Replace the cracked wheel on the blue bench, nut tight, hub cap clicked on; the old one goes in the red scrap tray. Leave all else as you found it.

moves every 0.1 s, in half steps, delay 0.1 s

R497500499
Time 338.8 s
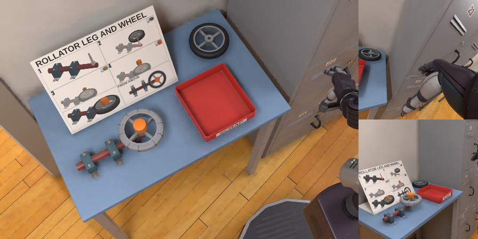C566 R594775397480594528520476595081t513490603i518589604m503590605r489590602l476588586e666735358

hold
Ri501500500r500491501l500498501
Rm501500500r500464495l502480506
Ri502500500m502500500r502446473l505455497
Rr502457456l506449473
Rl503468461
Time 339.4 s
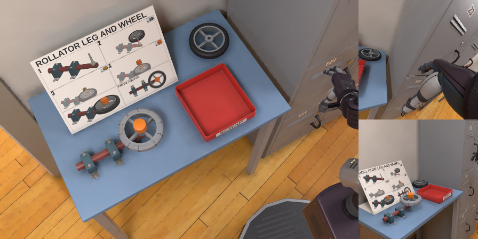C566 R594775397480594528520476595081t513490603i519589604m504590605r490553596l478565591e666735358

Rl502490471
Rl500500486
Rr500501496
Rl500501498 B501503500
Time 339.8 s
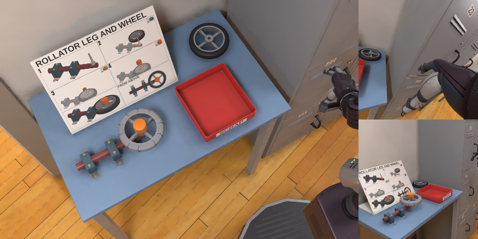C566 R594775397480594528520476595081t513489603i520589604m505590605r491533559l482532552e666735358

Rl500500499 B502512501
B504524502
B506536504
B508547505
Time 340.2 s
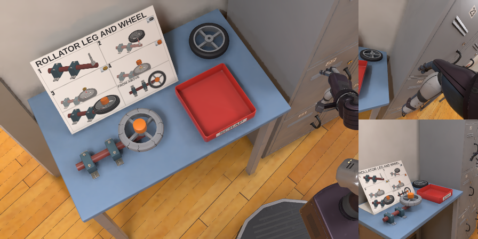C566 R587775396479594528520476595081t513489603i520589604m505590605r491534556l482533550e656734357

B509554505
B511561505
B511564506
B511567506
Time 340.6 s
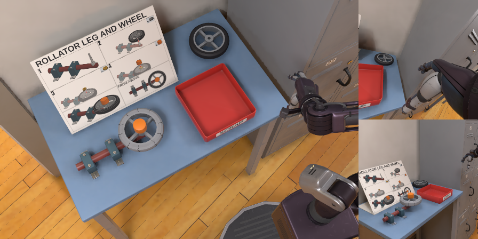C566 R565775393479594528518476595081t513489603i520589604m505590605r491534556l482532550e638734355

B511565506
B511563506
B510556505
B508549504
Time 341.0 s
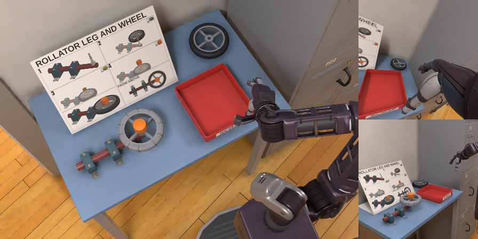C566 R535775389479594527516476596081t513489603i520589604m505590605r491534556l482532550e610735352

B506539504
B505528503
B503516502
R505500502
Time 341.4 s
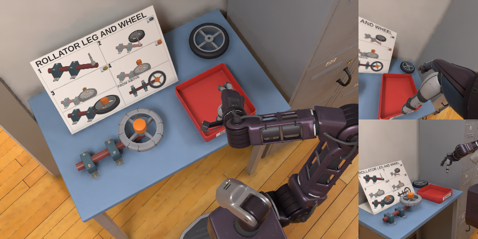C566 R517775385479594527515476596081t513489603i520589604m505590605r491534556l482532550e592735350

hold
hold
hold
hold
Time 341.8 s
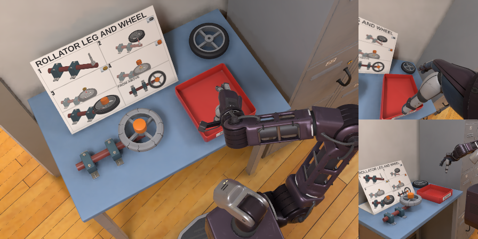C566 R517775386478594527515476596081t513489603i520589604m505590605r491534556l482532550e590735350

hold
hold
R497500499
R487504505499498503500
R460512514498494510500
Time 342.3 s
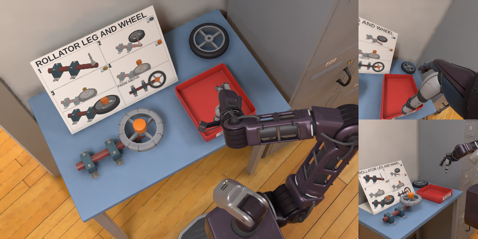C566 R516775386478594527515476596081t513489603i520589604m505590605r491534556l482532550e590735350

R420528528498486517500
R381548535493476526500
R356566532488470533500
R349578518481466537500
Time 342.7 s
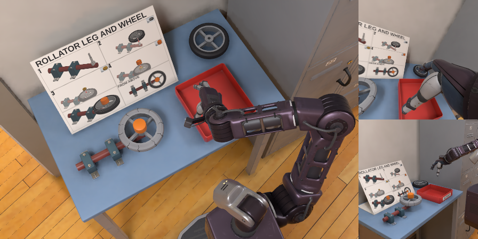C566 R498782391463591520507481598081t513489603i520589604m505590605r491534556l482532550e582736358

R353584500476466537500
R376576483475468531500e430552565
R409560477479476524500e447542546
R450534481488486515500e473526525
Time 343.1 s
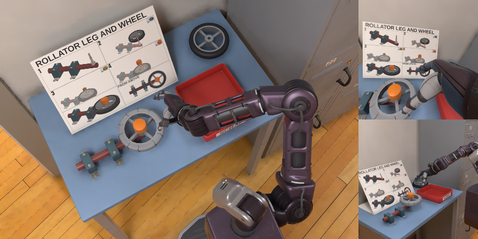C566 R470798389443582495488497599081t513489603i520589604m505590605r491534556l482532550e565745373

R479514490495494507500e490512512
hold
hold
hold
hold
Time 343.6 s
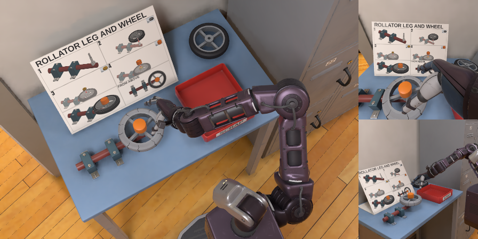C566 R466800388439579490484500599081t513489603i520589604m505590605r491534556l482532550e562749376

hold
R498498496
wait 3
R483526502t500508501i500490501m500492500
R468550503t500512501i500485501m500488500
R459560503t500513501m500488500
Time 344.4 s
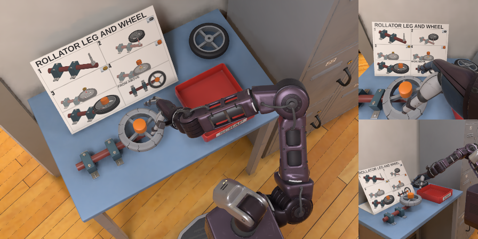C566 R465802388439579490484500599081t513491604i520586605m505588605r491534556l482532550e560749377

R464552501t500505500i500496500m500495500
R472540499t500502500e467536524
R480528497t500508500i500496500m500496500r500500499l501500499e480534522
R487514498t500502500i500499500m500497500l501500500
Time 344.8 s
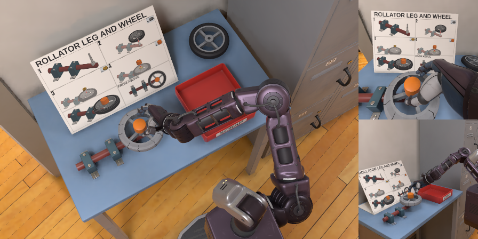C566 R458812388439579490484500599062t513502605i520575606m505577605r491534556l482532550e551756381

Rt500509500i500496500m500495500r500500499l501500499
Rt500498500i500502500m500499500l500501500
Rm500501500
Rl500500501
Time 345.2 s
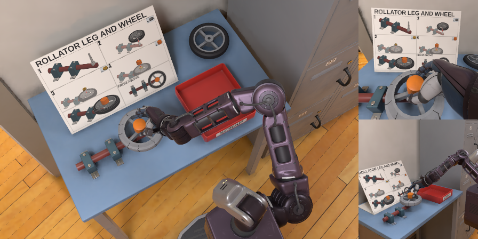C566 R457814388439579490484500599051t513509605i520572606m505573605r491534555l482533550e550759383

Rt500504500i500496500m500495500
Rt500504500m500495500
Rt500504500i500496500m500495500
Rt500504500i500495500m500495500
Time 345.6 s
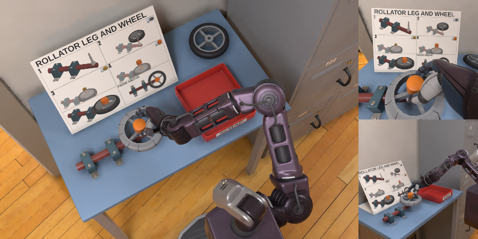C566 R457814388439579490484500599050t513508605i520571606m505570605r491534555l482533550e550759383

Rt500504500m500495500
Rt500504500i500495500m500495500
Rt500504500i500495500m500495500
Rt500504500i500495500m500495500
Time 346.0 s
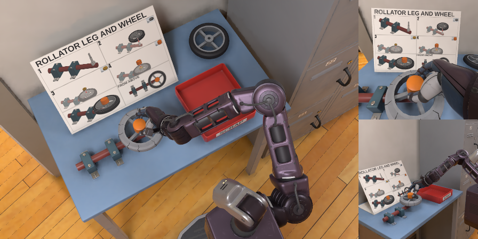C566 R457814388439579490484500599041t513512605i520566606m505565605r491534555l482533550e550759383

Rt500499500i500494500m500500499
Rt501511498i499495499m500494498l500500499
Rt502524494i499489497m500489496r500500498l500500498
Rt503534489i498485496m500484495l501500498
R499492498i499484496r500500498l501500498
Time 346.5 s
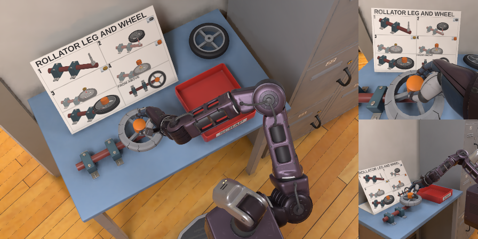C566 R457814388439579490484500599036t513514604i520562605m505563605r491534554l482533549e550759383

R499480498t503533489i498483495m499483494r500500498l501501498
R504460495501498502500r500500498
R517442489501494502500r500500498l500500498
R541452474500484500500
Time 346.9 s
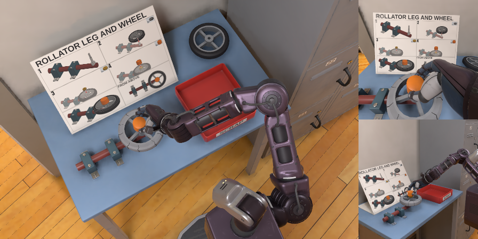C566 R457809388439578489483500599035t512515604i519562605m505562605r492534552l483534547e551757382

R571474459500472500500i499483496m500484495r500500498l500500498e589486499
R591498446500462500500e608498505
R600508441500458500500e617510504
R589526445499464498500r500501498l500501498
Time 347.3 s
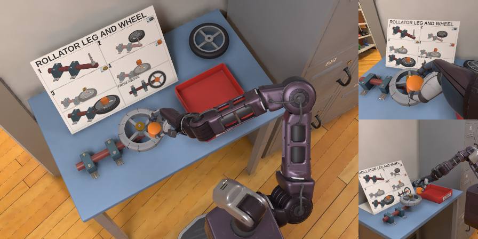C566 R472804379442578478463499593035t512515604i520562605m505562605r492534550l482533545e567754382

R570552457499472498500
R542580472499482498500
R518602486499490498500
R503606494m500483494r500501499l500501499e482582548
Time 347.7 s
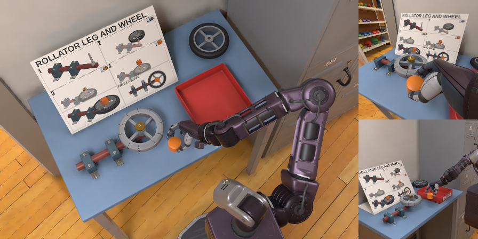C566 R485816372447578468448499586035t512515604i520562605m505562605r492535548l482534543e582762385

R499596498e480578540
R499572498e485562528
R499548498e491544518
R498524496e496522509
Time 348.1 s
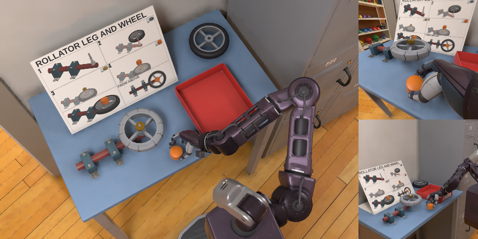C566 R485834372447578467447500585035t512515605i521562605m506562605r492535547l481535542e578779394

R499508498500500500500e499508503
Rt505533488r500501500
hold
R499500498
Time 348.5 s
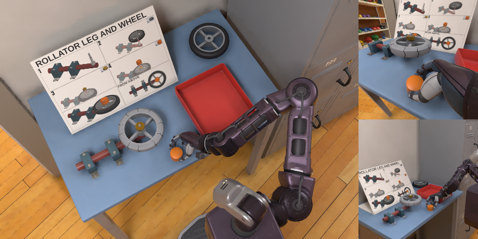C566 R485836372447578467447500585035t514515604i521562605m506562605r492536547l481535542e578780395

Rt502525493i498487497m499487496
R498498496t500509499i499495499m500496499
R499496498t499499500i500501500m500501500
Rt499497500i500503500m500503500
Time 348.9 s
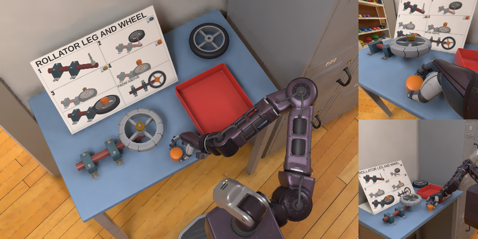C566 R485835371447578467447500585036t514514605i520563605m506562605r492536547l482535542e578780395

R499492498t500496500i500505500m500505500
R499472498t500488500i500514500m500514500r500498502l500499503
R497448499t500490500i500510500m500510500r500499503l500499502
R497424499505500493500t499494500r500498505l501498505e507412461
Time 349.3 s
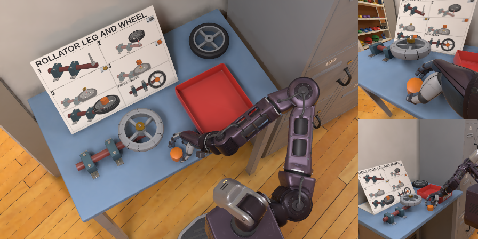C566 R485830372447578467447500585058t513504605i520575606m506574605r492535549l481534544e579776393

R496408497510498484500t499500500l500499502
R489400501515496477500l501498503
R480402506517496473500r500500502l501499502
R463424515519496472500i500499500
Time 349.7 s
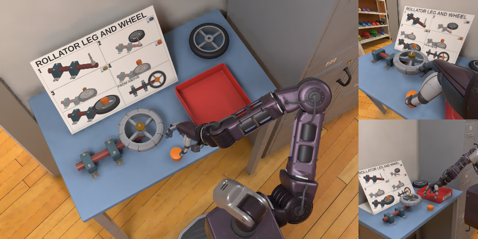C566 R484814372457586473446499584060t513503605i520575605m506575605r492534552l482532547e578758383

R447448523520496469500r500500502l500500501
R432476533519496467500l500500501
R421492539520496469500r500500502
R414502542520496469500
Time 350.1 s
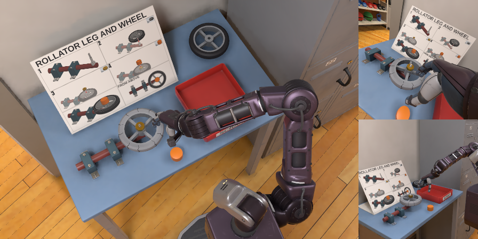C566 R474804378477596484443500583059t512503605i520575605m506575605r492534554l482532549e566746374

R415502544521496471500l500501501
R425506539518498475500
R441510530517498480500
R466508518
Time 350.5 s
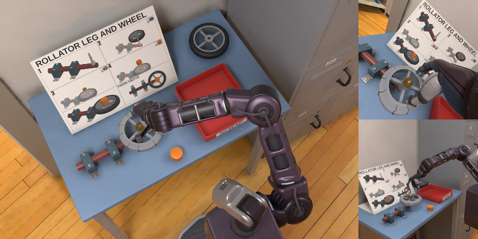C566 R459805386496600496441501581059t512503605i520575605m506575605r492534556l482533550e544749372

R488504506504500495500
hold
hold
hold
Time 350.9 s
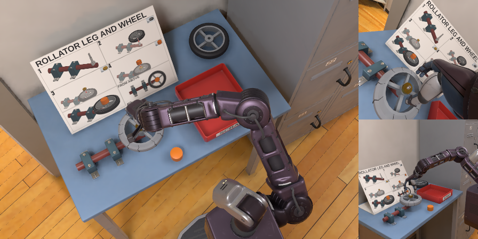C566 R456806388500600500441501581059t512503605i520575605m506575605r492534556l482533550e537751371

R502530499t500503500i500495500m500495500e500520522
R503556501e500540538
R501558502t500503500m500495500e499542537
R500538500501500502500t500503500i500497500m500496500e499530523
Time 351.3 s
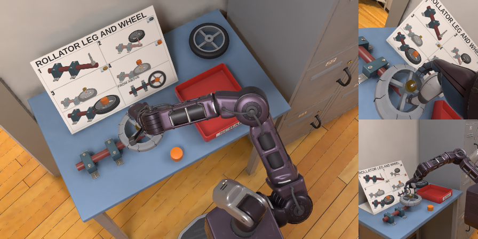C566 R456813388500600500441500581052t513506605i520570605m506571605r492534556l482533550e537755374

R500518496t500503500
Rt500503500
R499500498t500499500
Rt500507499i499495499m500496499r500500499l500500499
Rt500502500i500499500m499500500r499500500l500499500
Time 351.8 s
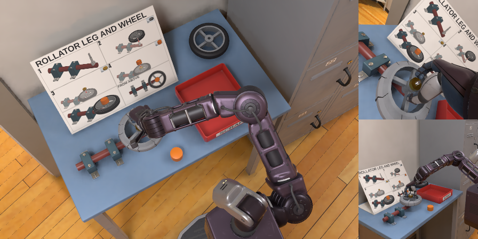C566 R456817388499600500441500581047t513509605i520568605m506568605r492534556l482533550e537759377

Rt500508499i499496500m500495499r500500499l500500499
Rt500504500i500495500m500496500r500500501l500500501
Rt500504500i500495500m500495500r500500501
Rt500504500i500495500m500496500r500500501
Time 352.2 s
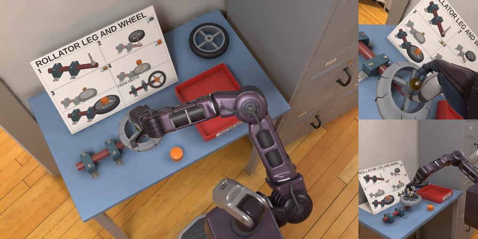C566 R456817388499600500441500581035t513515604i520562605m505563605r492534556l482533550e537759377

Rt500504500i500496500m500496500
Rt500504500i500495500m500496500r500500499
Rt500504500i500495500m500496500
Rt500504500i500495500m500496500
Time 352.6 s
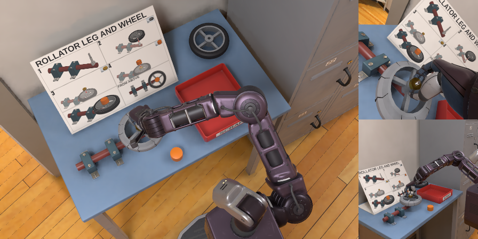C566 R456817388499600500441500581026t513519604i520557605m505558605r492534556l482533551e537759377

Rt500499500i501500500m500496500
Ri500501500m500496501
Rt500506499i499496499m500499500l500500499
Rt501519495i498490497m500493497r500500498l500500498
Rt502521494i499489497m500492496l501500498
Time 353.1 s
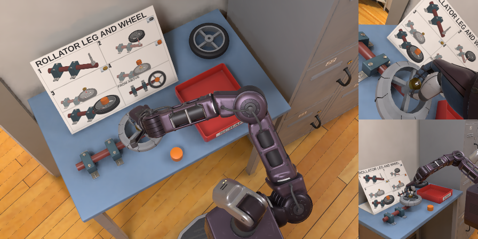C566 R456817388499600500441500581023t513520604i520555605m505555606r492534555l482533550e537759377

Rt502523493i499488497m499491496r500500497l501500498
R499498498500488500500t503523492i498487496m499490495l501500498
R499498498500470500500t503524492r500500498
R499498498500454500500i498486496m500490496r500500498l500500498
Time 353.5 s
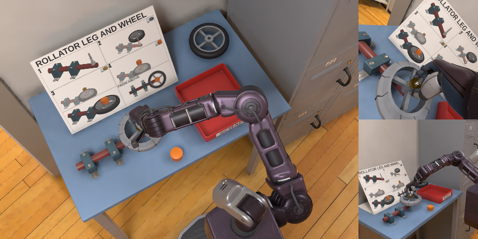C566 R456817388500600500434500575020t513522604i519555606m505553604r492534552l483533547e539760379

R499498498500448500500t502525491i499485495m500490496r500500498
R499498498500448500500t501528489i498483494m500489496r500500498l500500498
R498498496500448500500t499531487i498481493m500489495r500500498
R497498495500448500500t496532486i497480492r500501498l500501498e519532524
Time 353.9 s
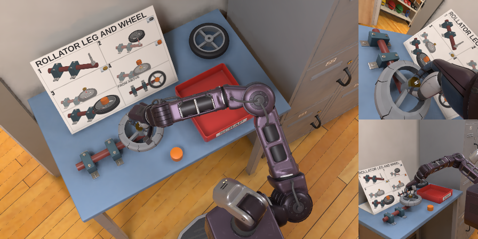C566 R456817389500600500414500552018t519522604i519556606m505551604r492534550l482533545e543764384

R496498493500446500500t494532486
R496498493500446500500t492532486i498479492
R496498493500446500500
R498498492500456500500t491531486r499501499l500501499
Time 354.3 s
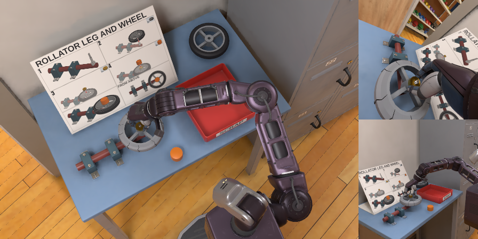C566 R456817389500600500401500514018t519523604i519556606m505551604r492534548l482534544e546774390

hold
R499500498i498481492m500487494
hold
R500498500500500500500t506530487i497483493m499485493r500501499
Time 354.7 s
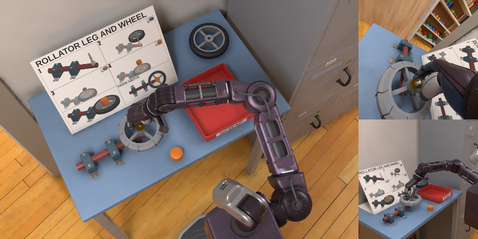C566 R456817388500600500400500503018t506524604i522553605m506554605r491535547l482535543e546776391

R500498500t505523492i497488496m499488495
Rt502508498i498496499m499496499r500501500
Rt501499500i500501500m500501500r500499501
Rt501497500i500503500m500503500
Rt500496500i500505500m500505500
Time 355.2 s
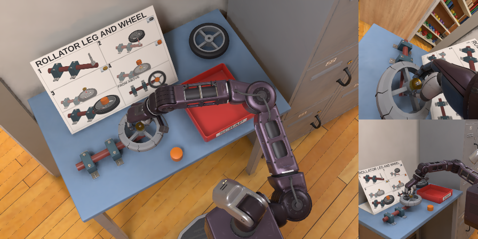C566 R456817388499600500400499503020t506522604i521554605m506555605r491536547l482535543e546776391

Rt503486500i500515500m500515500r500499502l500499503
Rt504488501i499514500m500512500r500499505
Rt505493501i499509500m500507500l501498505
R499500498i499502500l500500503
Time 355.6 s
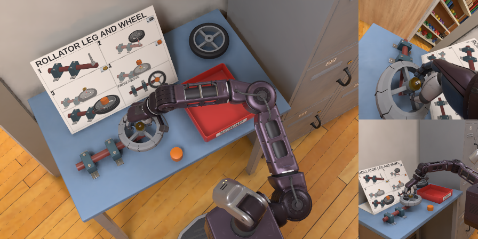C566 R456816388500600500400500503044t509511604i522567606m506568606r491534550l482534545e546776391

Ri499499500r500500502l500500502
R497500499m499500500r500500502l500500501
R482500500t501500500l501499502
R468500503r500500502
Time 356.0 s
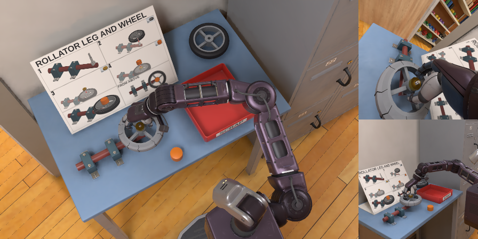C566 R456817388500600500400500503047t512510605i520569605m506569605r491534554l482533548e546776391

R467502510500504500500
R477500516500506500500e478498491
R481500515500508500500t500506500
R477498508500510500500t500509500
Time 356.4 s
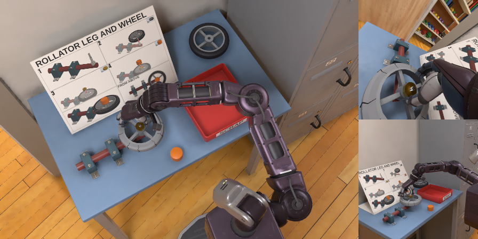C566 R451817391500600500400500505053t512503605i520569605m505569605r492534555l482533550e540777389

R474498498500510500500t501510500
R477498490501510502500t503511500
R483500480503510501500t506510500
R491500473500510500500t508508500
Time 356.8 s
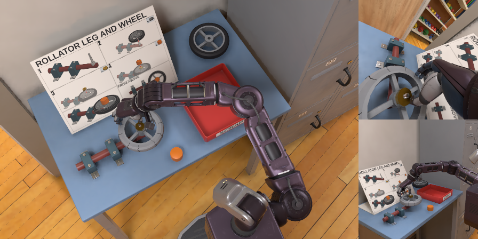C566 R447817392500600499401500512048t507509604i520569605m505569605r492534555l482533550e536777387

R499500471500510500500t510503500
R509500475500510500500t510497501
R520502483500510500500t508493501
R525502492500510500500t505490501
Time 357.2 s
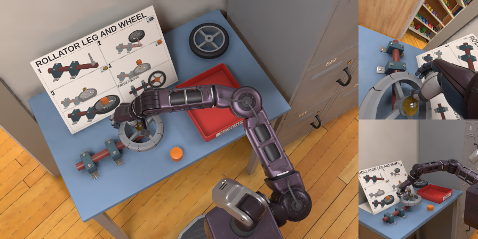C566 R446816387500600500402500519035t515521603i520569605m505569605r492534555l482533550e537773386

R526502502500510500500t501488501
R523500510500510500500t497487501
R519500519500510500500t494488500
R514500522500510500500t493491500
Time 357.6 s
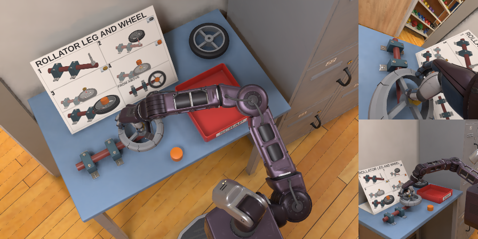C566 R450817387500600500403500525043t521513604i520569605m505569605r492534555l482533550e540771387

R505498527502508499500t492495500
R493498526502508499500t490501500
R486500521500510500500t490505500
R480500513500510500500t492509500
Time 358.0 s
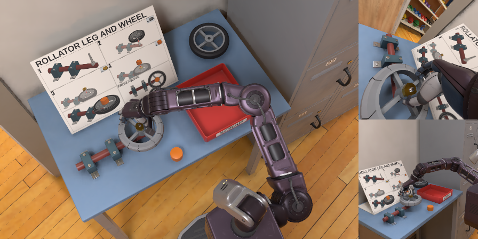C566 R451816392500600500405500531056t516500604i520569605m505569605r492534555l482533550e541772387

R477500503500510500500t496510500e476492488
R477500494502508499500t500511500
R481498485503510501500t504511500
R488500477500510500500t507510501
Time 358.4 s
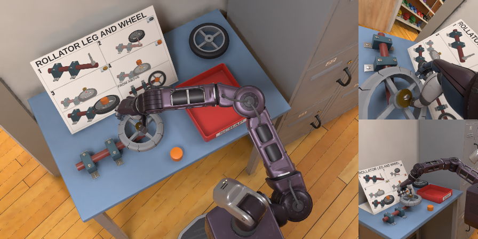C566 R447816394500600500407500538049t503507603i520569605m505569605r492534555l482533550e536770384

R497500472500510500500t510507501
R506500472500510500500t512501501
R515502477500510500500t513495502
R523502484500510500500t511489502
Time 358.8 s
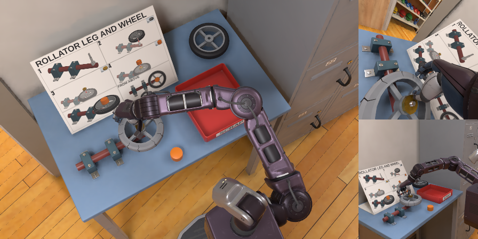C566 R446816390500600500410500543033t507523602i520569605m505569605r492534555l482533550e535768383

R527504495500510500500t507484502
R529502508500510500500t501483501
R523502518500510500500t496485501
R516500523500510500500t495489500
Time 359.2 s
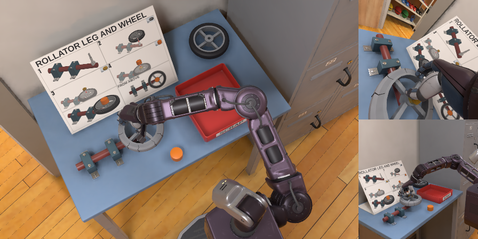C566 R450816389500600500413500549043t523514604i520569605m505569605r492534555l482533550e539766383

R507500526502510499500t491494500
R499500525502508499500t490500500
R489500522500508500500t491505500
R481500516500510500500t491509500
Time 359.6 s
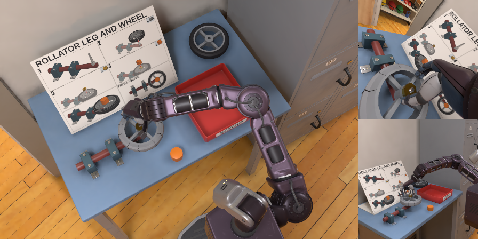C566 R452816394500600500417500555058t517498604i520569605m505569605r492534555l482533550e539766384

R477500508500510500500t494512500
R474500498502510499500t499513500
R479500486500510500500t504512500e479504490
R483500480501510502500t508510501e483506493
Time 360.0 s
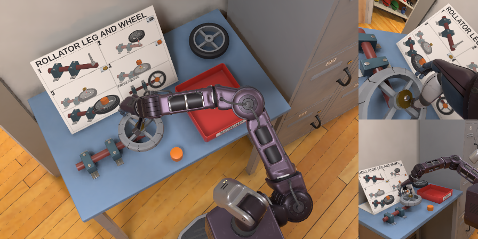C566 R449816396500600500420500560051t503505603i520569605m505569605r492534555l482533550e535767382

R491500482t511506501
Rt513501502
Rt512496502
Rt510493501
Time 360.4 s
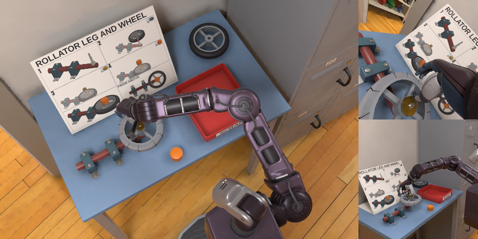C566 R447816394499600500422500563037t509520603i520569605m505569605r492534555l482533550e533767381

Rt507491501
R500502496t504489500
Rt501489500
Rt499489500
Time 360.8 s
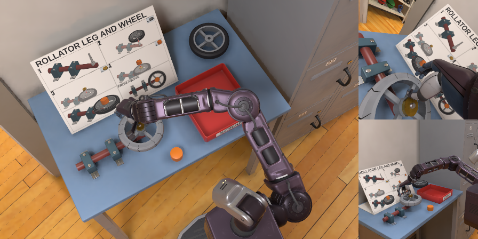C566 R446816393499600500423500563041t519516604i520569605m505569605r492534555l482533550e533767381

R505502493t497489500
R509500486500504500500t495489500
R515500481500508500500t494489500e506500503
R520500483502508499500t493488500e511502508
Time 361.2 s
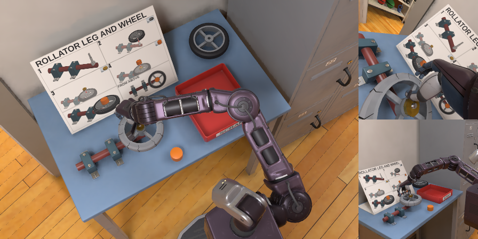C566 R447816392499600500424500565044t519513604i520569605m505569605r492534555l482533550e533767381

R527500491502508499500t491490500e516502510
R527500500500508500500t491494499e520496508
R526500507500508500500t491497499
R522500516500508500500t492501499
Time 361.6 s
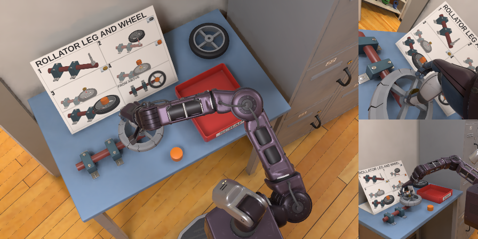C566 R451816390500600500428500569055t514501604i520569605m505569605r492534555l482533550e537767383

R514500522500506500500t495504500
R505500522499506498500t498506500
R495498521499508498500t502507501
R488498515500508500500t505506501
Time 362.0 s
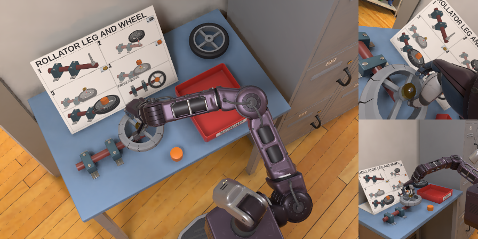C566 R454816395500600500431500573052t507504604i520569605m505569605r492534555l482533550e537767383

R482498509501508502500t506506501
R479500502500508500500t507506500
R476500492500508500500t508506500e474510493
R477500482500508500500t509505500e474512493
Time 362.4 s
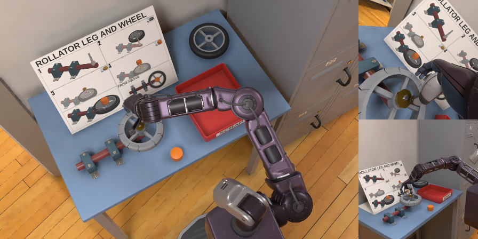C566 R451816397500600500436500576047t507509604i520569605m505569605r492534555l482533550e534769382

R484500474502510499500t511501501e481508494
R493500470502510499500t511497501e489500492
R503502471500508500500t509492501e496492493
R515502477501508502500t505488501
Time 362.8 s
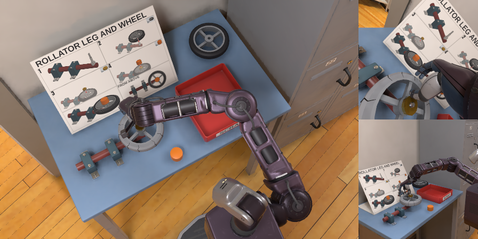C566 R448816394500600500440500580036t514521604i520569605m505569605r492534555l482533550e531769381

R521500484501508502500t500487501
R526500493500508500500t497488501
R526500502500508500500t495490500
R523500510502508499500t494493500
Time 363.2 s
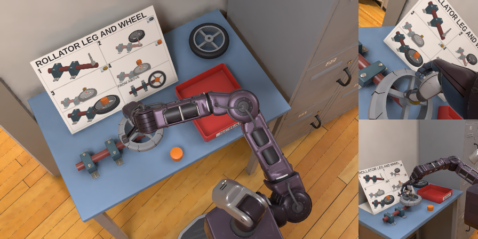C566 R452816391500600500445500583048t522508605i520569605m505569605r492534555l482533550e534767381

R518498518502508499500t492497499
R510498524500508500500t491502500
R502500526500508500500t490506500
R492500524500508500500t491510500
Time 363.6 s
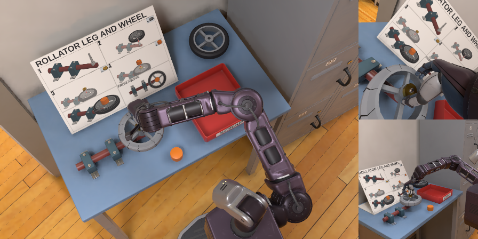C566 R455816394500600500449500586058t518498604i520569605m505569605r492534555l482533550e535767382

R484500517500508500500t495514500
R477500508500508500500t500514500
R477498499500508500500t505513500
R478500489500508500500t508509500
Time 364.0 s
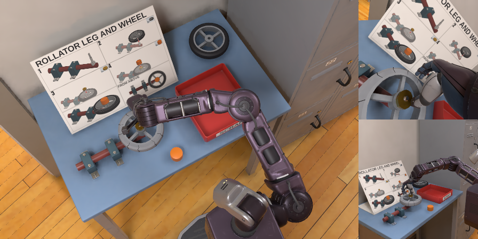C566 R453816398500600500454500589049t504507603i520569605m505569605r492534555l482533550e532768381

R483500480500508500500t509505501
R491502473502508499500t510500501
R499502471502510499500t509494502
R509502475502508499500t506490502
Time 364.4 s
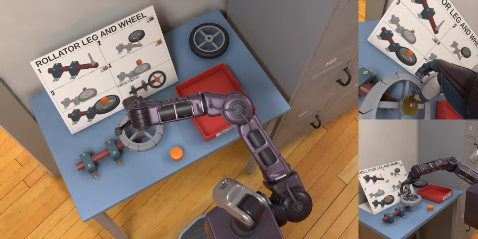C566 R450816396500600500458500591034t511522603i520569605m505569605r492534555l482533550e528768379

R518502479500508500500t502486502
R526500489501508502500t497487501
R521500489500508500500t494490500e512482496
R506500477500504500500t493495499e499478485
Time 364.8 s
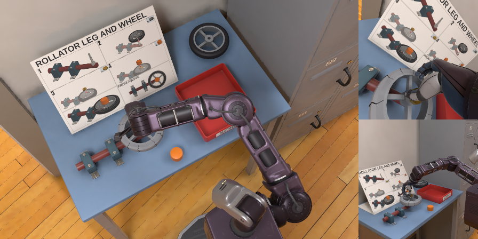C566 R452816392500600500464500593046t521510605i520569605m505569605r492534555l482533550e529767379

R499498471t493499499
R510496479t496502500
R520494492t499504500
hold
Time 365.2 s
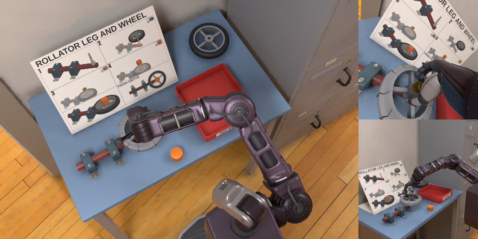C566 R454816388500600500466500594050t512506604i520569605m505569605r492534555l482533550e530763377

hold
hold
Rt500505500i500495500m500495500
hold
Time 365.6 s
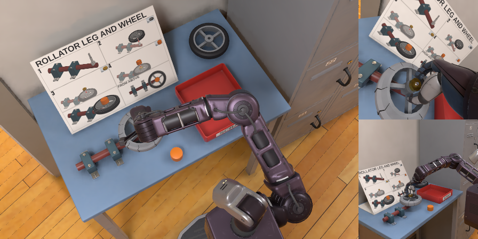C566 R456815388500600500466500594047t513509604i520569605m505569605r492534555l482533550e532763377

Rt500505500i500495500m500495500
Rt500504500i500495500m500495500
Rt500504500i500495500m500495500
Ri500495500m500495500
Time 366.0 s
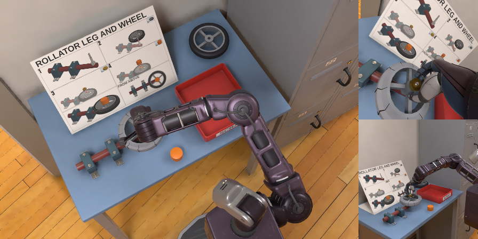C566 R456815388500600500466500594034t513515604i520562605m505562606r492534555l482533550e531763377

Rt500504500i500494500m500495500
Ri500494500m500495500
Rt500504500i500494500m500494500
Rt500499500m500494500
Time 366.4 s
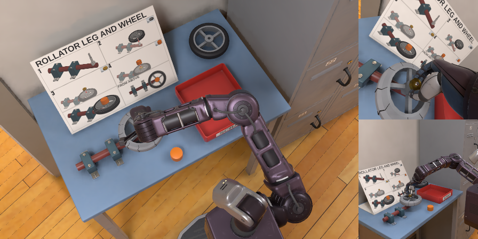C566 R456815388500600500466500594025t513518604i520556606m505556606r492534555l482533550e531763377

Rt500502500m500498499
Rt501511498i499495498m500496498r500500499l500500499
Rt501520495i498492497m500493496r500500497l500500498
Rt502523493i498490496m500491496l501500498
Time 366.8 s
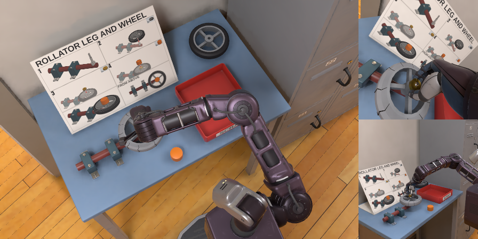C566 R456815388500600500466500594023t513518605i520553606m505554605r492534555l482533550e531763377

Ri498488496m500490495l501500498
R501492497r500500498l501500498
R502482499r500500498
R503464501r500500498l500500498
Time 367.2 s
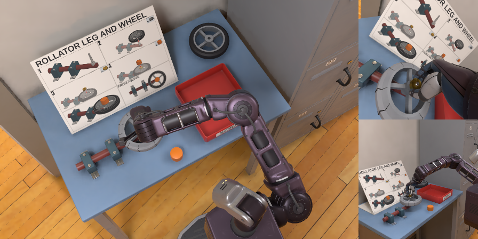C566 R456815388500600500466500594020t513520604i520553605m505554605r492534552l483533547e531763377

R508450503
R539460514r500500498l500500498e542468498
R576484528e574456504
R598504537e594464512
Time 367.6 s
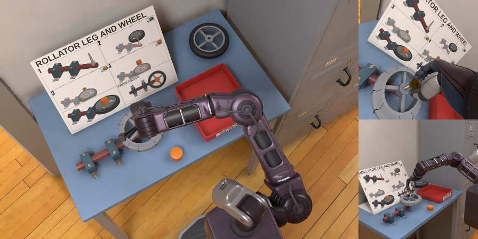C566 R458808389500600500465500594020t513520604i520553605m506554605r492533550l482533545e535759376

R598514537m499490496r500501498l500501499e594484521
R576542528
R550572519
R522594509
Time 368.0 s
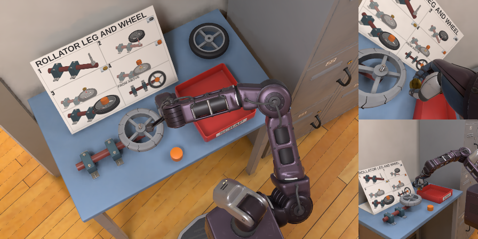C566 R477811397499600500466500594020t513520604i520553605m505554605r492534548l482533544e553755381

R508600503
R499590498e479536520
R498574496e481530515
R498548496e487522509
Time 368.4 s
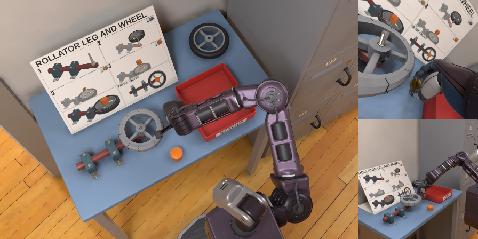C566 R480830398500600500466500594020t513520604i520553605m505554605r492534548l482534544e552763386

R501530497e492516506
R499512498
R499504498t500521494r500501499l500501499
hold
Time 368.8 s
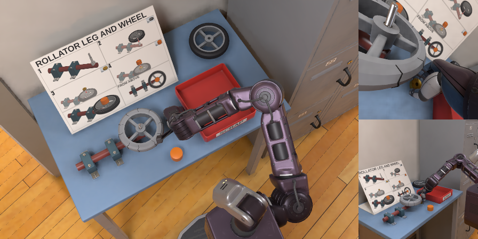C566 R480838398500600500466500594020t513520604i520553605m505554605r492534548l482534544e550766387

hold
Rt501517495i499491497m500492497r500501500
R499496498t501507499i500497499m500497499
R499494498t501499500i500501500m500501500r500499500
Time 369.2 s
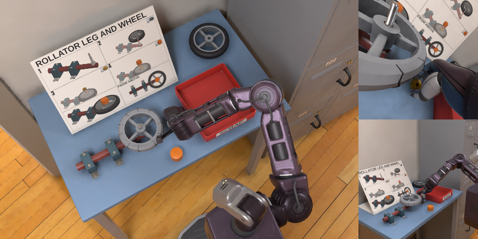C566 R480838398500600500466500594020t511520604i520552605m505554605r492535547l482535543e550766388

R499490498t501497500i500503500m500503500r500499500
R499466498t501496500i499505500m500505500
R499440498t501489500i500516500m500514500r500499503l500500502
R501422497t501492500i500513500m500511500l500499502
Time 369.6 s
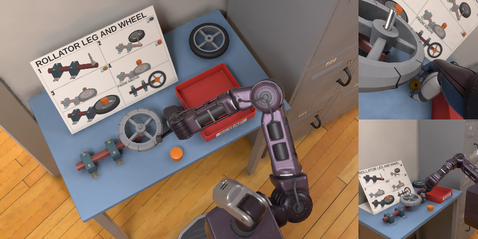C566 R480833398500600500466500594029t512516604i520557605m505558605r492535547l482535543e552763386

R501418497499502503500t500496500r500499506l500498505
R499408498498504510500l500499503e525450469
R496404497498506517500e527444461
R486420489496510522500r499500503l501500503e521460471
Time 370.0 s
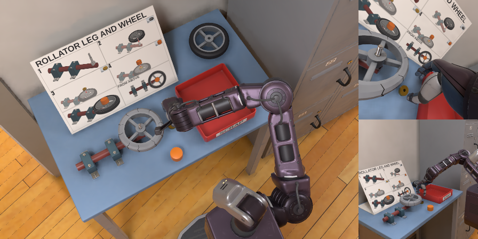C566 R480818398497600499467500594046t513510605i520568605m505568605r492533553l482533547e555757383

R475446482492512529500e511482486
R466470482492514531500l500500501
R465486480492514533500l500500501
R461496477492514533500e494512510
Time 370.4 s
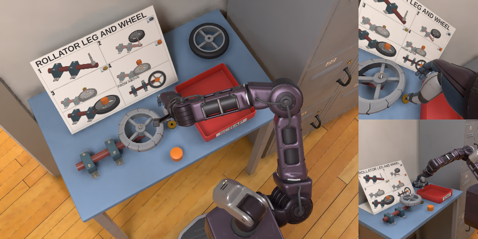C566 R475806395478598496475499597046t512510605i520569605m505568605r491533556l482533549e558752379

R459500474492514533500e489516513
R457502473492514533500e484512508
R460502476494512532500
R473500483496508522500
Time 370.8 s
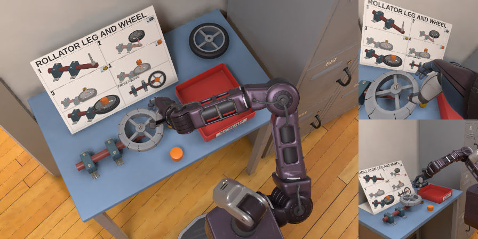C566 R467805391456590494485499599046t512510605i520569605m505568605r491533556l482533550e556754380

hold
hold
hold
hold
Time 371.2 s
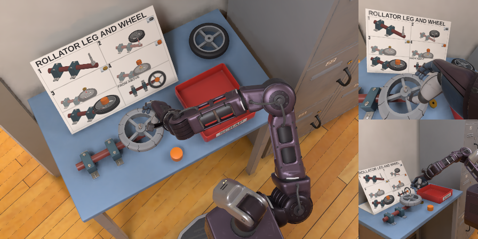C566 R463805389447585494488500599046t512510605i520569605m505568605r491533556l482533550e554755381

R485522497502502499500
R470544495502504499500
R463554494500506500500
R470548495500506500500
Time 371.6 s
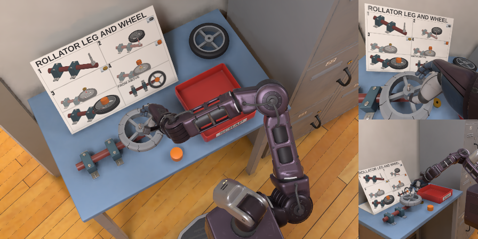C566 R460811388447585495490500599046t512510605i520569605m505568605r491533556l482533550e550757381

R485538497
R495530498e485510501
R499526498
R499524498
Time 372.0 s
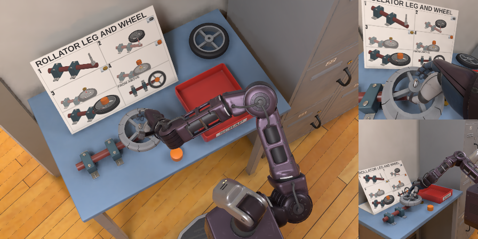C566 R457818388447585496492500600046t512510605i520569605m505568605r491533556l482533550e544761382

R499514498
hold
hold
Rt500505500i500495500m500495500
hold
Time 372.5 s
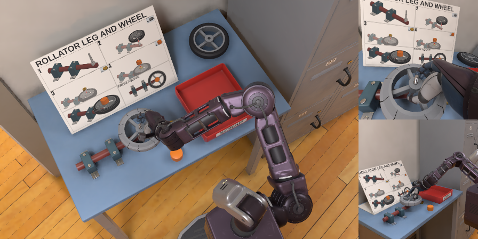C566 R457821388447585496492500600045t512510605i520568605m505568605r491533556l482533550e543762383

Rt500505500i500495500m500495500
Rt500504500i500495500m501495500
Rt500504500i500495500m501495500
Rt500504500i500495500m500495500
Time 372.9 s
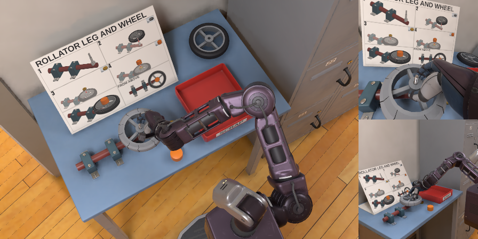C566 R457821388447585496492500600033t513516605i520562605m505561605r491533556l482533550e543762383

Rt500505500i500495500m500495500
Rt500499500i500499500m500497500
Rt501514497i499494499m500494498r500501499l500500499
Rt503527491i498487496m499488495r500500497l500500498
Rt504537484i498482494m499483492l501500498
R499490498t504535485m499483492l501501498
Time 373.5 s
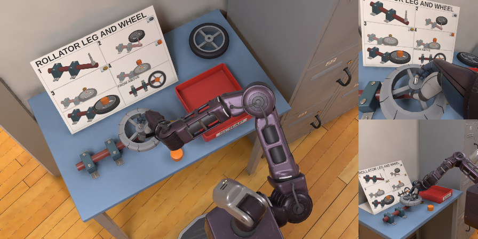C566 R457821388447585496492500600026t512519604i520558606m506557606r491534555l482533549e543762383

R499476498t504532487r500500498l501501498
R499454498t505526491i498484495m499485494r500500498
R499438498t506530488i498483494m498483492r500500498l500500498
R502428499t506534486i498481494m498482492r500500498l500500498e518466482
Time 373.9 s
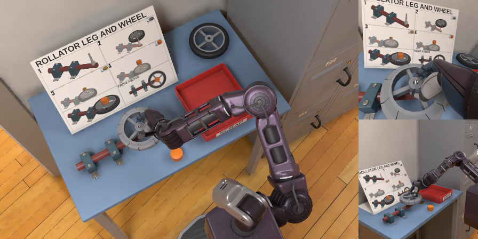C566 R456817388447585496492500600025t511520604i520558605m506557605r491533552l482534547e544760382

R505428502t506535484i498481493m498481491r500500498e519466481
R531442511500504500500r500501498l500500498
R560462525500510500500r500501498
R586484536500514500500l500501499
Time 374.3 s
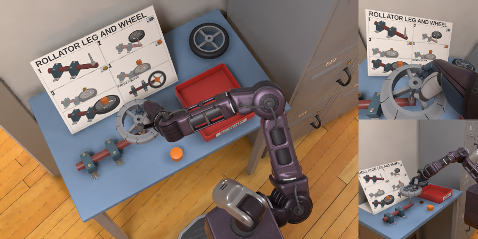C566 R460803390447585497494500600024t511521604i519558605m505557605r492534549l482534544e553753379

R595500541500516500500e582498509
R599508543500518500500e585502508
R599508543500516500500r500501499l500501499e585506503
R599508543499516498500e587512502
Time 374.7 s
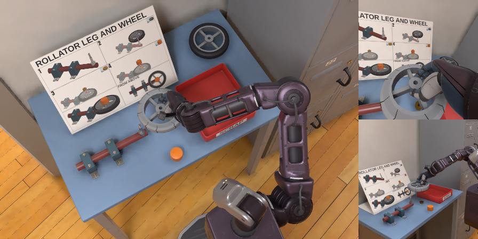C566 R477802398447585502504500600024t511521604i519558606m504557606r492534548l482535543e565753381

R598508541499516498500e585516499
R598508541500518500500e586520496
R598510541502518499500e584524492
R596512542501518497500e580528490
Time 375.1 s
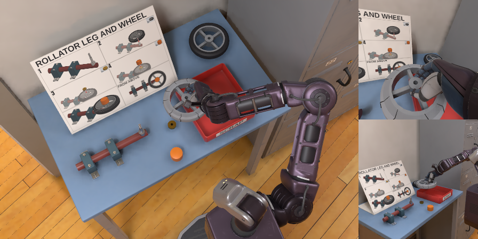C566 R497804407447585508515500599024t511521604i519558606m504557606r492535547l481535543e583757381

R593520540499516498500e575532488
R573546532500512500500e557538497
R550568522500508500500
R525554509
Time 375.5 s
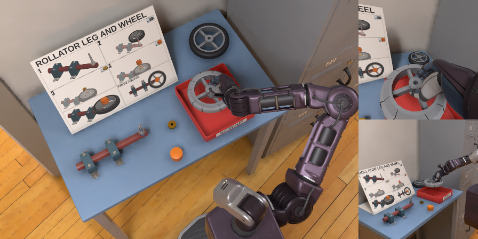C566 R515810416449585514526500597024t511521604i519558606m504557606r492535547l481535542e598763380

hold
hold
hold
hold
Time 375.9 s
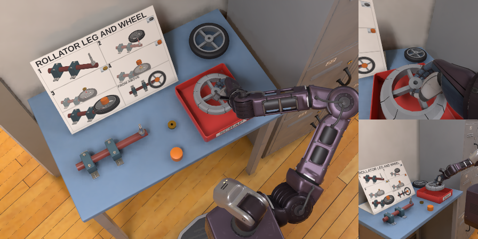C566 R519817417449585514528500596024t511521604i519558606m504557606r492535547l481535542e601767381

hold
R497532499
R497564499
R499572498
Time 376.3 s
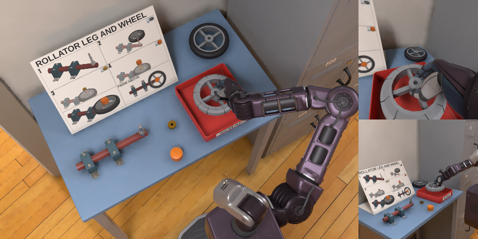C566 R519821417449585514528500596024t511521604i519558606m504557606r492535547l481535542e600768382

R499554498e492522515
R498536496
R498522496
R501510497
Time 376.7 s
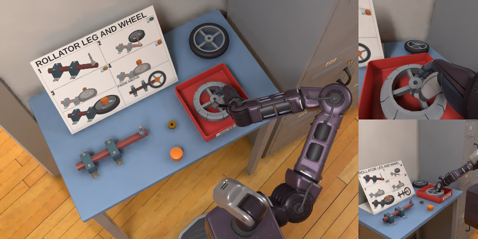C566 R518832418449585514527500596024t511521604i519558606m504557606r492535547l481535542e598774386

hold
hold
hold
Rt504519495i499490497m500490496
R499496498t499500500i500499500m500499500
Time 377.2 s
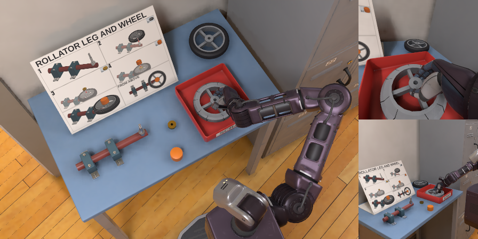C566 R519832418449585514528500596024t511521604i519558606m504557606r492535547l481535542e599775386

R499494498t500498500i500502500m500502500
R499490498t500497500i500505500m500504500
R499476498t501491499i500511499m500510499r500500502l500500501
R498456501t502489500i501509500m500510500l501498503
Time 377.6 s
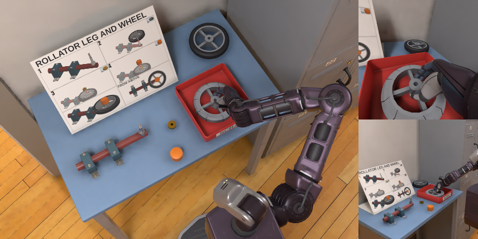C566 R519831418449585514528500596031t511517604i519561605m505560606r492535547l481535543e599774386

R499430512t501493500i501505500m500506500r500499505l501498505
R501416529t501499500m501502500r500499503l500499503e509464475
R504436563500496500500l501498503e506480486
R505470597500492500500r500500502l500499502e499504503
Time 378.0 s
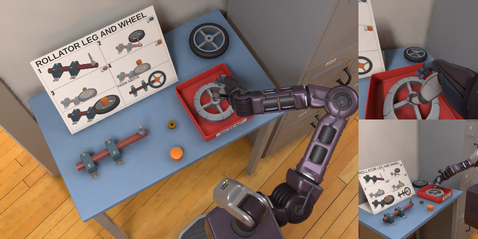C566 R519817422449585514527500596047t512509604i520568605m505568606r492534552l482534547e600769383

R507498618500490500500e490520516
R508506620502490499500l500500501
R507506618502490499500r500500502l500500501
R508506620502490499500
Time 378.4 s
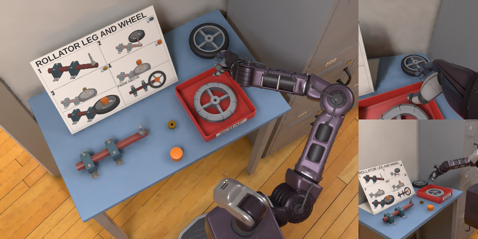C566 R520816448448585510520501598046t513510604i520568605m506568605r492534554l482532549e597772386

R508508620503490501500l500500501
R508508620503490501500r500500501
R507506613503490501500
R506506607502492499500
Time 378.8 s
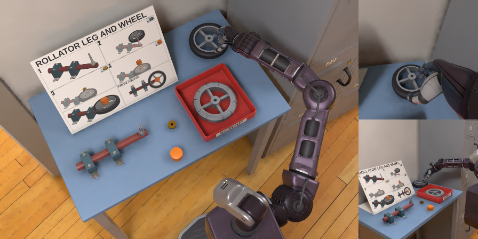C566 R521817469447585506513501599046t513510604i520568605m506569605r492534555l482532550e589778391

R506506576502494499500
R501506533
hold
hold
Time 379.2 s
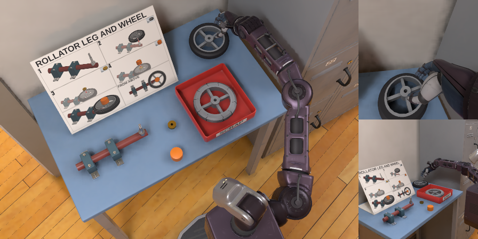C566 R522818481447585504509500600046t513510604i520568605m506569605r492534556l482532550e576786396

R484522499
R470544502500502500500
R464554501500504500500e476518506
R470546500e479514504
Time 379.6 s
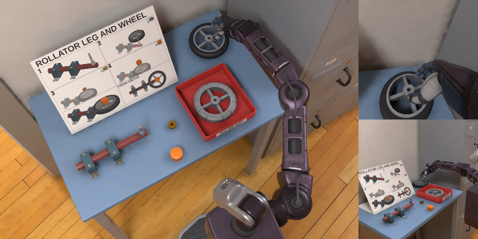C566 R518824482447585505510500600046t513510604i520568605m506569605r492534556l482532550e574789397

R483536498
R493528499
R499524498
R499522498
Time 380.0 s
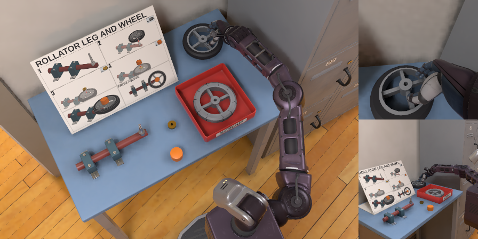C566 R515831482447585506511499599046t513510604i520568605m506568605r492534556l482532550e571792398

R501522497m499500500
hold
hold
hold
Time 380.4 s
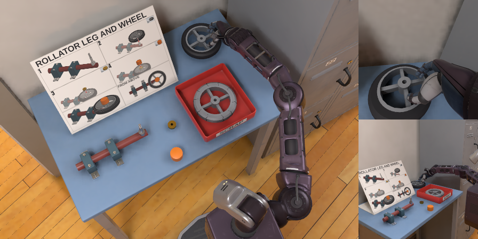C566 R516832482447584508511498599046t513510604i520568605m508568604r492534556l482532550e572792398

R499496498m497500502
R499474498
R499452498497502499500m496499501
R499442494500504500500
R494444488500514500500m500501500
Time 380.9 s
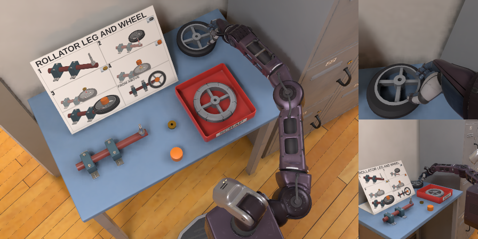C566 R516827482448585506511500599045t513510604i520568605m505568606r492534556l482532550e571790398

R493454486500524500500e497452490
R494472489500520500500m502500499
R499488494
hold
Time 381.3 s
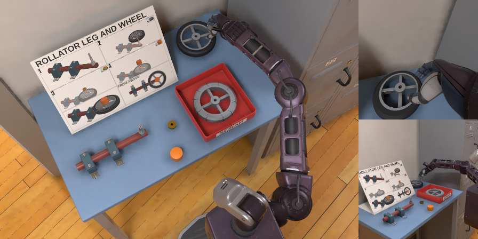C566 R515818480448585513523500597046t513510604i520568605m505568606r492534556l482532550e571782396

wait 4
R498498496
hold
hold
hold
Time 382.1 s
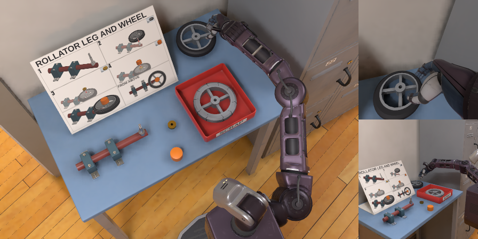C566 R515818480448585513523500597045t513510604i520568605m505568605r492534556l482532550e571782396

R478516505500510500500
R455536512500518500500
R440548515502524499500
R447548514502524499500
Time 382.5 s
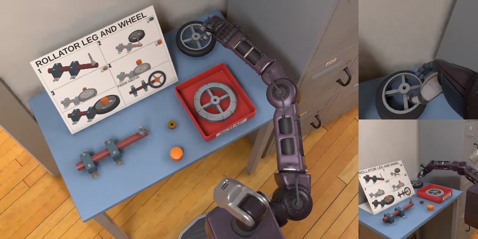C566 R509823482449585516531500595045t513510604i520568605m505568605r492534556l482532550e565784396

R466540509
R486532503500506500500
R497526499
R499524498
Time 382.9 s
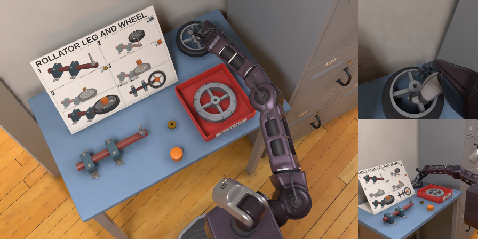C566 R504832484451585521540500592045t513510604i520568605m506568605r492534556l482532550e554790397

R498516496
hold
hold
R499498498
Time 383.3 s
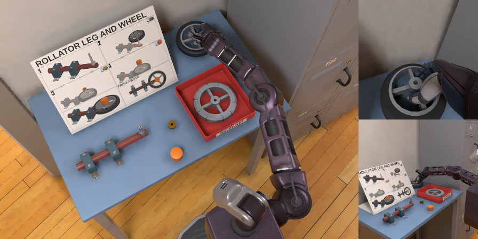C566 R504834484451585521540500592045t513510604i520568605m506568605r492534556l482532550e554791397

hold
hold
Rt500505500i500495500m500495500
hold
Rt500505500i500495500
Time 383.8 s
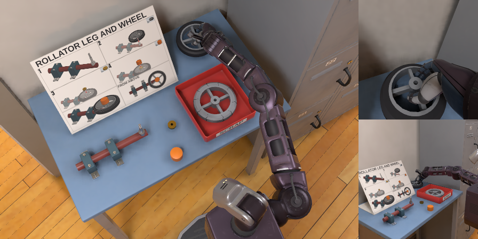C566 R504834484451585521539500592044t513511604i520567605m506567605r492534556l482532550e554792397

Rt500504500i500495500m500496500
Rt500504500i500495500m500496500
Ri500495500m500496500
Rt500503500i500499500m500496500
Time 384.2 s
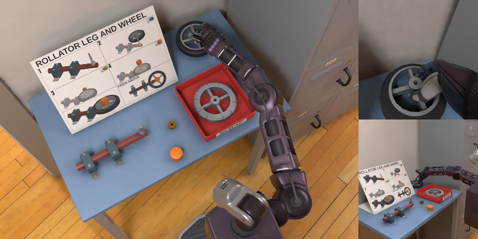C566 R504834484451585521539500592030t513517604i520561606m505560605r492534556l482532550e554792397

Rt500499500m500496500
Rm500496500
Rt500508499i500494499m500498499
Rt502522494i499488497m499491496r500500498l501501498
Rt503534487i498482494m499485493
R498490496t504534486i498480494m499484493r500500497
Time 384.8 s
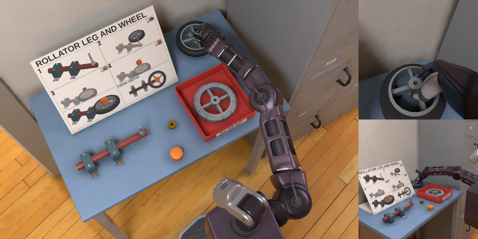C566 R504834484451585521540500592026t512519604i520559605m505557605r492534555l482533549e554792397

R499478498t505534486m499483493l500500498
R499448498i498481494m499482492r500500498
R501414497r500500498l500500498
R500394482r500500498l501501498e505442488
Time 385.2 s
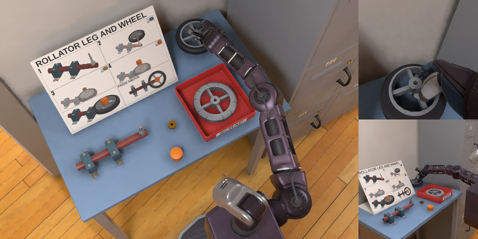C566 R504825484451585521540500592024t511521604i518558605m505557605r492534552l482533546e554788396

R501400459500496500500e535424484
R505418432500494500500r500500498l500500498
R508448408500492500500
R508470390500490500500
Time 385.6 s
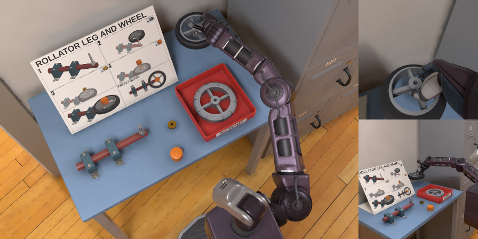C566 R504809473451585520536499593024t512521604i518558605m505557605r492534549l482534544e565772392

R508478385500488500500r500501498l500501499
R506478386500488500500e577466471
R506478386497488499500e567474472
R501478385497488499500e555472471
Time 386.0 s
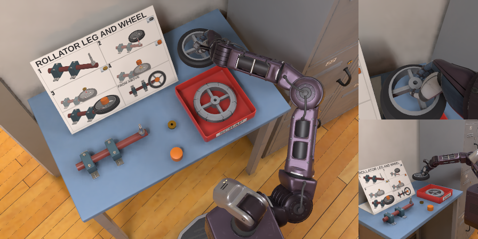C566 R506806453450585517530499595024t512521604i518558605m505557605r492535548l482535543e577765388

R493480387498488501500e539470471
R479482389500488500500r499501499
R468486390499486498500
R453490396499482498500
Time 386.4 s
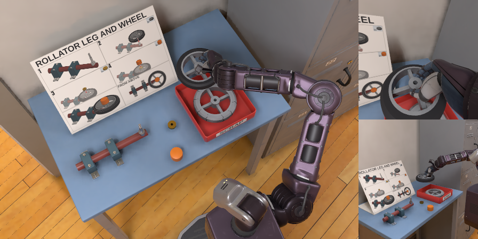C566 R503802428448585512521499598024t512521604i518558605m505557605r491535547l482535543e586758381

R441494404498476501500e479478490
R427496412498470501500e466480495
R420498420498470501500e453484500
R411502429499472498500e441490504
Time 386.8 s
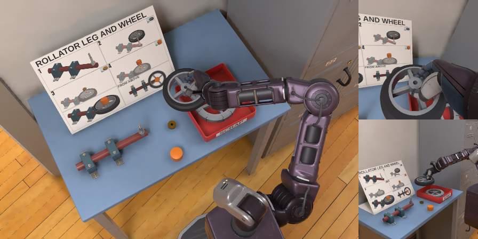C566 R492801412447585504506499600024t512521604i518558605m505557605r491536547l482535543e582754380

R406504436500472500500e430494505
R404504442500474500500e426498505
R404506442498474501500e425500503
R402506442500474500500e421504500
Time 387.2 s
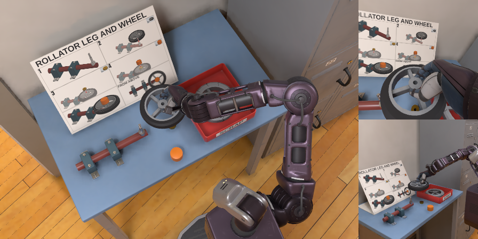C566 R471802397448585492485500599024t512521604i518558605m505557605r491536547l482535543e564753380

R402506442501474502500e419508497
R424502454501480502500e437508497
R460500476e470506498
R489498492500496500500e493502499
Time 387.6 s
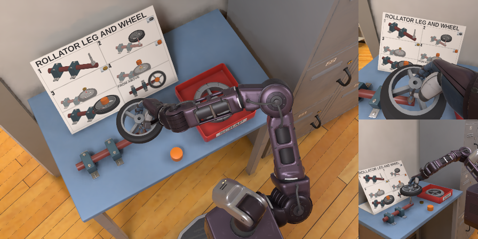C566 R457804388450585486472500596024t512521604i518558605m505557605r491536547l482535543e553754380

hold
hold
R502498499501500502500
R502502499500500504500
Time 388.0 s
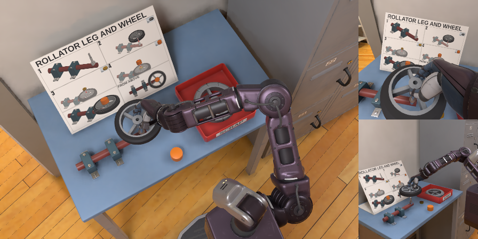C566 R456804388450585485471500596024t512521604i518558605m505557605r491536547l482535543e552754380

R502508499500500504500
R502510499502500504500
R502510499503500505500
R501510497
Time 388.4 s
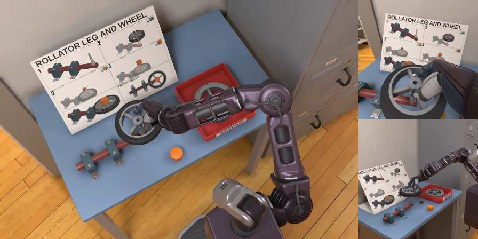C566 R457806388447583486471498596024t512521604i518558605m505557605r491536547l482535543e553755381

R501512497499500503500
R501512497
R501510497
R501510497
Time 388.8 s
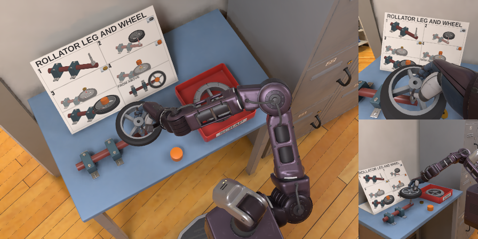C566 R457808388446583485471498596024t512521604i518558605m505557605r491536547l482535543e553757382

R499510498e496500500
R499510498e495500498
R498510496
R501510497
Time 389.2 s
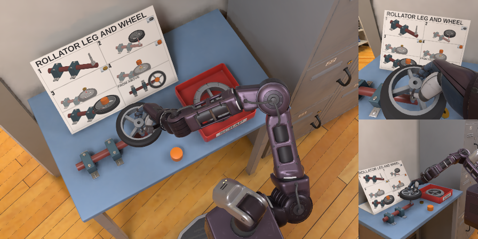C566 R457811388446583485471498596024t512521604i518558605m505557605r491536547l482535543e552757382

R502510499
R502510499
R501512497
R499510498
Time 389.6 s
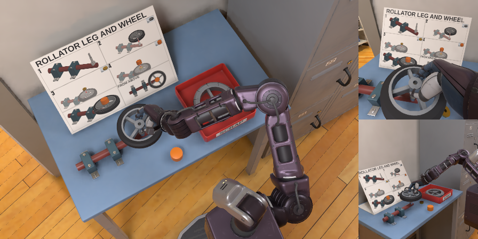C566 R457813388446583485471498596024t512521604i518558605m505557605r491536547l482535543e552758383

R499510498
R499510498
R501512497
R501510497
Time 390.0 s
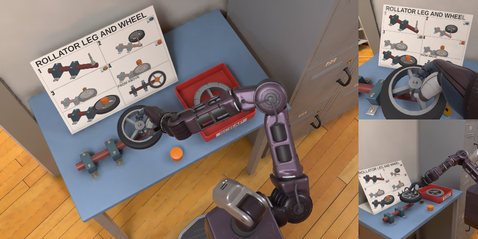C566 R457815388446583485471498596024t512521604i518558605m505557605r491536547l482535543e551760384

R501510497
R499510498
R499510498
R501510497
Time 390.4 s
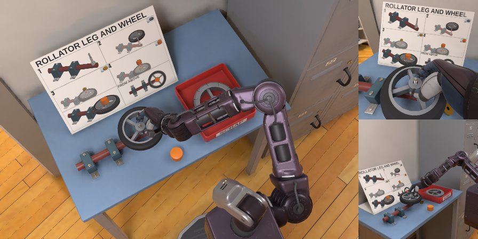C566 R457818388446583485471498596024t512521604i518558605m505557605r491536547l482535543e551761385

R501510497
R499510498e496502500
R499508498e495500498
hold
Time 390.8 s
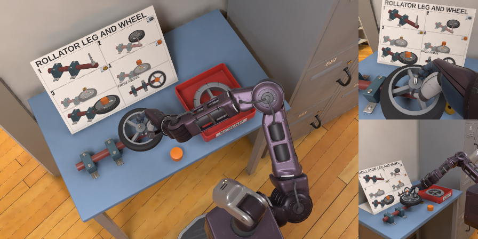C566 R457820388446583485471498596024t512521604i518558605m505557605r491536547l482535543e550763385

hold
Rt504528489i500485495m499485493
Rt501511498i500494499m500494498
Rt500499500i500501500m500501500
R499494498t500497500i500503500m500503500
R499480498t500496500i499505500m500505500
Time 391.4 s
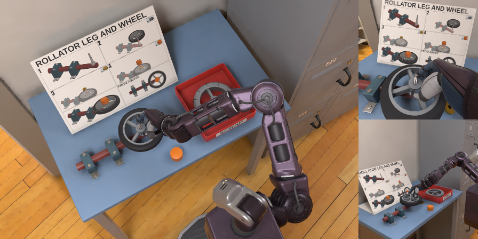C566 R457821388446583485471498596027t512519604i518559606m505558606r491536547l482535543e550762385

R501462497t501489500i500511500m500511500r500498502l500499503
R507442501503500496500t501491500i501508500m500508500r500499505
R516434505503498494500t501495500i502504500r500499504l501498503
R528450510507494483500l501499504e526460475
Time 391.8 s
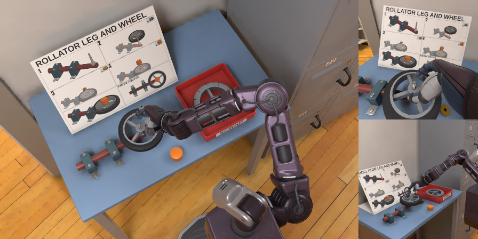C566 R458812388447584486471497596046t512510604i519568606m505568605r491534550l482534546e552759383

R540478515509492473500t500501500r500500502
R546498519510490468500
R549504520512490467500r500500502
R551506521512490467500r500500502l500500501
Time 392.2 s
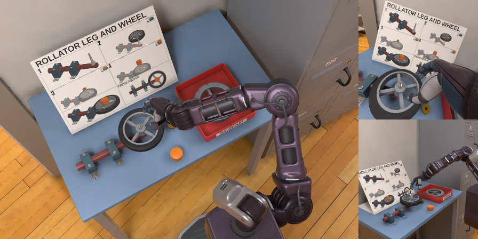C566 R466808392463592489465497594045t513510604i520568606m505568605r491534553l482533549e557753380

R549506520512490467500
R543514518512490467500r500500502
R536526513510490468500
R524556508509492470500e479502499
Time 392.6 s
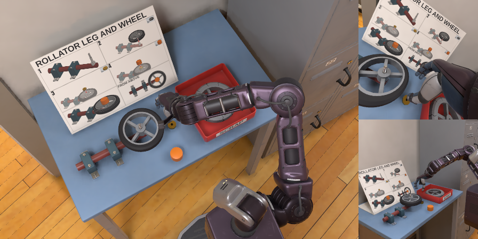C566 R477811397485599495458498591045t513510604i520568606m505568605r491534555l482533550e560752379

R513576504508494476500e470518511
R505558502506496486500e476522515
R502524499
hold
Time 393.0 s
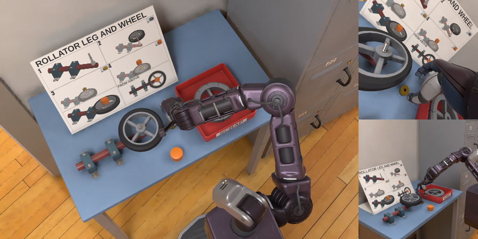C566 R480822398499600500454500589045t513510604i520568606m505568605r491534556l482533550e555755381

hold
hold
R500532500t500501500
R502562499e491544530
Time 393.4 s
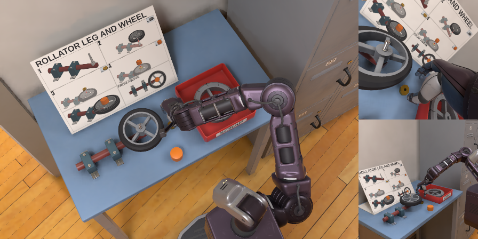C566 R480824398499600500454500589045t513510604i520568606m505568605r491534556l482533550e555755381

R500568500499500498500e490550532
R499548498e491536522
R499534498e492526515
R500526496e497526515
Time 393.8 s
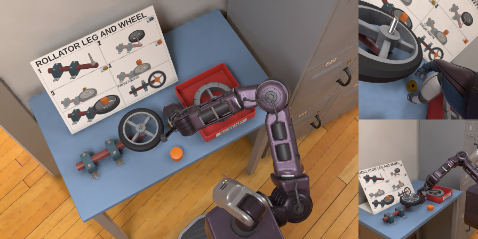C566 R480834398500600500454500589045t513511604i520568606m505568605r491534556l482533550e553762386

R499516498e500516509
hold
hold
hold
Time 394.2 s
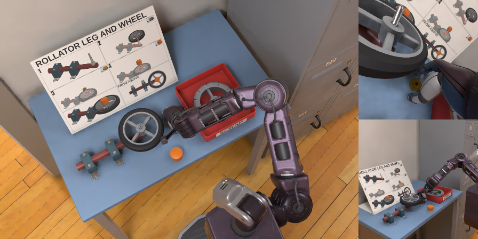C566 R480837398500600500454500589045t513511604i520568606m505568605r491534556l482533550e553766388

Rt500505500i500495500m500495500
hold
Rt500505500i500495500m500495500
Rt500504500i500494500m500495500
Rt500504500i500494500m500495500
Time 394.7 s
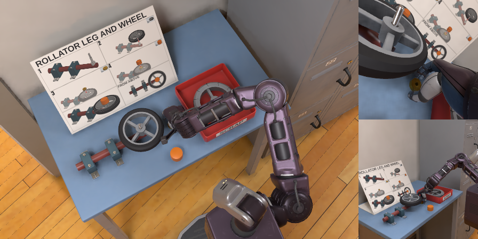C566 R480837398500600500454500589035t513515604i520563606m505563605r491534556l482533550e553766388

Rt500504500i500494500m500495500
Rt500504500i500494500m500495500
Rt500504500i500494500m500495500
Rt500499500i500498500m500495500
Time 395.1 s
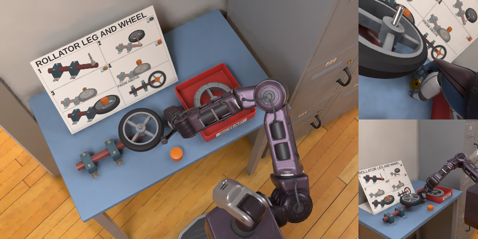C566 R480837398500600500454500589025t513519605i520556606m505557605r491534556l482533550e553766388

Rt500504499i500496499m500498499
Rt501513497i499493498m500496498r500500498l500500499
Rt502522494i499490497m500493497l501500498
R499494498t502522493i498489496m500491496r500500497
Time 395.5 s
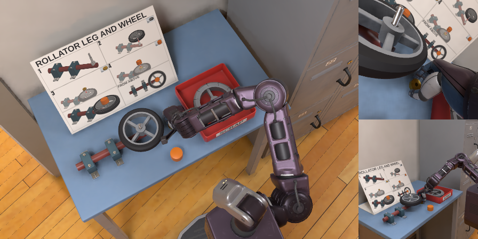C566 R480837398500600500454500589022t513520604i520554606m505555605r491534555l482533550e553766388

R499484498500498500500t502522493i498488496m500490496l501501498
R499458498502494499500m499489496r500500498l501500498
R499426498502488499500r500500498l500500498
R499402498500482500500r500500498l500500498
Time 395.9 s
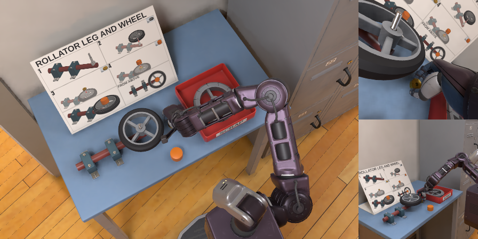C566 R480834398500600500453500588020t513522604i520553606m505555605r492534552l483533547e554764387

R499394498500480500500e539462480
R490400494500478500500r500500498l500500498e523466479
R468412487500474500500e500476482
R443438478500474500500
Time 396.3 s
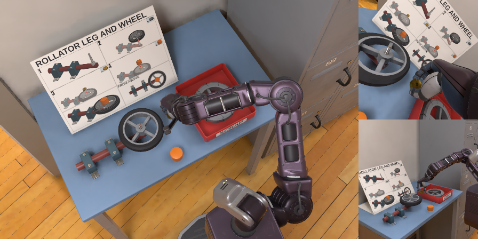C566 R480814398500600500441500581020t513522604i520553605m505555605r492534550l482533545e561757383

R420474467500474500500r500501498l500501499
R406500463500476500500
R401508461500476500500
R423508468501482502500e434514489
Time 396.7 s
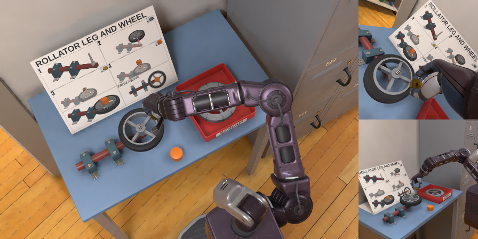C566 R466807392501600500428501569020t513522604i520553605m505555605r492534548l482534543e550757381

R459504481
hold
hold
hold
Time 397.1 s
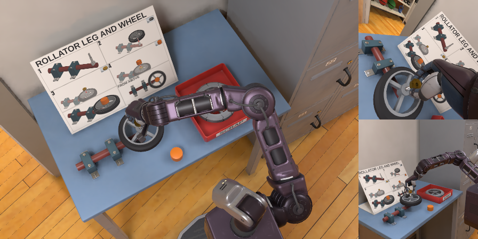C566 R456808388500600500422500563020t513522604i520553605m505555605r492535548l482534543e542759380

hold
hold
R500500500
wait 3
R501500497
R501504497
R499508498
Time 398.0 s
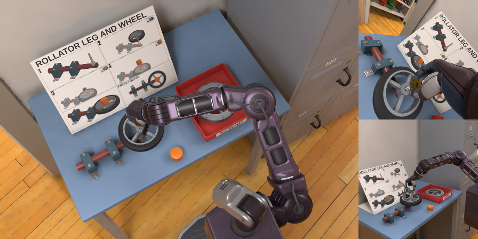C566 R456808388500600500422500563020t513522604i520553605m505555605r492535548l482534543e542759380

R499512498
R498512496
R498512496
R498512496
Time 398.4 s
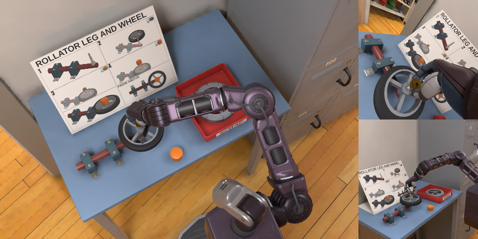C566 R456810388500600500422500563020t512522604i520553605m505555605r492535548l482534543e542760380

R499500498
R499498498t504521493r500501499l500501499
hold
hold
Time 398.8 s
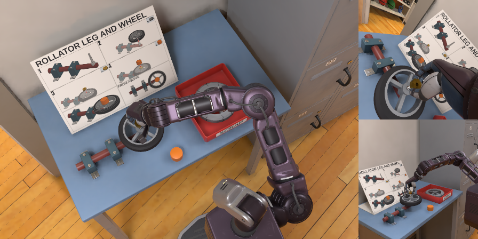C566 R456810388500600500422500563020t512522604i520553605m505555605r492535547l482534543e542760380

hold
hold
hold
R499502498
R501506497
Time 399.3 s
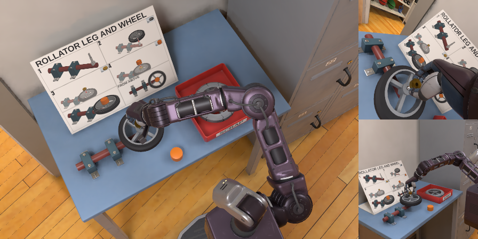C566 R456810388500600500422500563020t514521604i520553606m505554605r492535547l482535542e542760380

R501512497
R499512498
R499512498
R499510498
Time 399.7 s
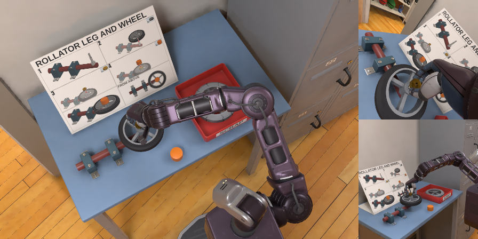C566 R456813388500600500422500563020t514521604i520553606m505554605r492535547l481535542e541761381

R499510498
R499510498t501521493r500501500
R501510497
hold
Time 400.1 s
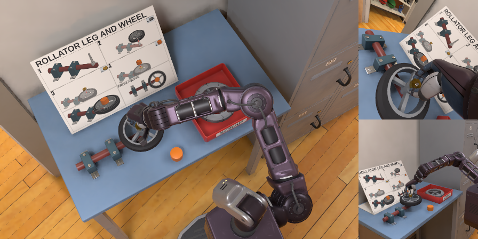C566 R456815388500600500422500563020t514521604i520553606m505554605r492536547l482535542e541761381

R500502500
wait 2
R500502500499546498500
R500502500500584500500e448492469
R499502498502572499500
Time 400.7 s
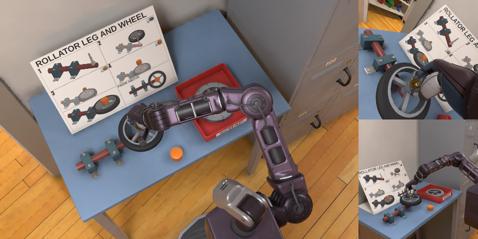C566 R456815388500600499429500570020t514521604i520553606m505554605r492536547l482535542e539761380

hold
R502502499500506500500
hold
hold
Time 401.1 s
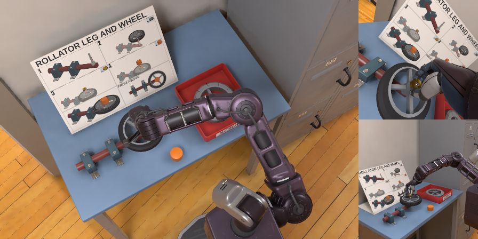C566 R455815388500600500454500589020t512521604i520553605m505555605r492536547l482535542e534760377

R500500500
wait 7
Rt502515496i498492498m500493497
Rt500505499i499498499m500498499
Rt500499500i500501500m500501500
Rt500497500i500503500m500503500
Rt500495500i500506500m500505500
Rt500487500i500517500m500514500r500500501l500499501
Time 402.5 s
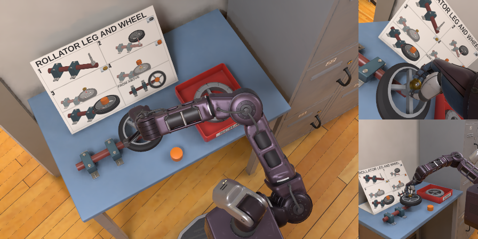C566 R456815388500600500454500589025t512518604i520555606m505557605r492536547l482535542e534760377

Rt500490500i500513500m500511500r500498505l501498504
Rt500495500r500499504l500499503
Rr500498506l501499505
hold
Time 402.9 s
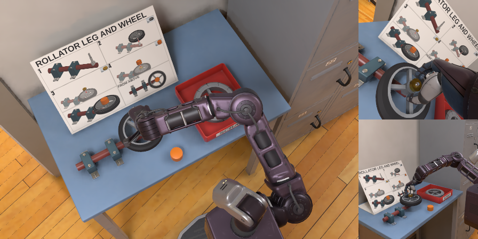C566 R456815388500600500454500589048t512509604i520569606m505569605r492535552l482533546e534760377

R498498501i500499500m501500500l500500503
R489500514r500500502e493518508
R482504525l500500501e488532515
R474504520500494500500e483530511
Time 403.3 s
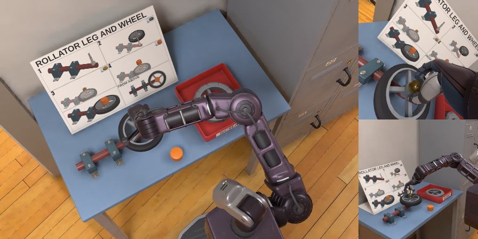C566 R454815390500600500454500589048t512508605i520569606m506569605r492534555l482533549e532764378

R474502511500490500500t501502500e484520504
R474500511501488502500t502508500e487520505
R478500518501488502500t502511500e491522509
R488500524503488501500t500513500
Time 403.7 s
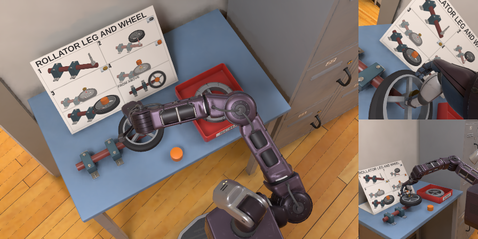C566 R449816392500600500447500585054t516502604i520569606m506569605r492534555l482533550e530768379

R499500528502488499500t498514500
R512500523500486500500t495512500
R520500517500486500500t492507500
R525500505501486502500t491502500
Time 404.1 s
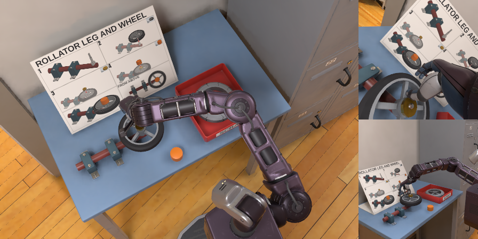C566 R449816396500600500441500581039t518517604i520569606m506569605r492534556l482533550e531769381

R526500493500486500500t492497500
R520500483500486500500t494493500
R512500476500486500500t497492500
R503500471500486500500t500491500
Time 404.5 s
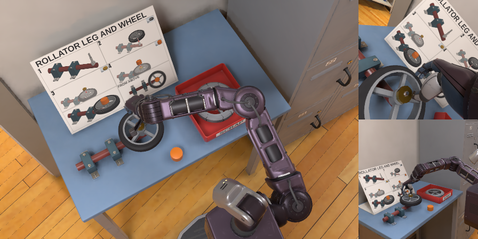C566 R454816395500600500433500574038t507518604i520569606m506569605r492534556l482533550e538769385

R496500471500488500500t503490501
R485500472500488500500t506490501
R476500476500488500500t508493501
R469500484500488500500t511497501
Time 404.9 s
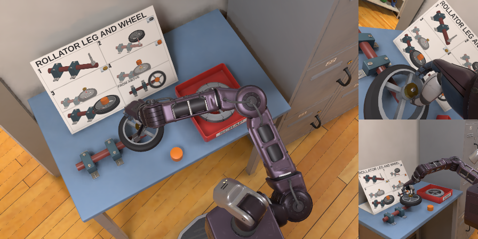C566 R452816391500600500427500568052t505504604i520569606m506569605r492534556l482533550e537770385

R468498494500488500500t511503501
R471500506500488500500t509508501
R479500516501488502500t505511500
R490500523501488502500t501512500
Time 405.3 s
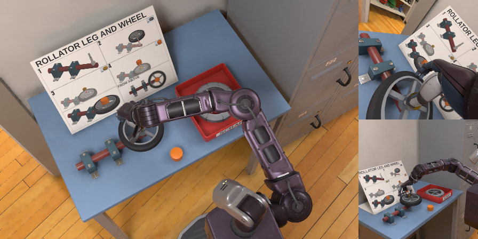C566 R447816390501600500422500562055t517501604i520569606m506569605r492534556l482533550e534772384

R499500525500486500500t498512500
R512500523500486500500t495510500
R520500517500488500500
R525502505500488500500t491500500
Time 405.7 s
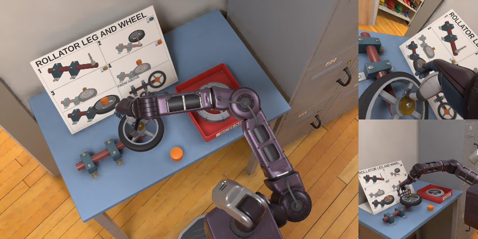C566 R448816395500600500416500554037t522519604i520569606m506569605r492534556l482533550e536774386

R527502495500486500500t489494501
R523502484500486500500t489489501
R517504476500486500500t492484501
R507502469500486500500t497482501
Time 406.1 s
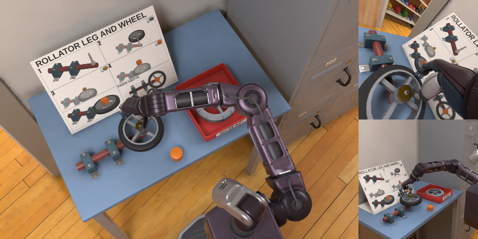C566 R452816394500600500412500547035t508522603i520569606m506569605r492534556l482533550e539775388

R497502468500486500500t502484501
R487500471500488500500t506489501
R478500475500488500500t508495501
R473500487500488500500t508500500
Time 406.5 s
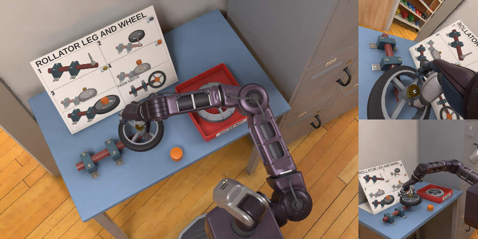C566 R451816389500600500408500539054t507502604i520569606m506569605r492534556l482533550e540776389

R473500496500488500500t507505500
R474500507500488500500t505509501
R479500516500488500500t501511500
R489500522501486502500t497512500
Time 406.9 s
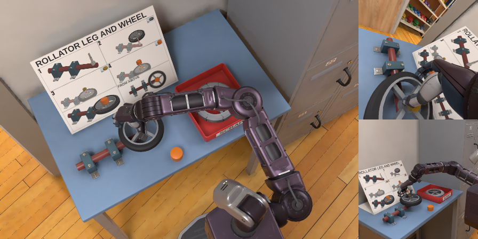C566 R446816388500600500405500531056t519500604i520569606m506569605r492534556l482533550e536778387

R500500527501486502500t494513500
R514502527500488500500t490510500
R522502520502488499500t487505500
R526504507502486499500t488497500
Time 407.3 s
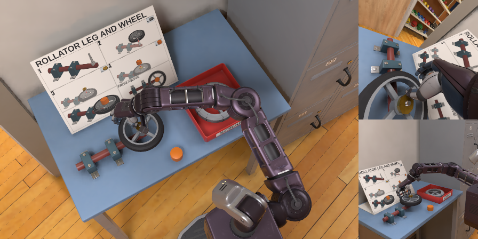C566 R446816392500600500402500522035t518521603i520569606m506569605r492534556l482533550e536781389

R529504494500486500500t489491501
R525502483500486500500t493488501
R518500479500488500500t498486501
R509500482t502487501
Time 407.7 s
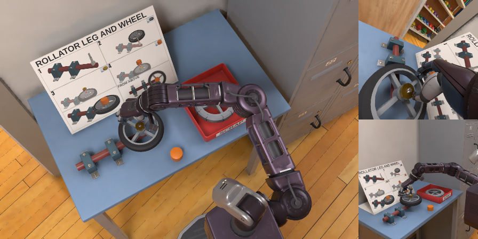C566 R451816391500600500401500514040t505516603i520569606m506569605r492534556l482533550e540782391

Rt506490501
Rt508494501
Rt507499500
Rt506501500
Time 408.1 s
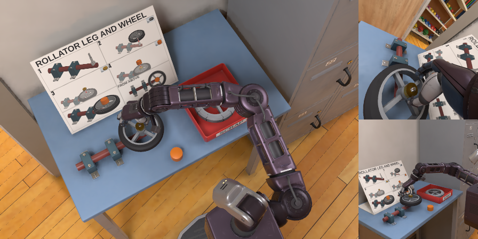C566 R451816390500600500401500512052t510504604i520569606m506569605r492534556l482533550e541782391

R498500492500496500500t505503500
R497500481500494500500t504504500
R491500473500492500500t504506500
R483498473500490500500t504507501
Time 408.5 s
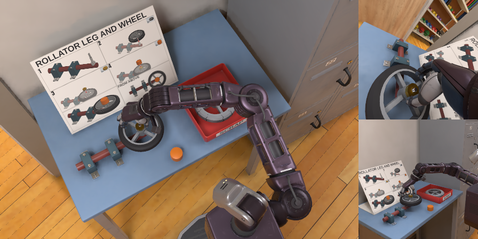C566 R451816388500600500400500509053t511503604i520569606m506569605r492534556l482533550e541782391

R475498482500490500500t504509501
R470500491500490500500t503511501
R472500503500490500500t500513500
R479500516500490500500t497512500
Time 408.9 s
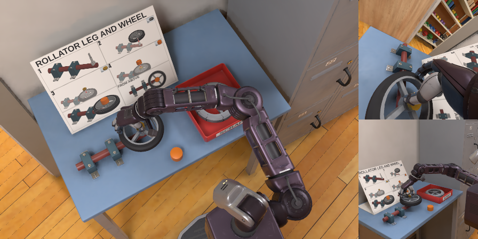C566 R447816385500600500400500501048t519508605i520569606m506569605r492534556l482533550e535783389

R488500524500490500500t495509499
R500502527500490500500t493504499
R512502523500490500500t492500499
R522502516500490500500t492496500e518502509
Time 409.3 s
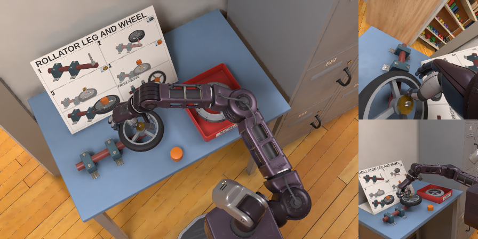C566 R445816389500600500400500495037t517519604i520569606m506569605r492534556l482533550e533785389

R526502507500490500500t493492501
R528502497500490500500t495489501
R524502485500490500500t499487501
R519500476500490500500t502487501
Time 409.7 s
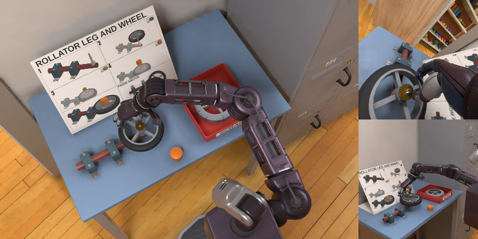C566 R450816390500600500401500488039t507517603i520569606m506569605r492534556l482533550e537786391

R509500470500490500500t506489501
R501498468500490500500t509493501
R489500470500490500500t510498501
R480500474500490500500t509503501
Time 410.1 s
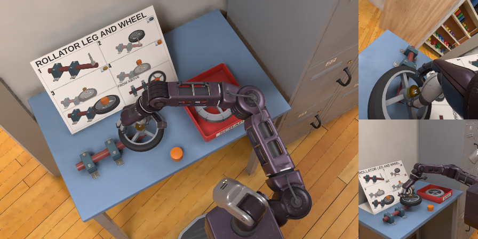C566 R451816385500600500402500480056t509500604i520569606m506569605r492534556l482533550e538786391

R475500486500490500500t507507501
R471500497500490500500t504511501e470496486
R475500508500490500500t500513500e470492486
R482500518502490499500t496515500e476494488
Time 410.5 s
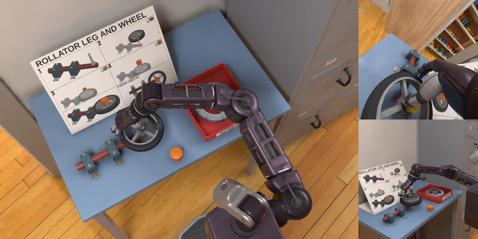C566 R447816383500600500403500474055t522501604i520569606m506569605r492534556l482533550e534786389

R492502524500490500500t491512500e487498493
R503502528501490502500t488508500e496500500
R516502523500490500500t488501500e509498504
R526502516500490500500t489495500e518498509
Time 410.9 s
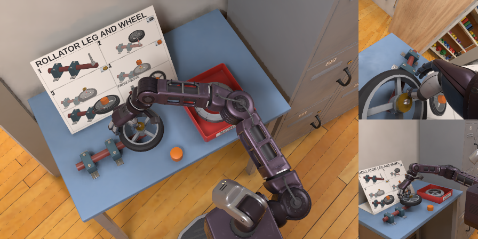C566 R446816386500600500405500468035t518521604i520569606m506569605r492534556l482533550e531785388

R529502508502490499500t491490501e525498509
R531504500502490499500t492483502e526500511
R531504491500490500500t494477502
R527504483500490500500t497470503
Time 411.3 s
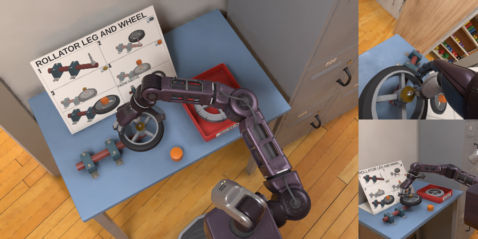C566 R450816386500600500408500460023t506533600i520569606m506569605r492534556l482533550e535785390

R520504478500490500500t501464503
R511502474499490498500t507459503
R502504474499490498500t512457502
R492504480499492498500t519457500e479498490
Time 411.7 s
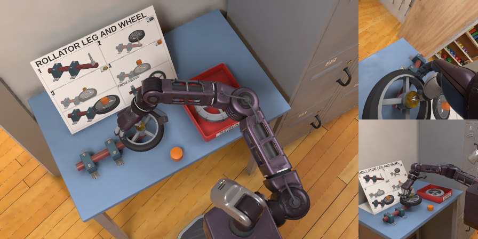C566 R450816382499600500411500454031t495525601i520569606m506569605r492534556l482533550e536785390

R501506479499494498500t525460499e492488493
R519508476t530467498e515484503
R543506487t534473498
R562504506t537476499
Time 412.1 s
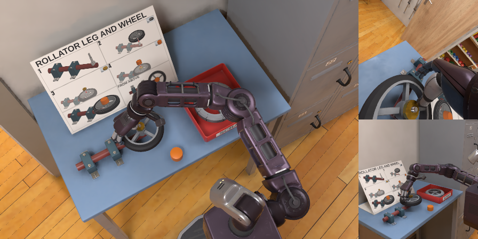C566 R448816379499600501414500449043t489513600i520569606m506569605r492534556l482533550e533783388

R560504534t539475500
R531500563t509494498
R498498548t492514502
R492498520t489516503
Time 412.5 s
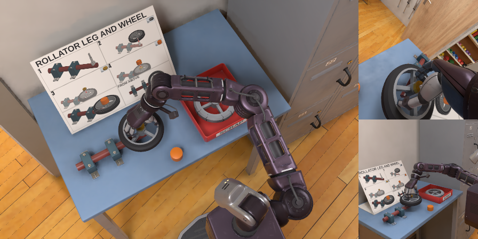C566 R457816386500600500413500450061t525495602i520568606m506569605r492534556l482533550e540784391

Rt492511502
Rt495506501
Rt497503500
R495500498
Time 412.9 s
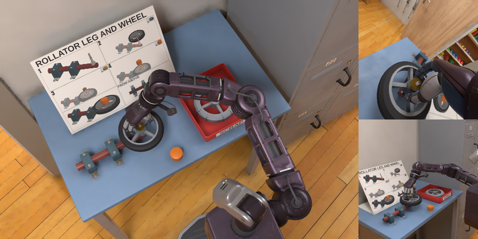C566 R456816388500600500413500451047t513510605i520568606m506569605r492534556l482533550e539785391

R479500490
R471502483
R479502477
R492502475
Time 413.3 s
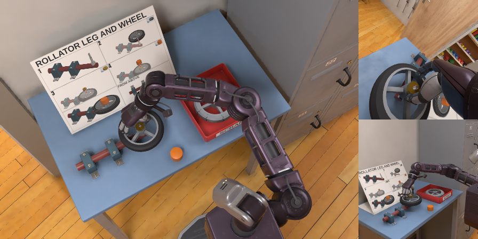C566 R453817386500600500413500451050t512506605i520568606m506569605r492534556l482533550e536785390

R493500474t501506500e501490497
R487500475500502500500t501508500
R479500477t502511500
R474500484t501514500
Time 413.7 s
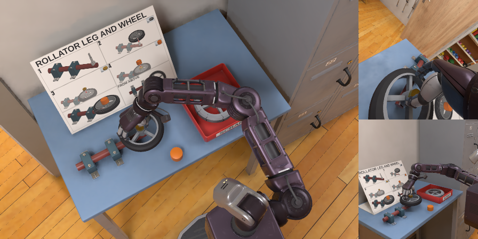C566 R451817381500600500412500452055t515501604i520568606m506569605r492534556l482533550e535783389

R470498495t498516500
R470498507t495517500
R473500517t492519499
R477502521t490515499
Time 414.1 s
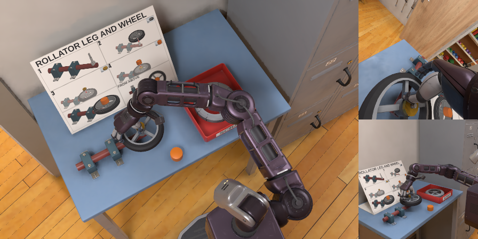C566 R447816381500600500412500452044t521512604i520568606m506569605r492534556l482533550e531784387

R481502503t493502500
R482500487t498494501
R482500505t500491501
R491500534e481498485
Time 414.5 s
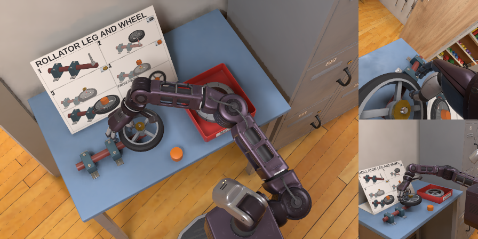C566 R443817382500600500413500451040t511516604i520568606m506569605r492534556l482533550e526785385

R511500548t501496500e498492496
R531498542t501498500e524492512
R549496529
R556498507
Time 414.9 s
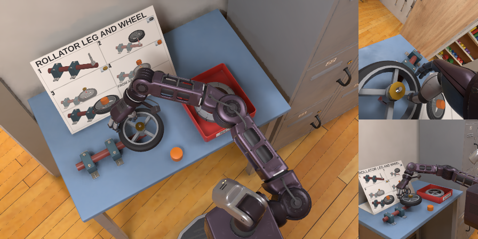C566 R445817391500600500413500451045t512511605i520569606m506569605r492534556l482533550e525784384

R553496484
R544494468
R526496475
R510498488
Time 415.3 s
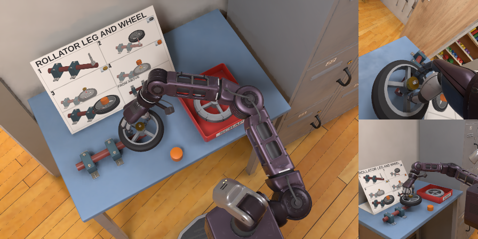C566 R455816388500600500413500452046t513510605i520569606m506569605r492534556l482533550e538783390

hold
hold
Rt500501500i500499500m500499500
R501500497t500505500i500495500m500495500
R502502495
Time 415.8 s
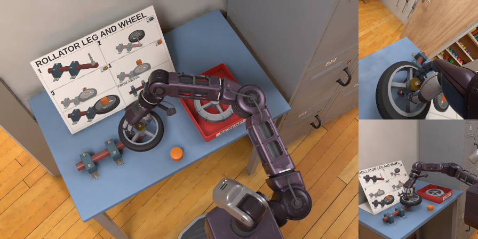C566 R456816388500600500413500452045t513511605i520568606m506568605r492534556l482533550e539782391

Rt500505500i500494500m500495500
R501500497t500505500i500494500m500495500
Rt500504500i500494500m500495500
Rt500504500i500494500m500495500
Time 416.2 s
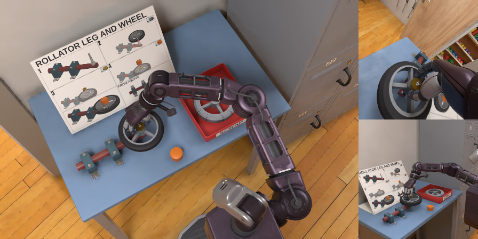C566 R456817387500600500413500452030t513518605i520559606m506561605r492534556l482533550e540782391

Rt500505500i500493500m500495500
Rt500505500i500493500m500495500
Rt500501500i500497500m500499500
Rt501513496i498493497m499494497r500500499
Rt502526491i497487495m499489495r500500497l500500498
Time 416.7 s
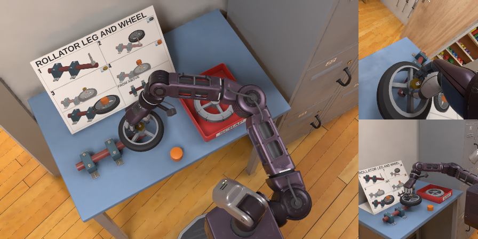C566 R456817387500600500413500452023t513520605i520555606m505557605r492534555l482533550e540782391

R499500498500502500500t504534485i497482493m499484493
R499498498500516500500t503532486l501500498
R499498498500530500500t502532486i498481493r500500498l501501498e520476499
R499498498501538502500r500500498
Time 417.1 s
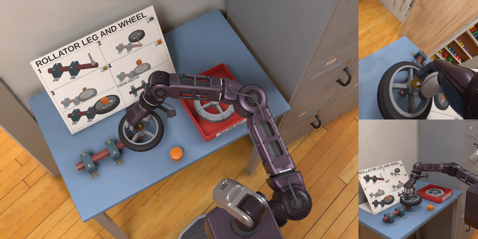C566 R456817387500600500409500458019t513523604i520554605m505555605r492534553l482533547e540782391

R500498500501538502500t503529488i497484494m500486494r500500498l500500498
R498498501500540500500t505532486i496484494m499484493r500500498l500500498
R498498501500540500500r500500498
R498498501500540500500t508532486r500500498l500500498e510456484
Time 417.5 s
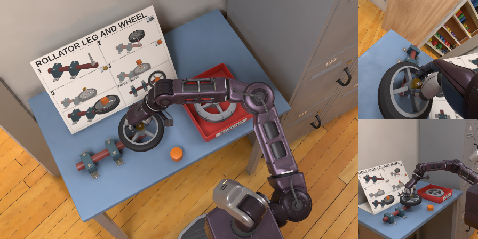C566 R456817387500600500401500487018t508523604i521551605m505556605r492534550l482534545e545774390

R499498503500540500500t510532485l500501498
R499498503500540500500
R500498504502538499500t512532485m500483492r499501499
R500498504502530499500
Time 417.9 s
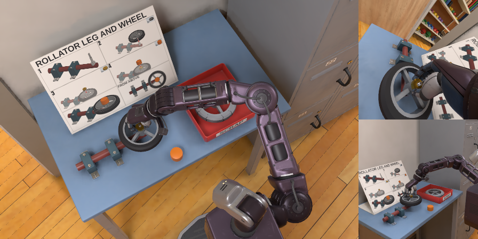C566 R456817387500600499400500510018t507524604i521551605m504557605r492534548l482535543e546768387

R500498504502522499500
R501498506500518500500
R501498506500516500500t513531486i496486494m499481492r500501499
R501498506500516500500
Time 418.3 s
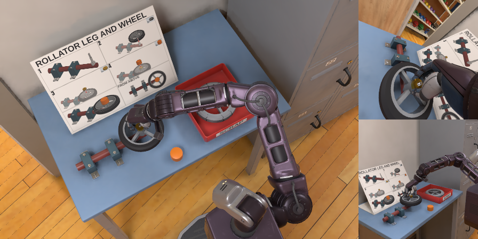C566 R456817387500600499403500525018t508524604i521551605m505557605r491535548l482535543e545762384

R500500500500496500500
Rt513532485m501481491r500501500
hold
hold
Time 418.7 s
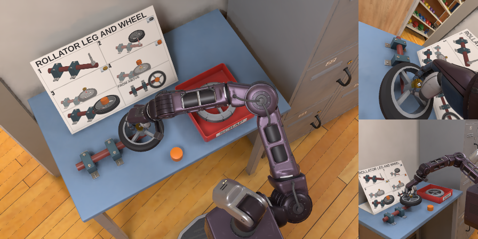C566 R456817387499600499403500522018t511523604i520551605m506557605r492536547l482535543e545763384

hold
Rt506520493i498490497m498489496
R500498500t501504499i500498499m499498499
R500496500t500498500i500502500m500502500
R500494500t500496500i499504500m501503500
R502486499t501493500i500509500m500507500r500499501l500500501
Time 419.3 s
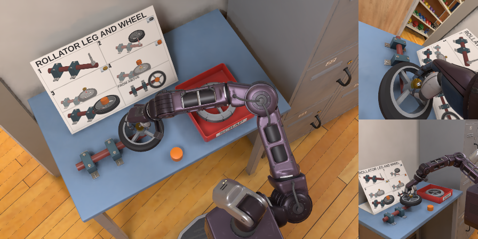C566 R456816387500600499403500523023t511521604i521554605m507559605r492536547l482535543e545763384

R504476498t501481499i501522499m499519499r500499504l500498502
R513458495496504502500t501484500i499521499m498514500r500499503l500499504
R530446493489508506500t501490500i499512500r500498503l500499503
R553458488480516510500i499502500m499501500r500499504e564480503
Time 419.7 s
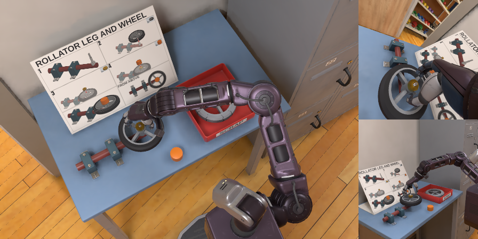C566 R458810387499600498403499525057t512505604i520575605m506575605r492535551l482533546e547762384

R570484486474520511500l500500503e584488506
R578498484471522513500r500501503e592496508
R578500484471522513500r500500502e596506507
R579500484469522514500e598510503
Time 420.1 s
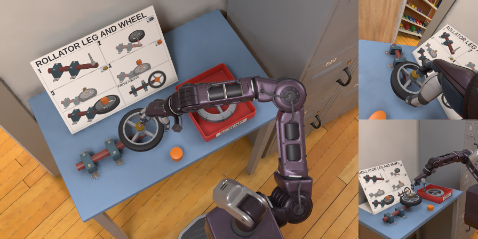C566 R473806383487597479409497540058t513504604i520575605m506575605r492534555l482533549e568759385

R578504484469520514500l501500501e596516498
R570512486469520514500e590520496
R560526489471522513500e577526496
R543558491474520511500e554532504
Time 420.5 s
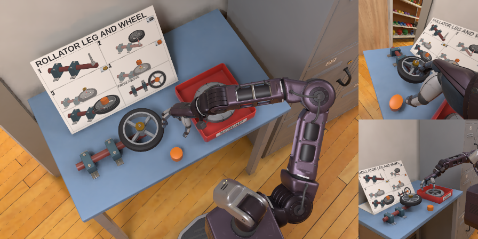C566 R486808381475590463415497552058t513504604i520575605m506575605r492534555l482533550e582762385

R529584494478516509500e531532508
R513564495485510506500
R504526495
R499502498
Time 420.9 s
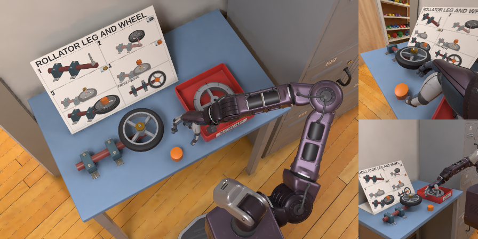C566 R491820380466582455421501561058t513504604i520575605m506575605r492534555l482533550e590767386

hold
hold
R483530480
R469558462
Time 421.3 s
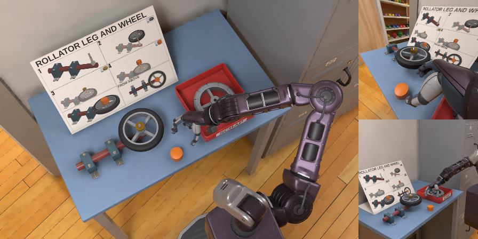C566 R491820380466582455421500561058t513504604i520575605m506575605r492534555l482533550e590767386

R466564457
R477552469
R486538482
R492530488
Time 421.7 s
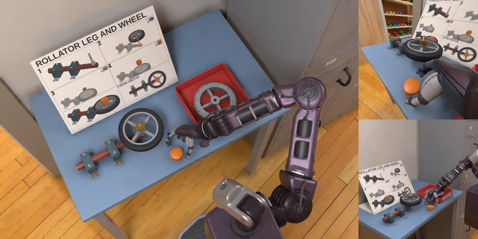C566 R486832373466583455421501561058t513504604i520575605m506575605r492534555l482533550e581770390

R495518494
hold
R499500498
hold
hold
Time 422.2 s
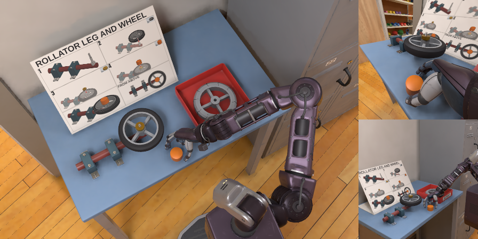C566 R485836372466582455421501561058t513504604i520575605m506575605r492534555l482533550e580776393

Rt500506500i500494500m500495500
hold
Rt500506500i500495500m500495500
Rt500505500i500495500m500495500
Rt500505500i500495500m500495500
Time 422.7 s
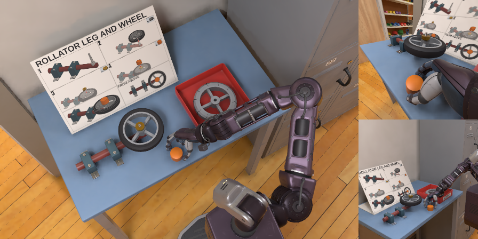C566 R485836372466582455421501561047t513510604i520569605m506569605r492534555l482533550e580776393

Ri500495500m500495500
Rt500504500i500495500m500495500
Rt500499500i500500501m500495500
Ri500501500m500495500
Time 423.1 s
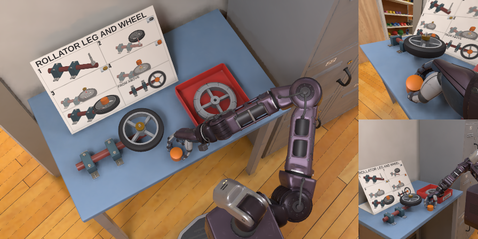C566 R485836372466582455421501561038t513513604i520564605m506564605r492534555l482533550e580776393

Rt501512499i499494499m500496499r500500499
Rt502525495i499488498m499492497r500500497l500500498
Rt501522495i499491498m499493497
R499492498t501521495i499490498m500491497
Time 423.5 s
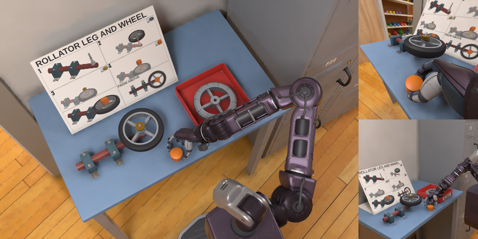C566 R485836372466582455421501561036t513514605i520563605m505562605r492534554l482533549e580776393

R499478498t501522495i499488498m500490497r500500498l500500498
R499450498t501521495r500500498
R499418498500502500500r500500498l501500498
R497394499500504500500r500500498l501501498
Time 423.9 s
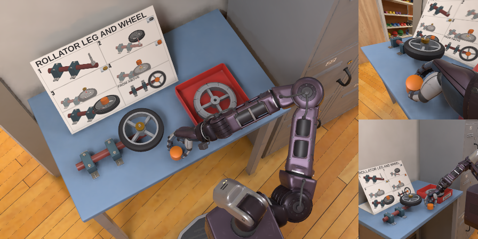C566 R485831372466582455421501561035t512515604i520563606m505562605r492533552l482533547e580771391

R496386500500506500500
R478402509t502523494i499488497m500489496r500500498l500500498
R450432526500506500500t503525493i499487497m500488496r500501498l500500498
R422462545500506500500t503528491i498485496m499487495e434498512
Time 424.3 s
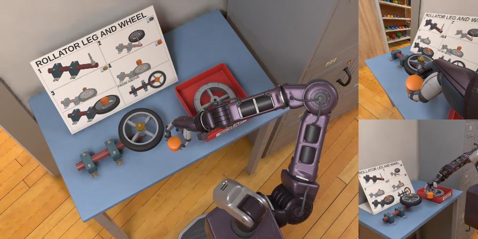C566 R484810373464583456423500563035t512515604i520563606m505562605r492533550l483534545e583758382

R406488553500506500500m499487496l500501499e415508519
R402502555500506500500t503531490i498484496m499486495r499501499e410520522
R402508558501508502500e409530520
R422506545e428526513
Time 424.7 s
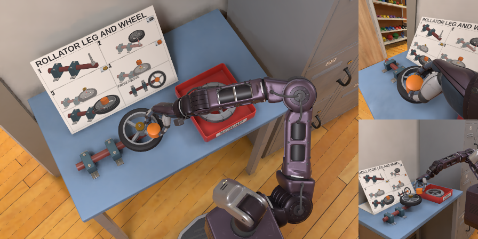C566 R464806384463583457425501567034t512515604i520563605m505562605r492535548l482535543e562761386

R460504523501504502500r500501499
R489500506
hold
hold
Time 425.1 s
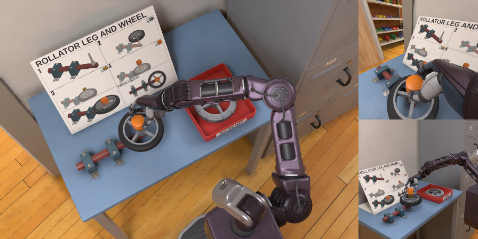C566 R456806388462582458427500568034t512515604i520563605m505562605r491535547l482535543e558763387

R499502498
R499506498
R499510498
R500512500
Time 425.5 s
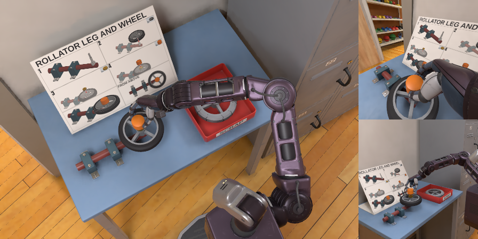C566 R456807389461582459427500568034t512515604i520563605m505562605r492536547l482535543e558763387

R500512500
R499510498
R499510498
R499512498
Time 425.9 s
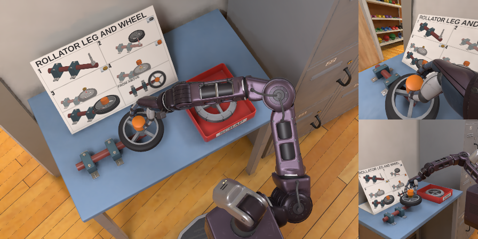C566 R457809389461582459427500568034t512515604i520563605m505562605r492536547l482535543e558763387

R499512498
R499512498
R499512498
R499512498
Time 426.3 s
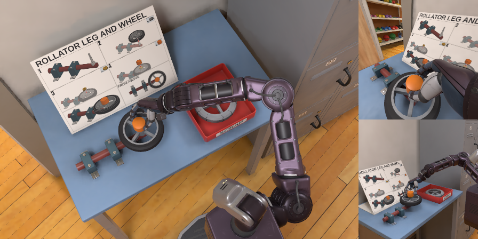C566 R457812389461582459427500568034t512515604i520563605m505562605r492536547l482535543e557764387

R498512496
R498514496
R499512498
R499512498
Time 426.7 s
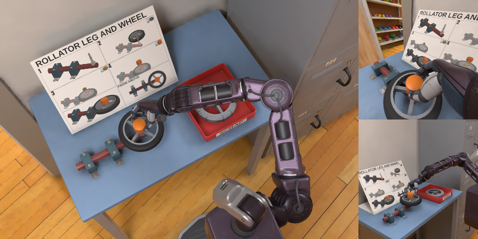C566 R456814389461582459427500568034t513515604i520563605m505562605r492536547l482535543e557765388

R499516498
R499516498
hold
R497500499500500500500
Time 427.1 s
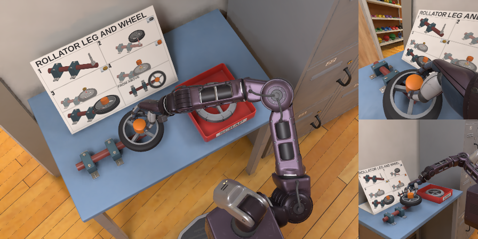C566 R457815389460582459427499568034t514515604i520563605m505562604r492536547l482535543e557765388

R497500499499500498500
hold
hold
hold
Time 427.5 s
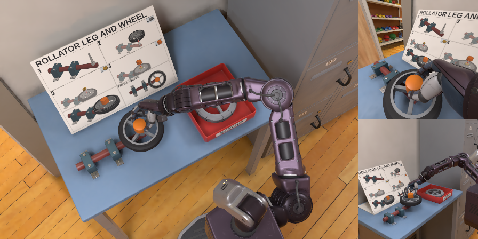C566 R457814389461582458427500568035t513515604i520563605m505562605r492536547l482535543e557765388

Rt501531490m500487497r500501500
Rt500525493i498487497m500490497
R496502497t500510498i499495499m500496499r499500500
R496500497t500499500i500501500m500501500r500499500
Rt500497500i501503500m500503500
R499496498t500496500i500505500m500505500
R503484501t500485500i500515500m500516500r500500503l500498502
R506466508t500475498i500521500m500525500r500499503l500498504
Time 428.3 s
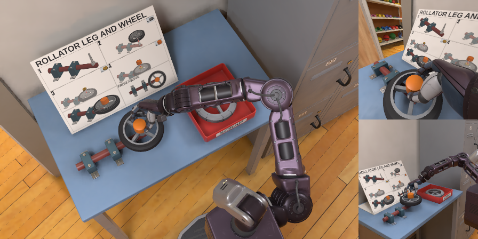C566 R457814389461582458427500568044t513511604i520567605m505566605r492535547l482535543e557765388

R516444519t500480498m500520500r500499506l500498504
R528426528t500490498i500510498l500500502
R535416533r500500504l501500501
R535414533l501500501e528490497
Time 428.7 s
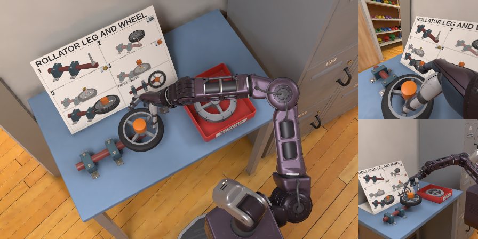C566 R461802393461582458427500568081t513489603i520587605m505589605r492534553l482533547e563765389

R523440522r500500502
R508474507l500500501
Rl500500502
hold
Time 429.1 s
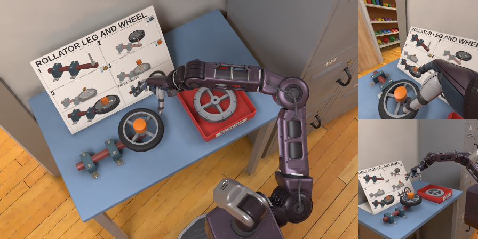C566 R465792397461582458427500568081t513489603i520586605m505589605r492534555l482533548e565764388

hold
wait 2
R496500497
hold
hold
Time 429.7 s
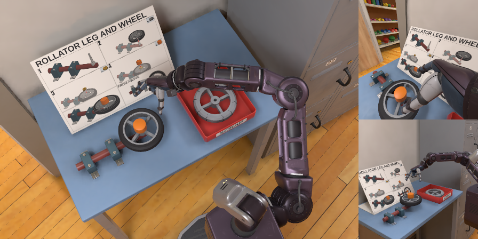C566 R465792398461582458427500568081t513489603i520586605m505589605r492534556l482533550e565764388

hold
hold
hold
hold
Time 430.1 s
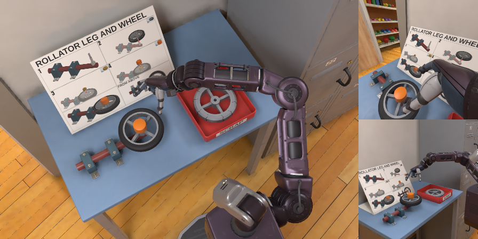C566 R464792397461582458427500568081t513489603i520586605m505589605r492534556l482533550e565764388

hold
hold
hold
hold
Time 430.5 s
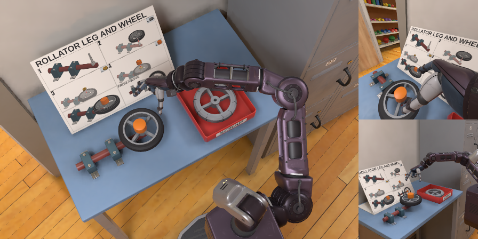C566 R464792397461582458427500568081t513489603i520586605m505589605r492534556l482533550e565764388

done
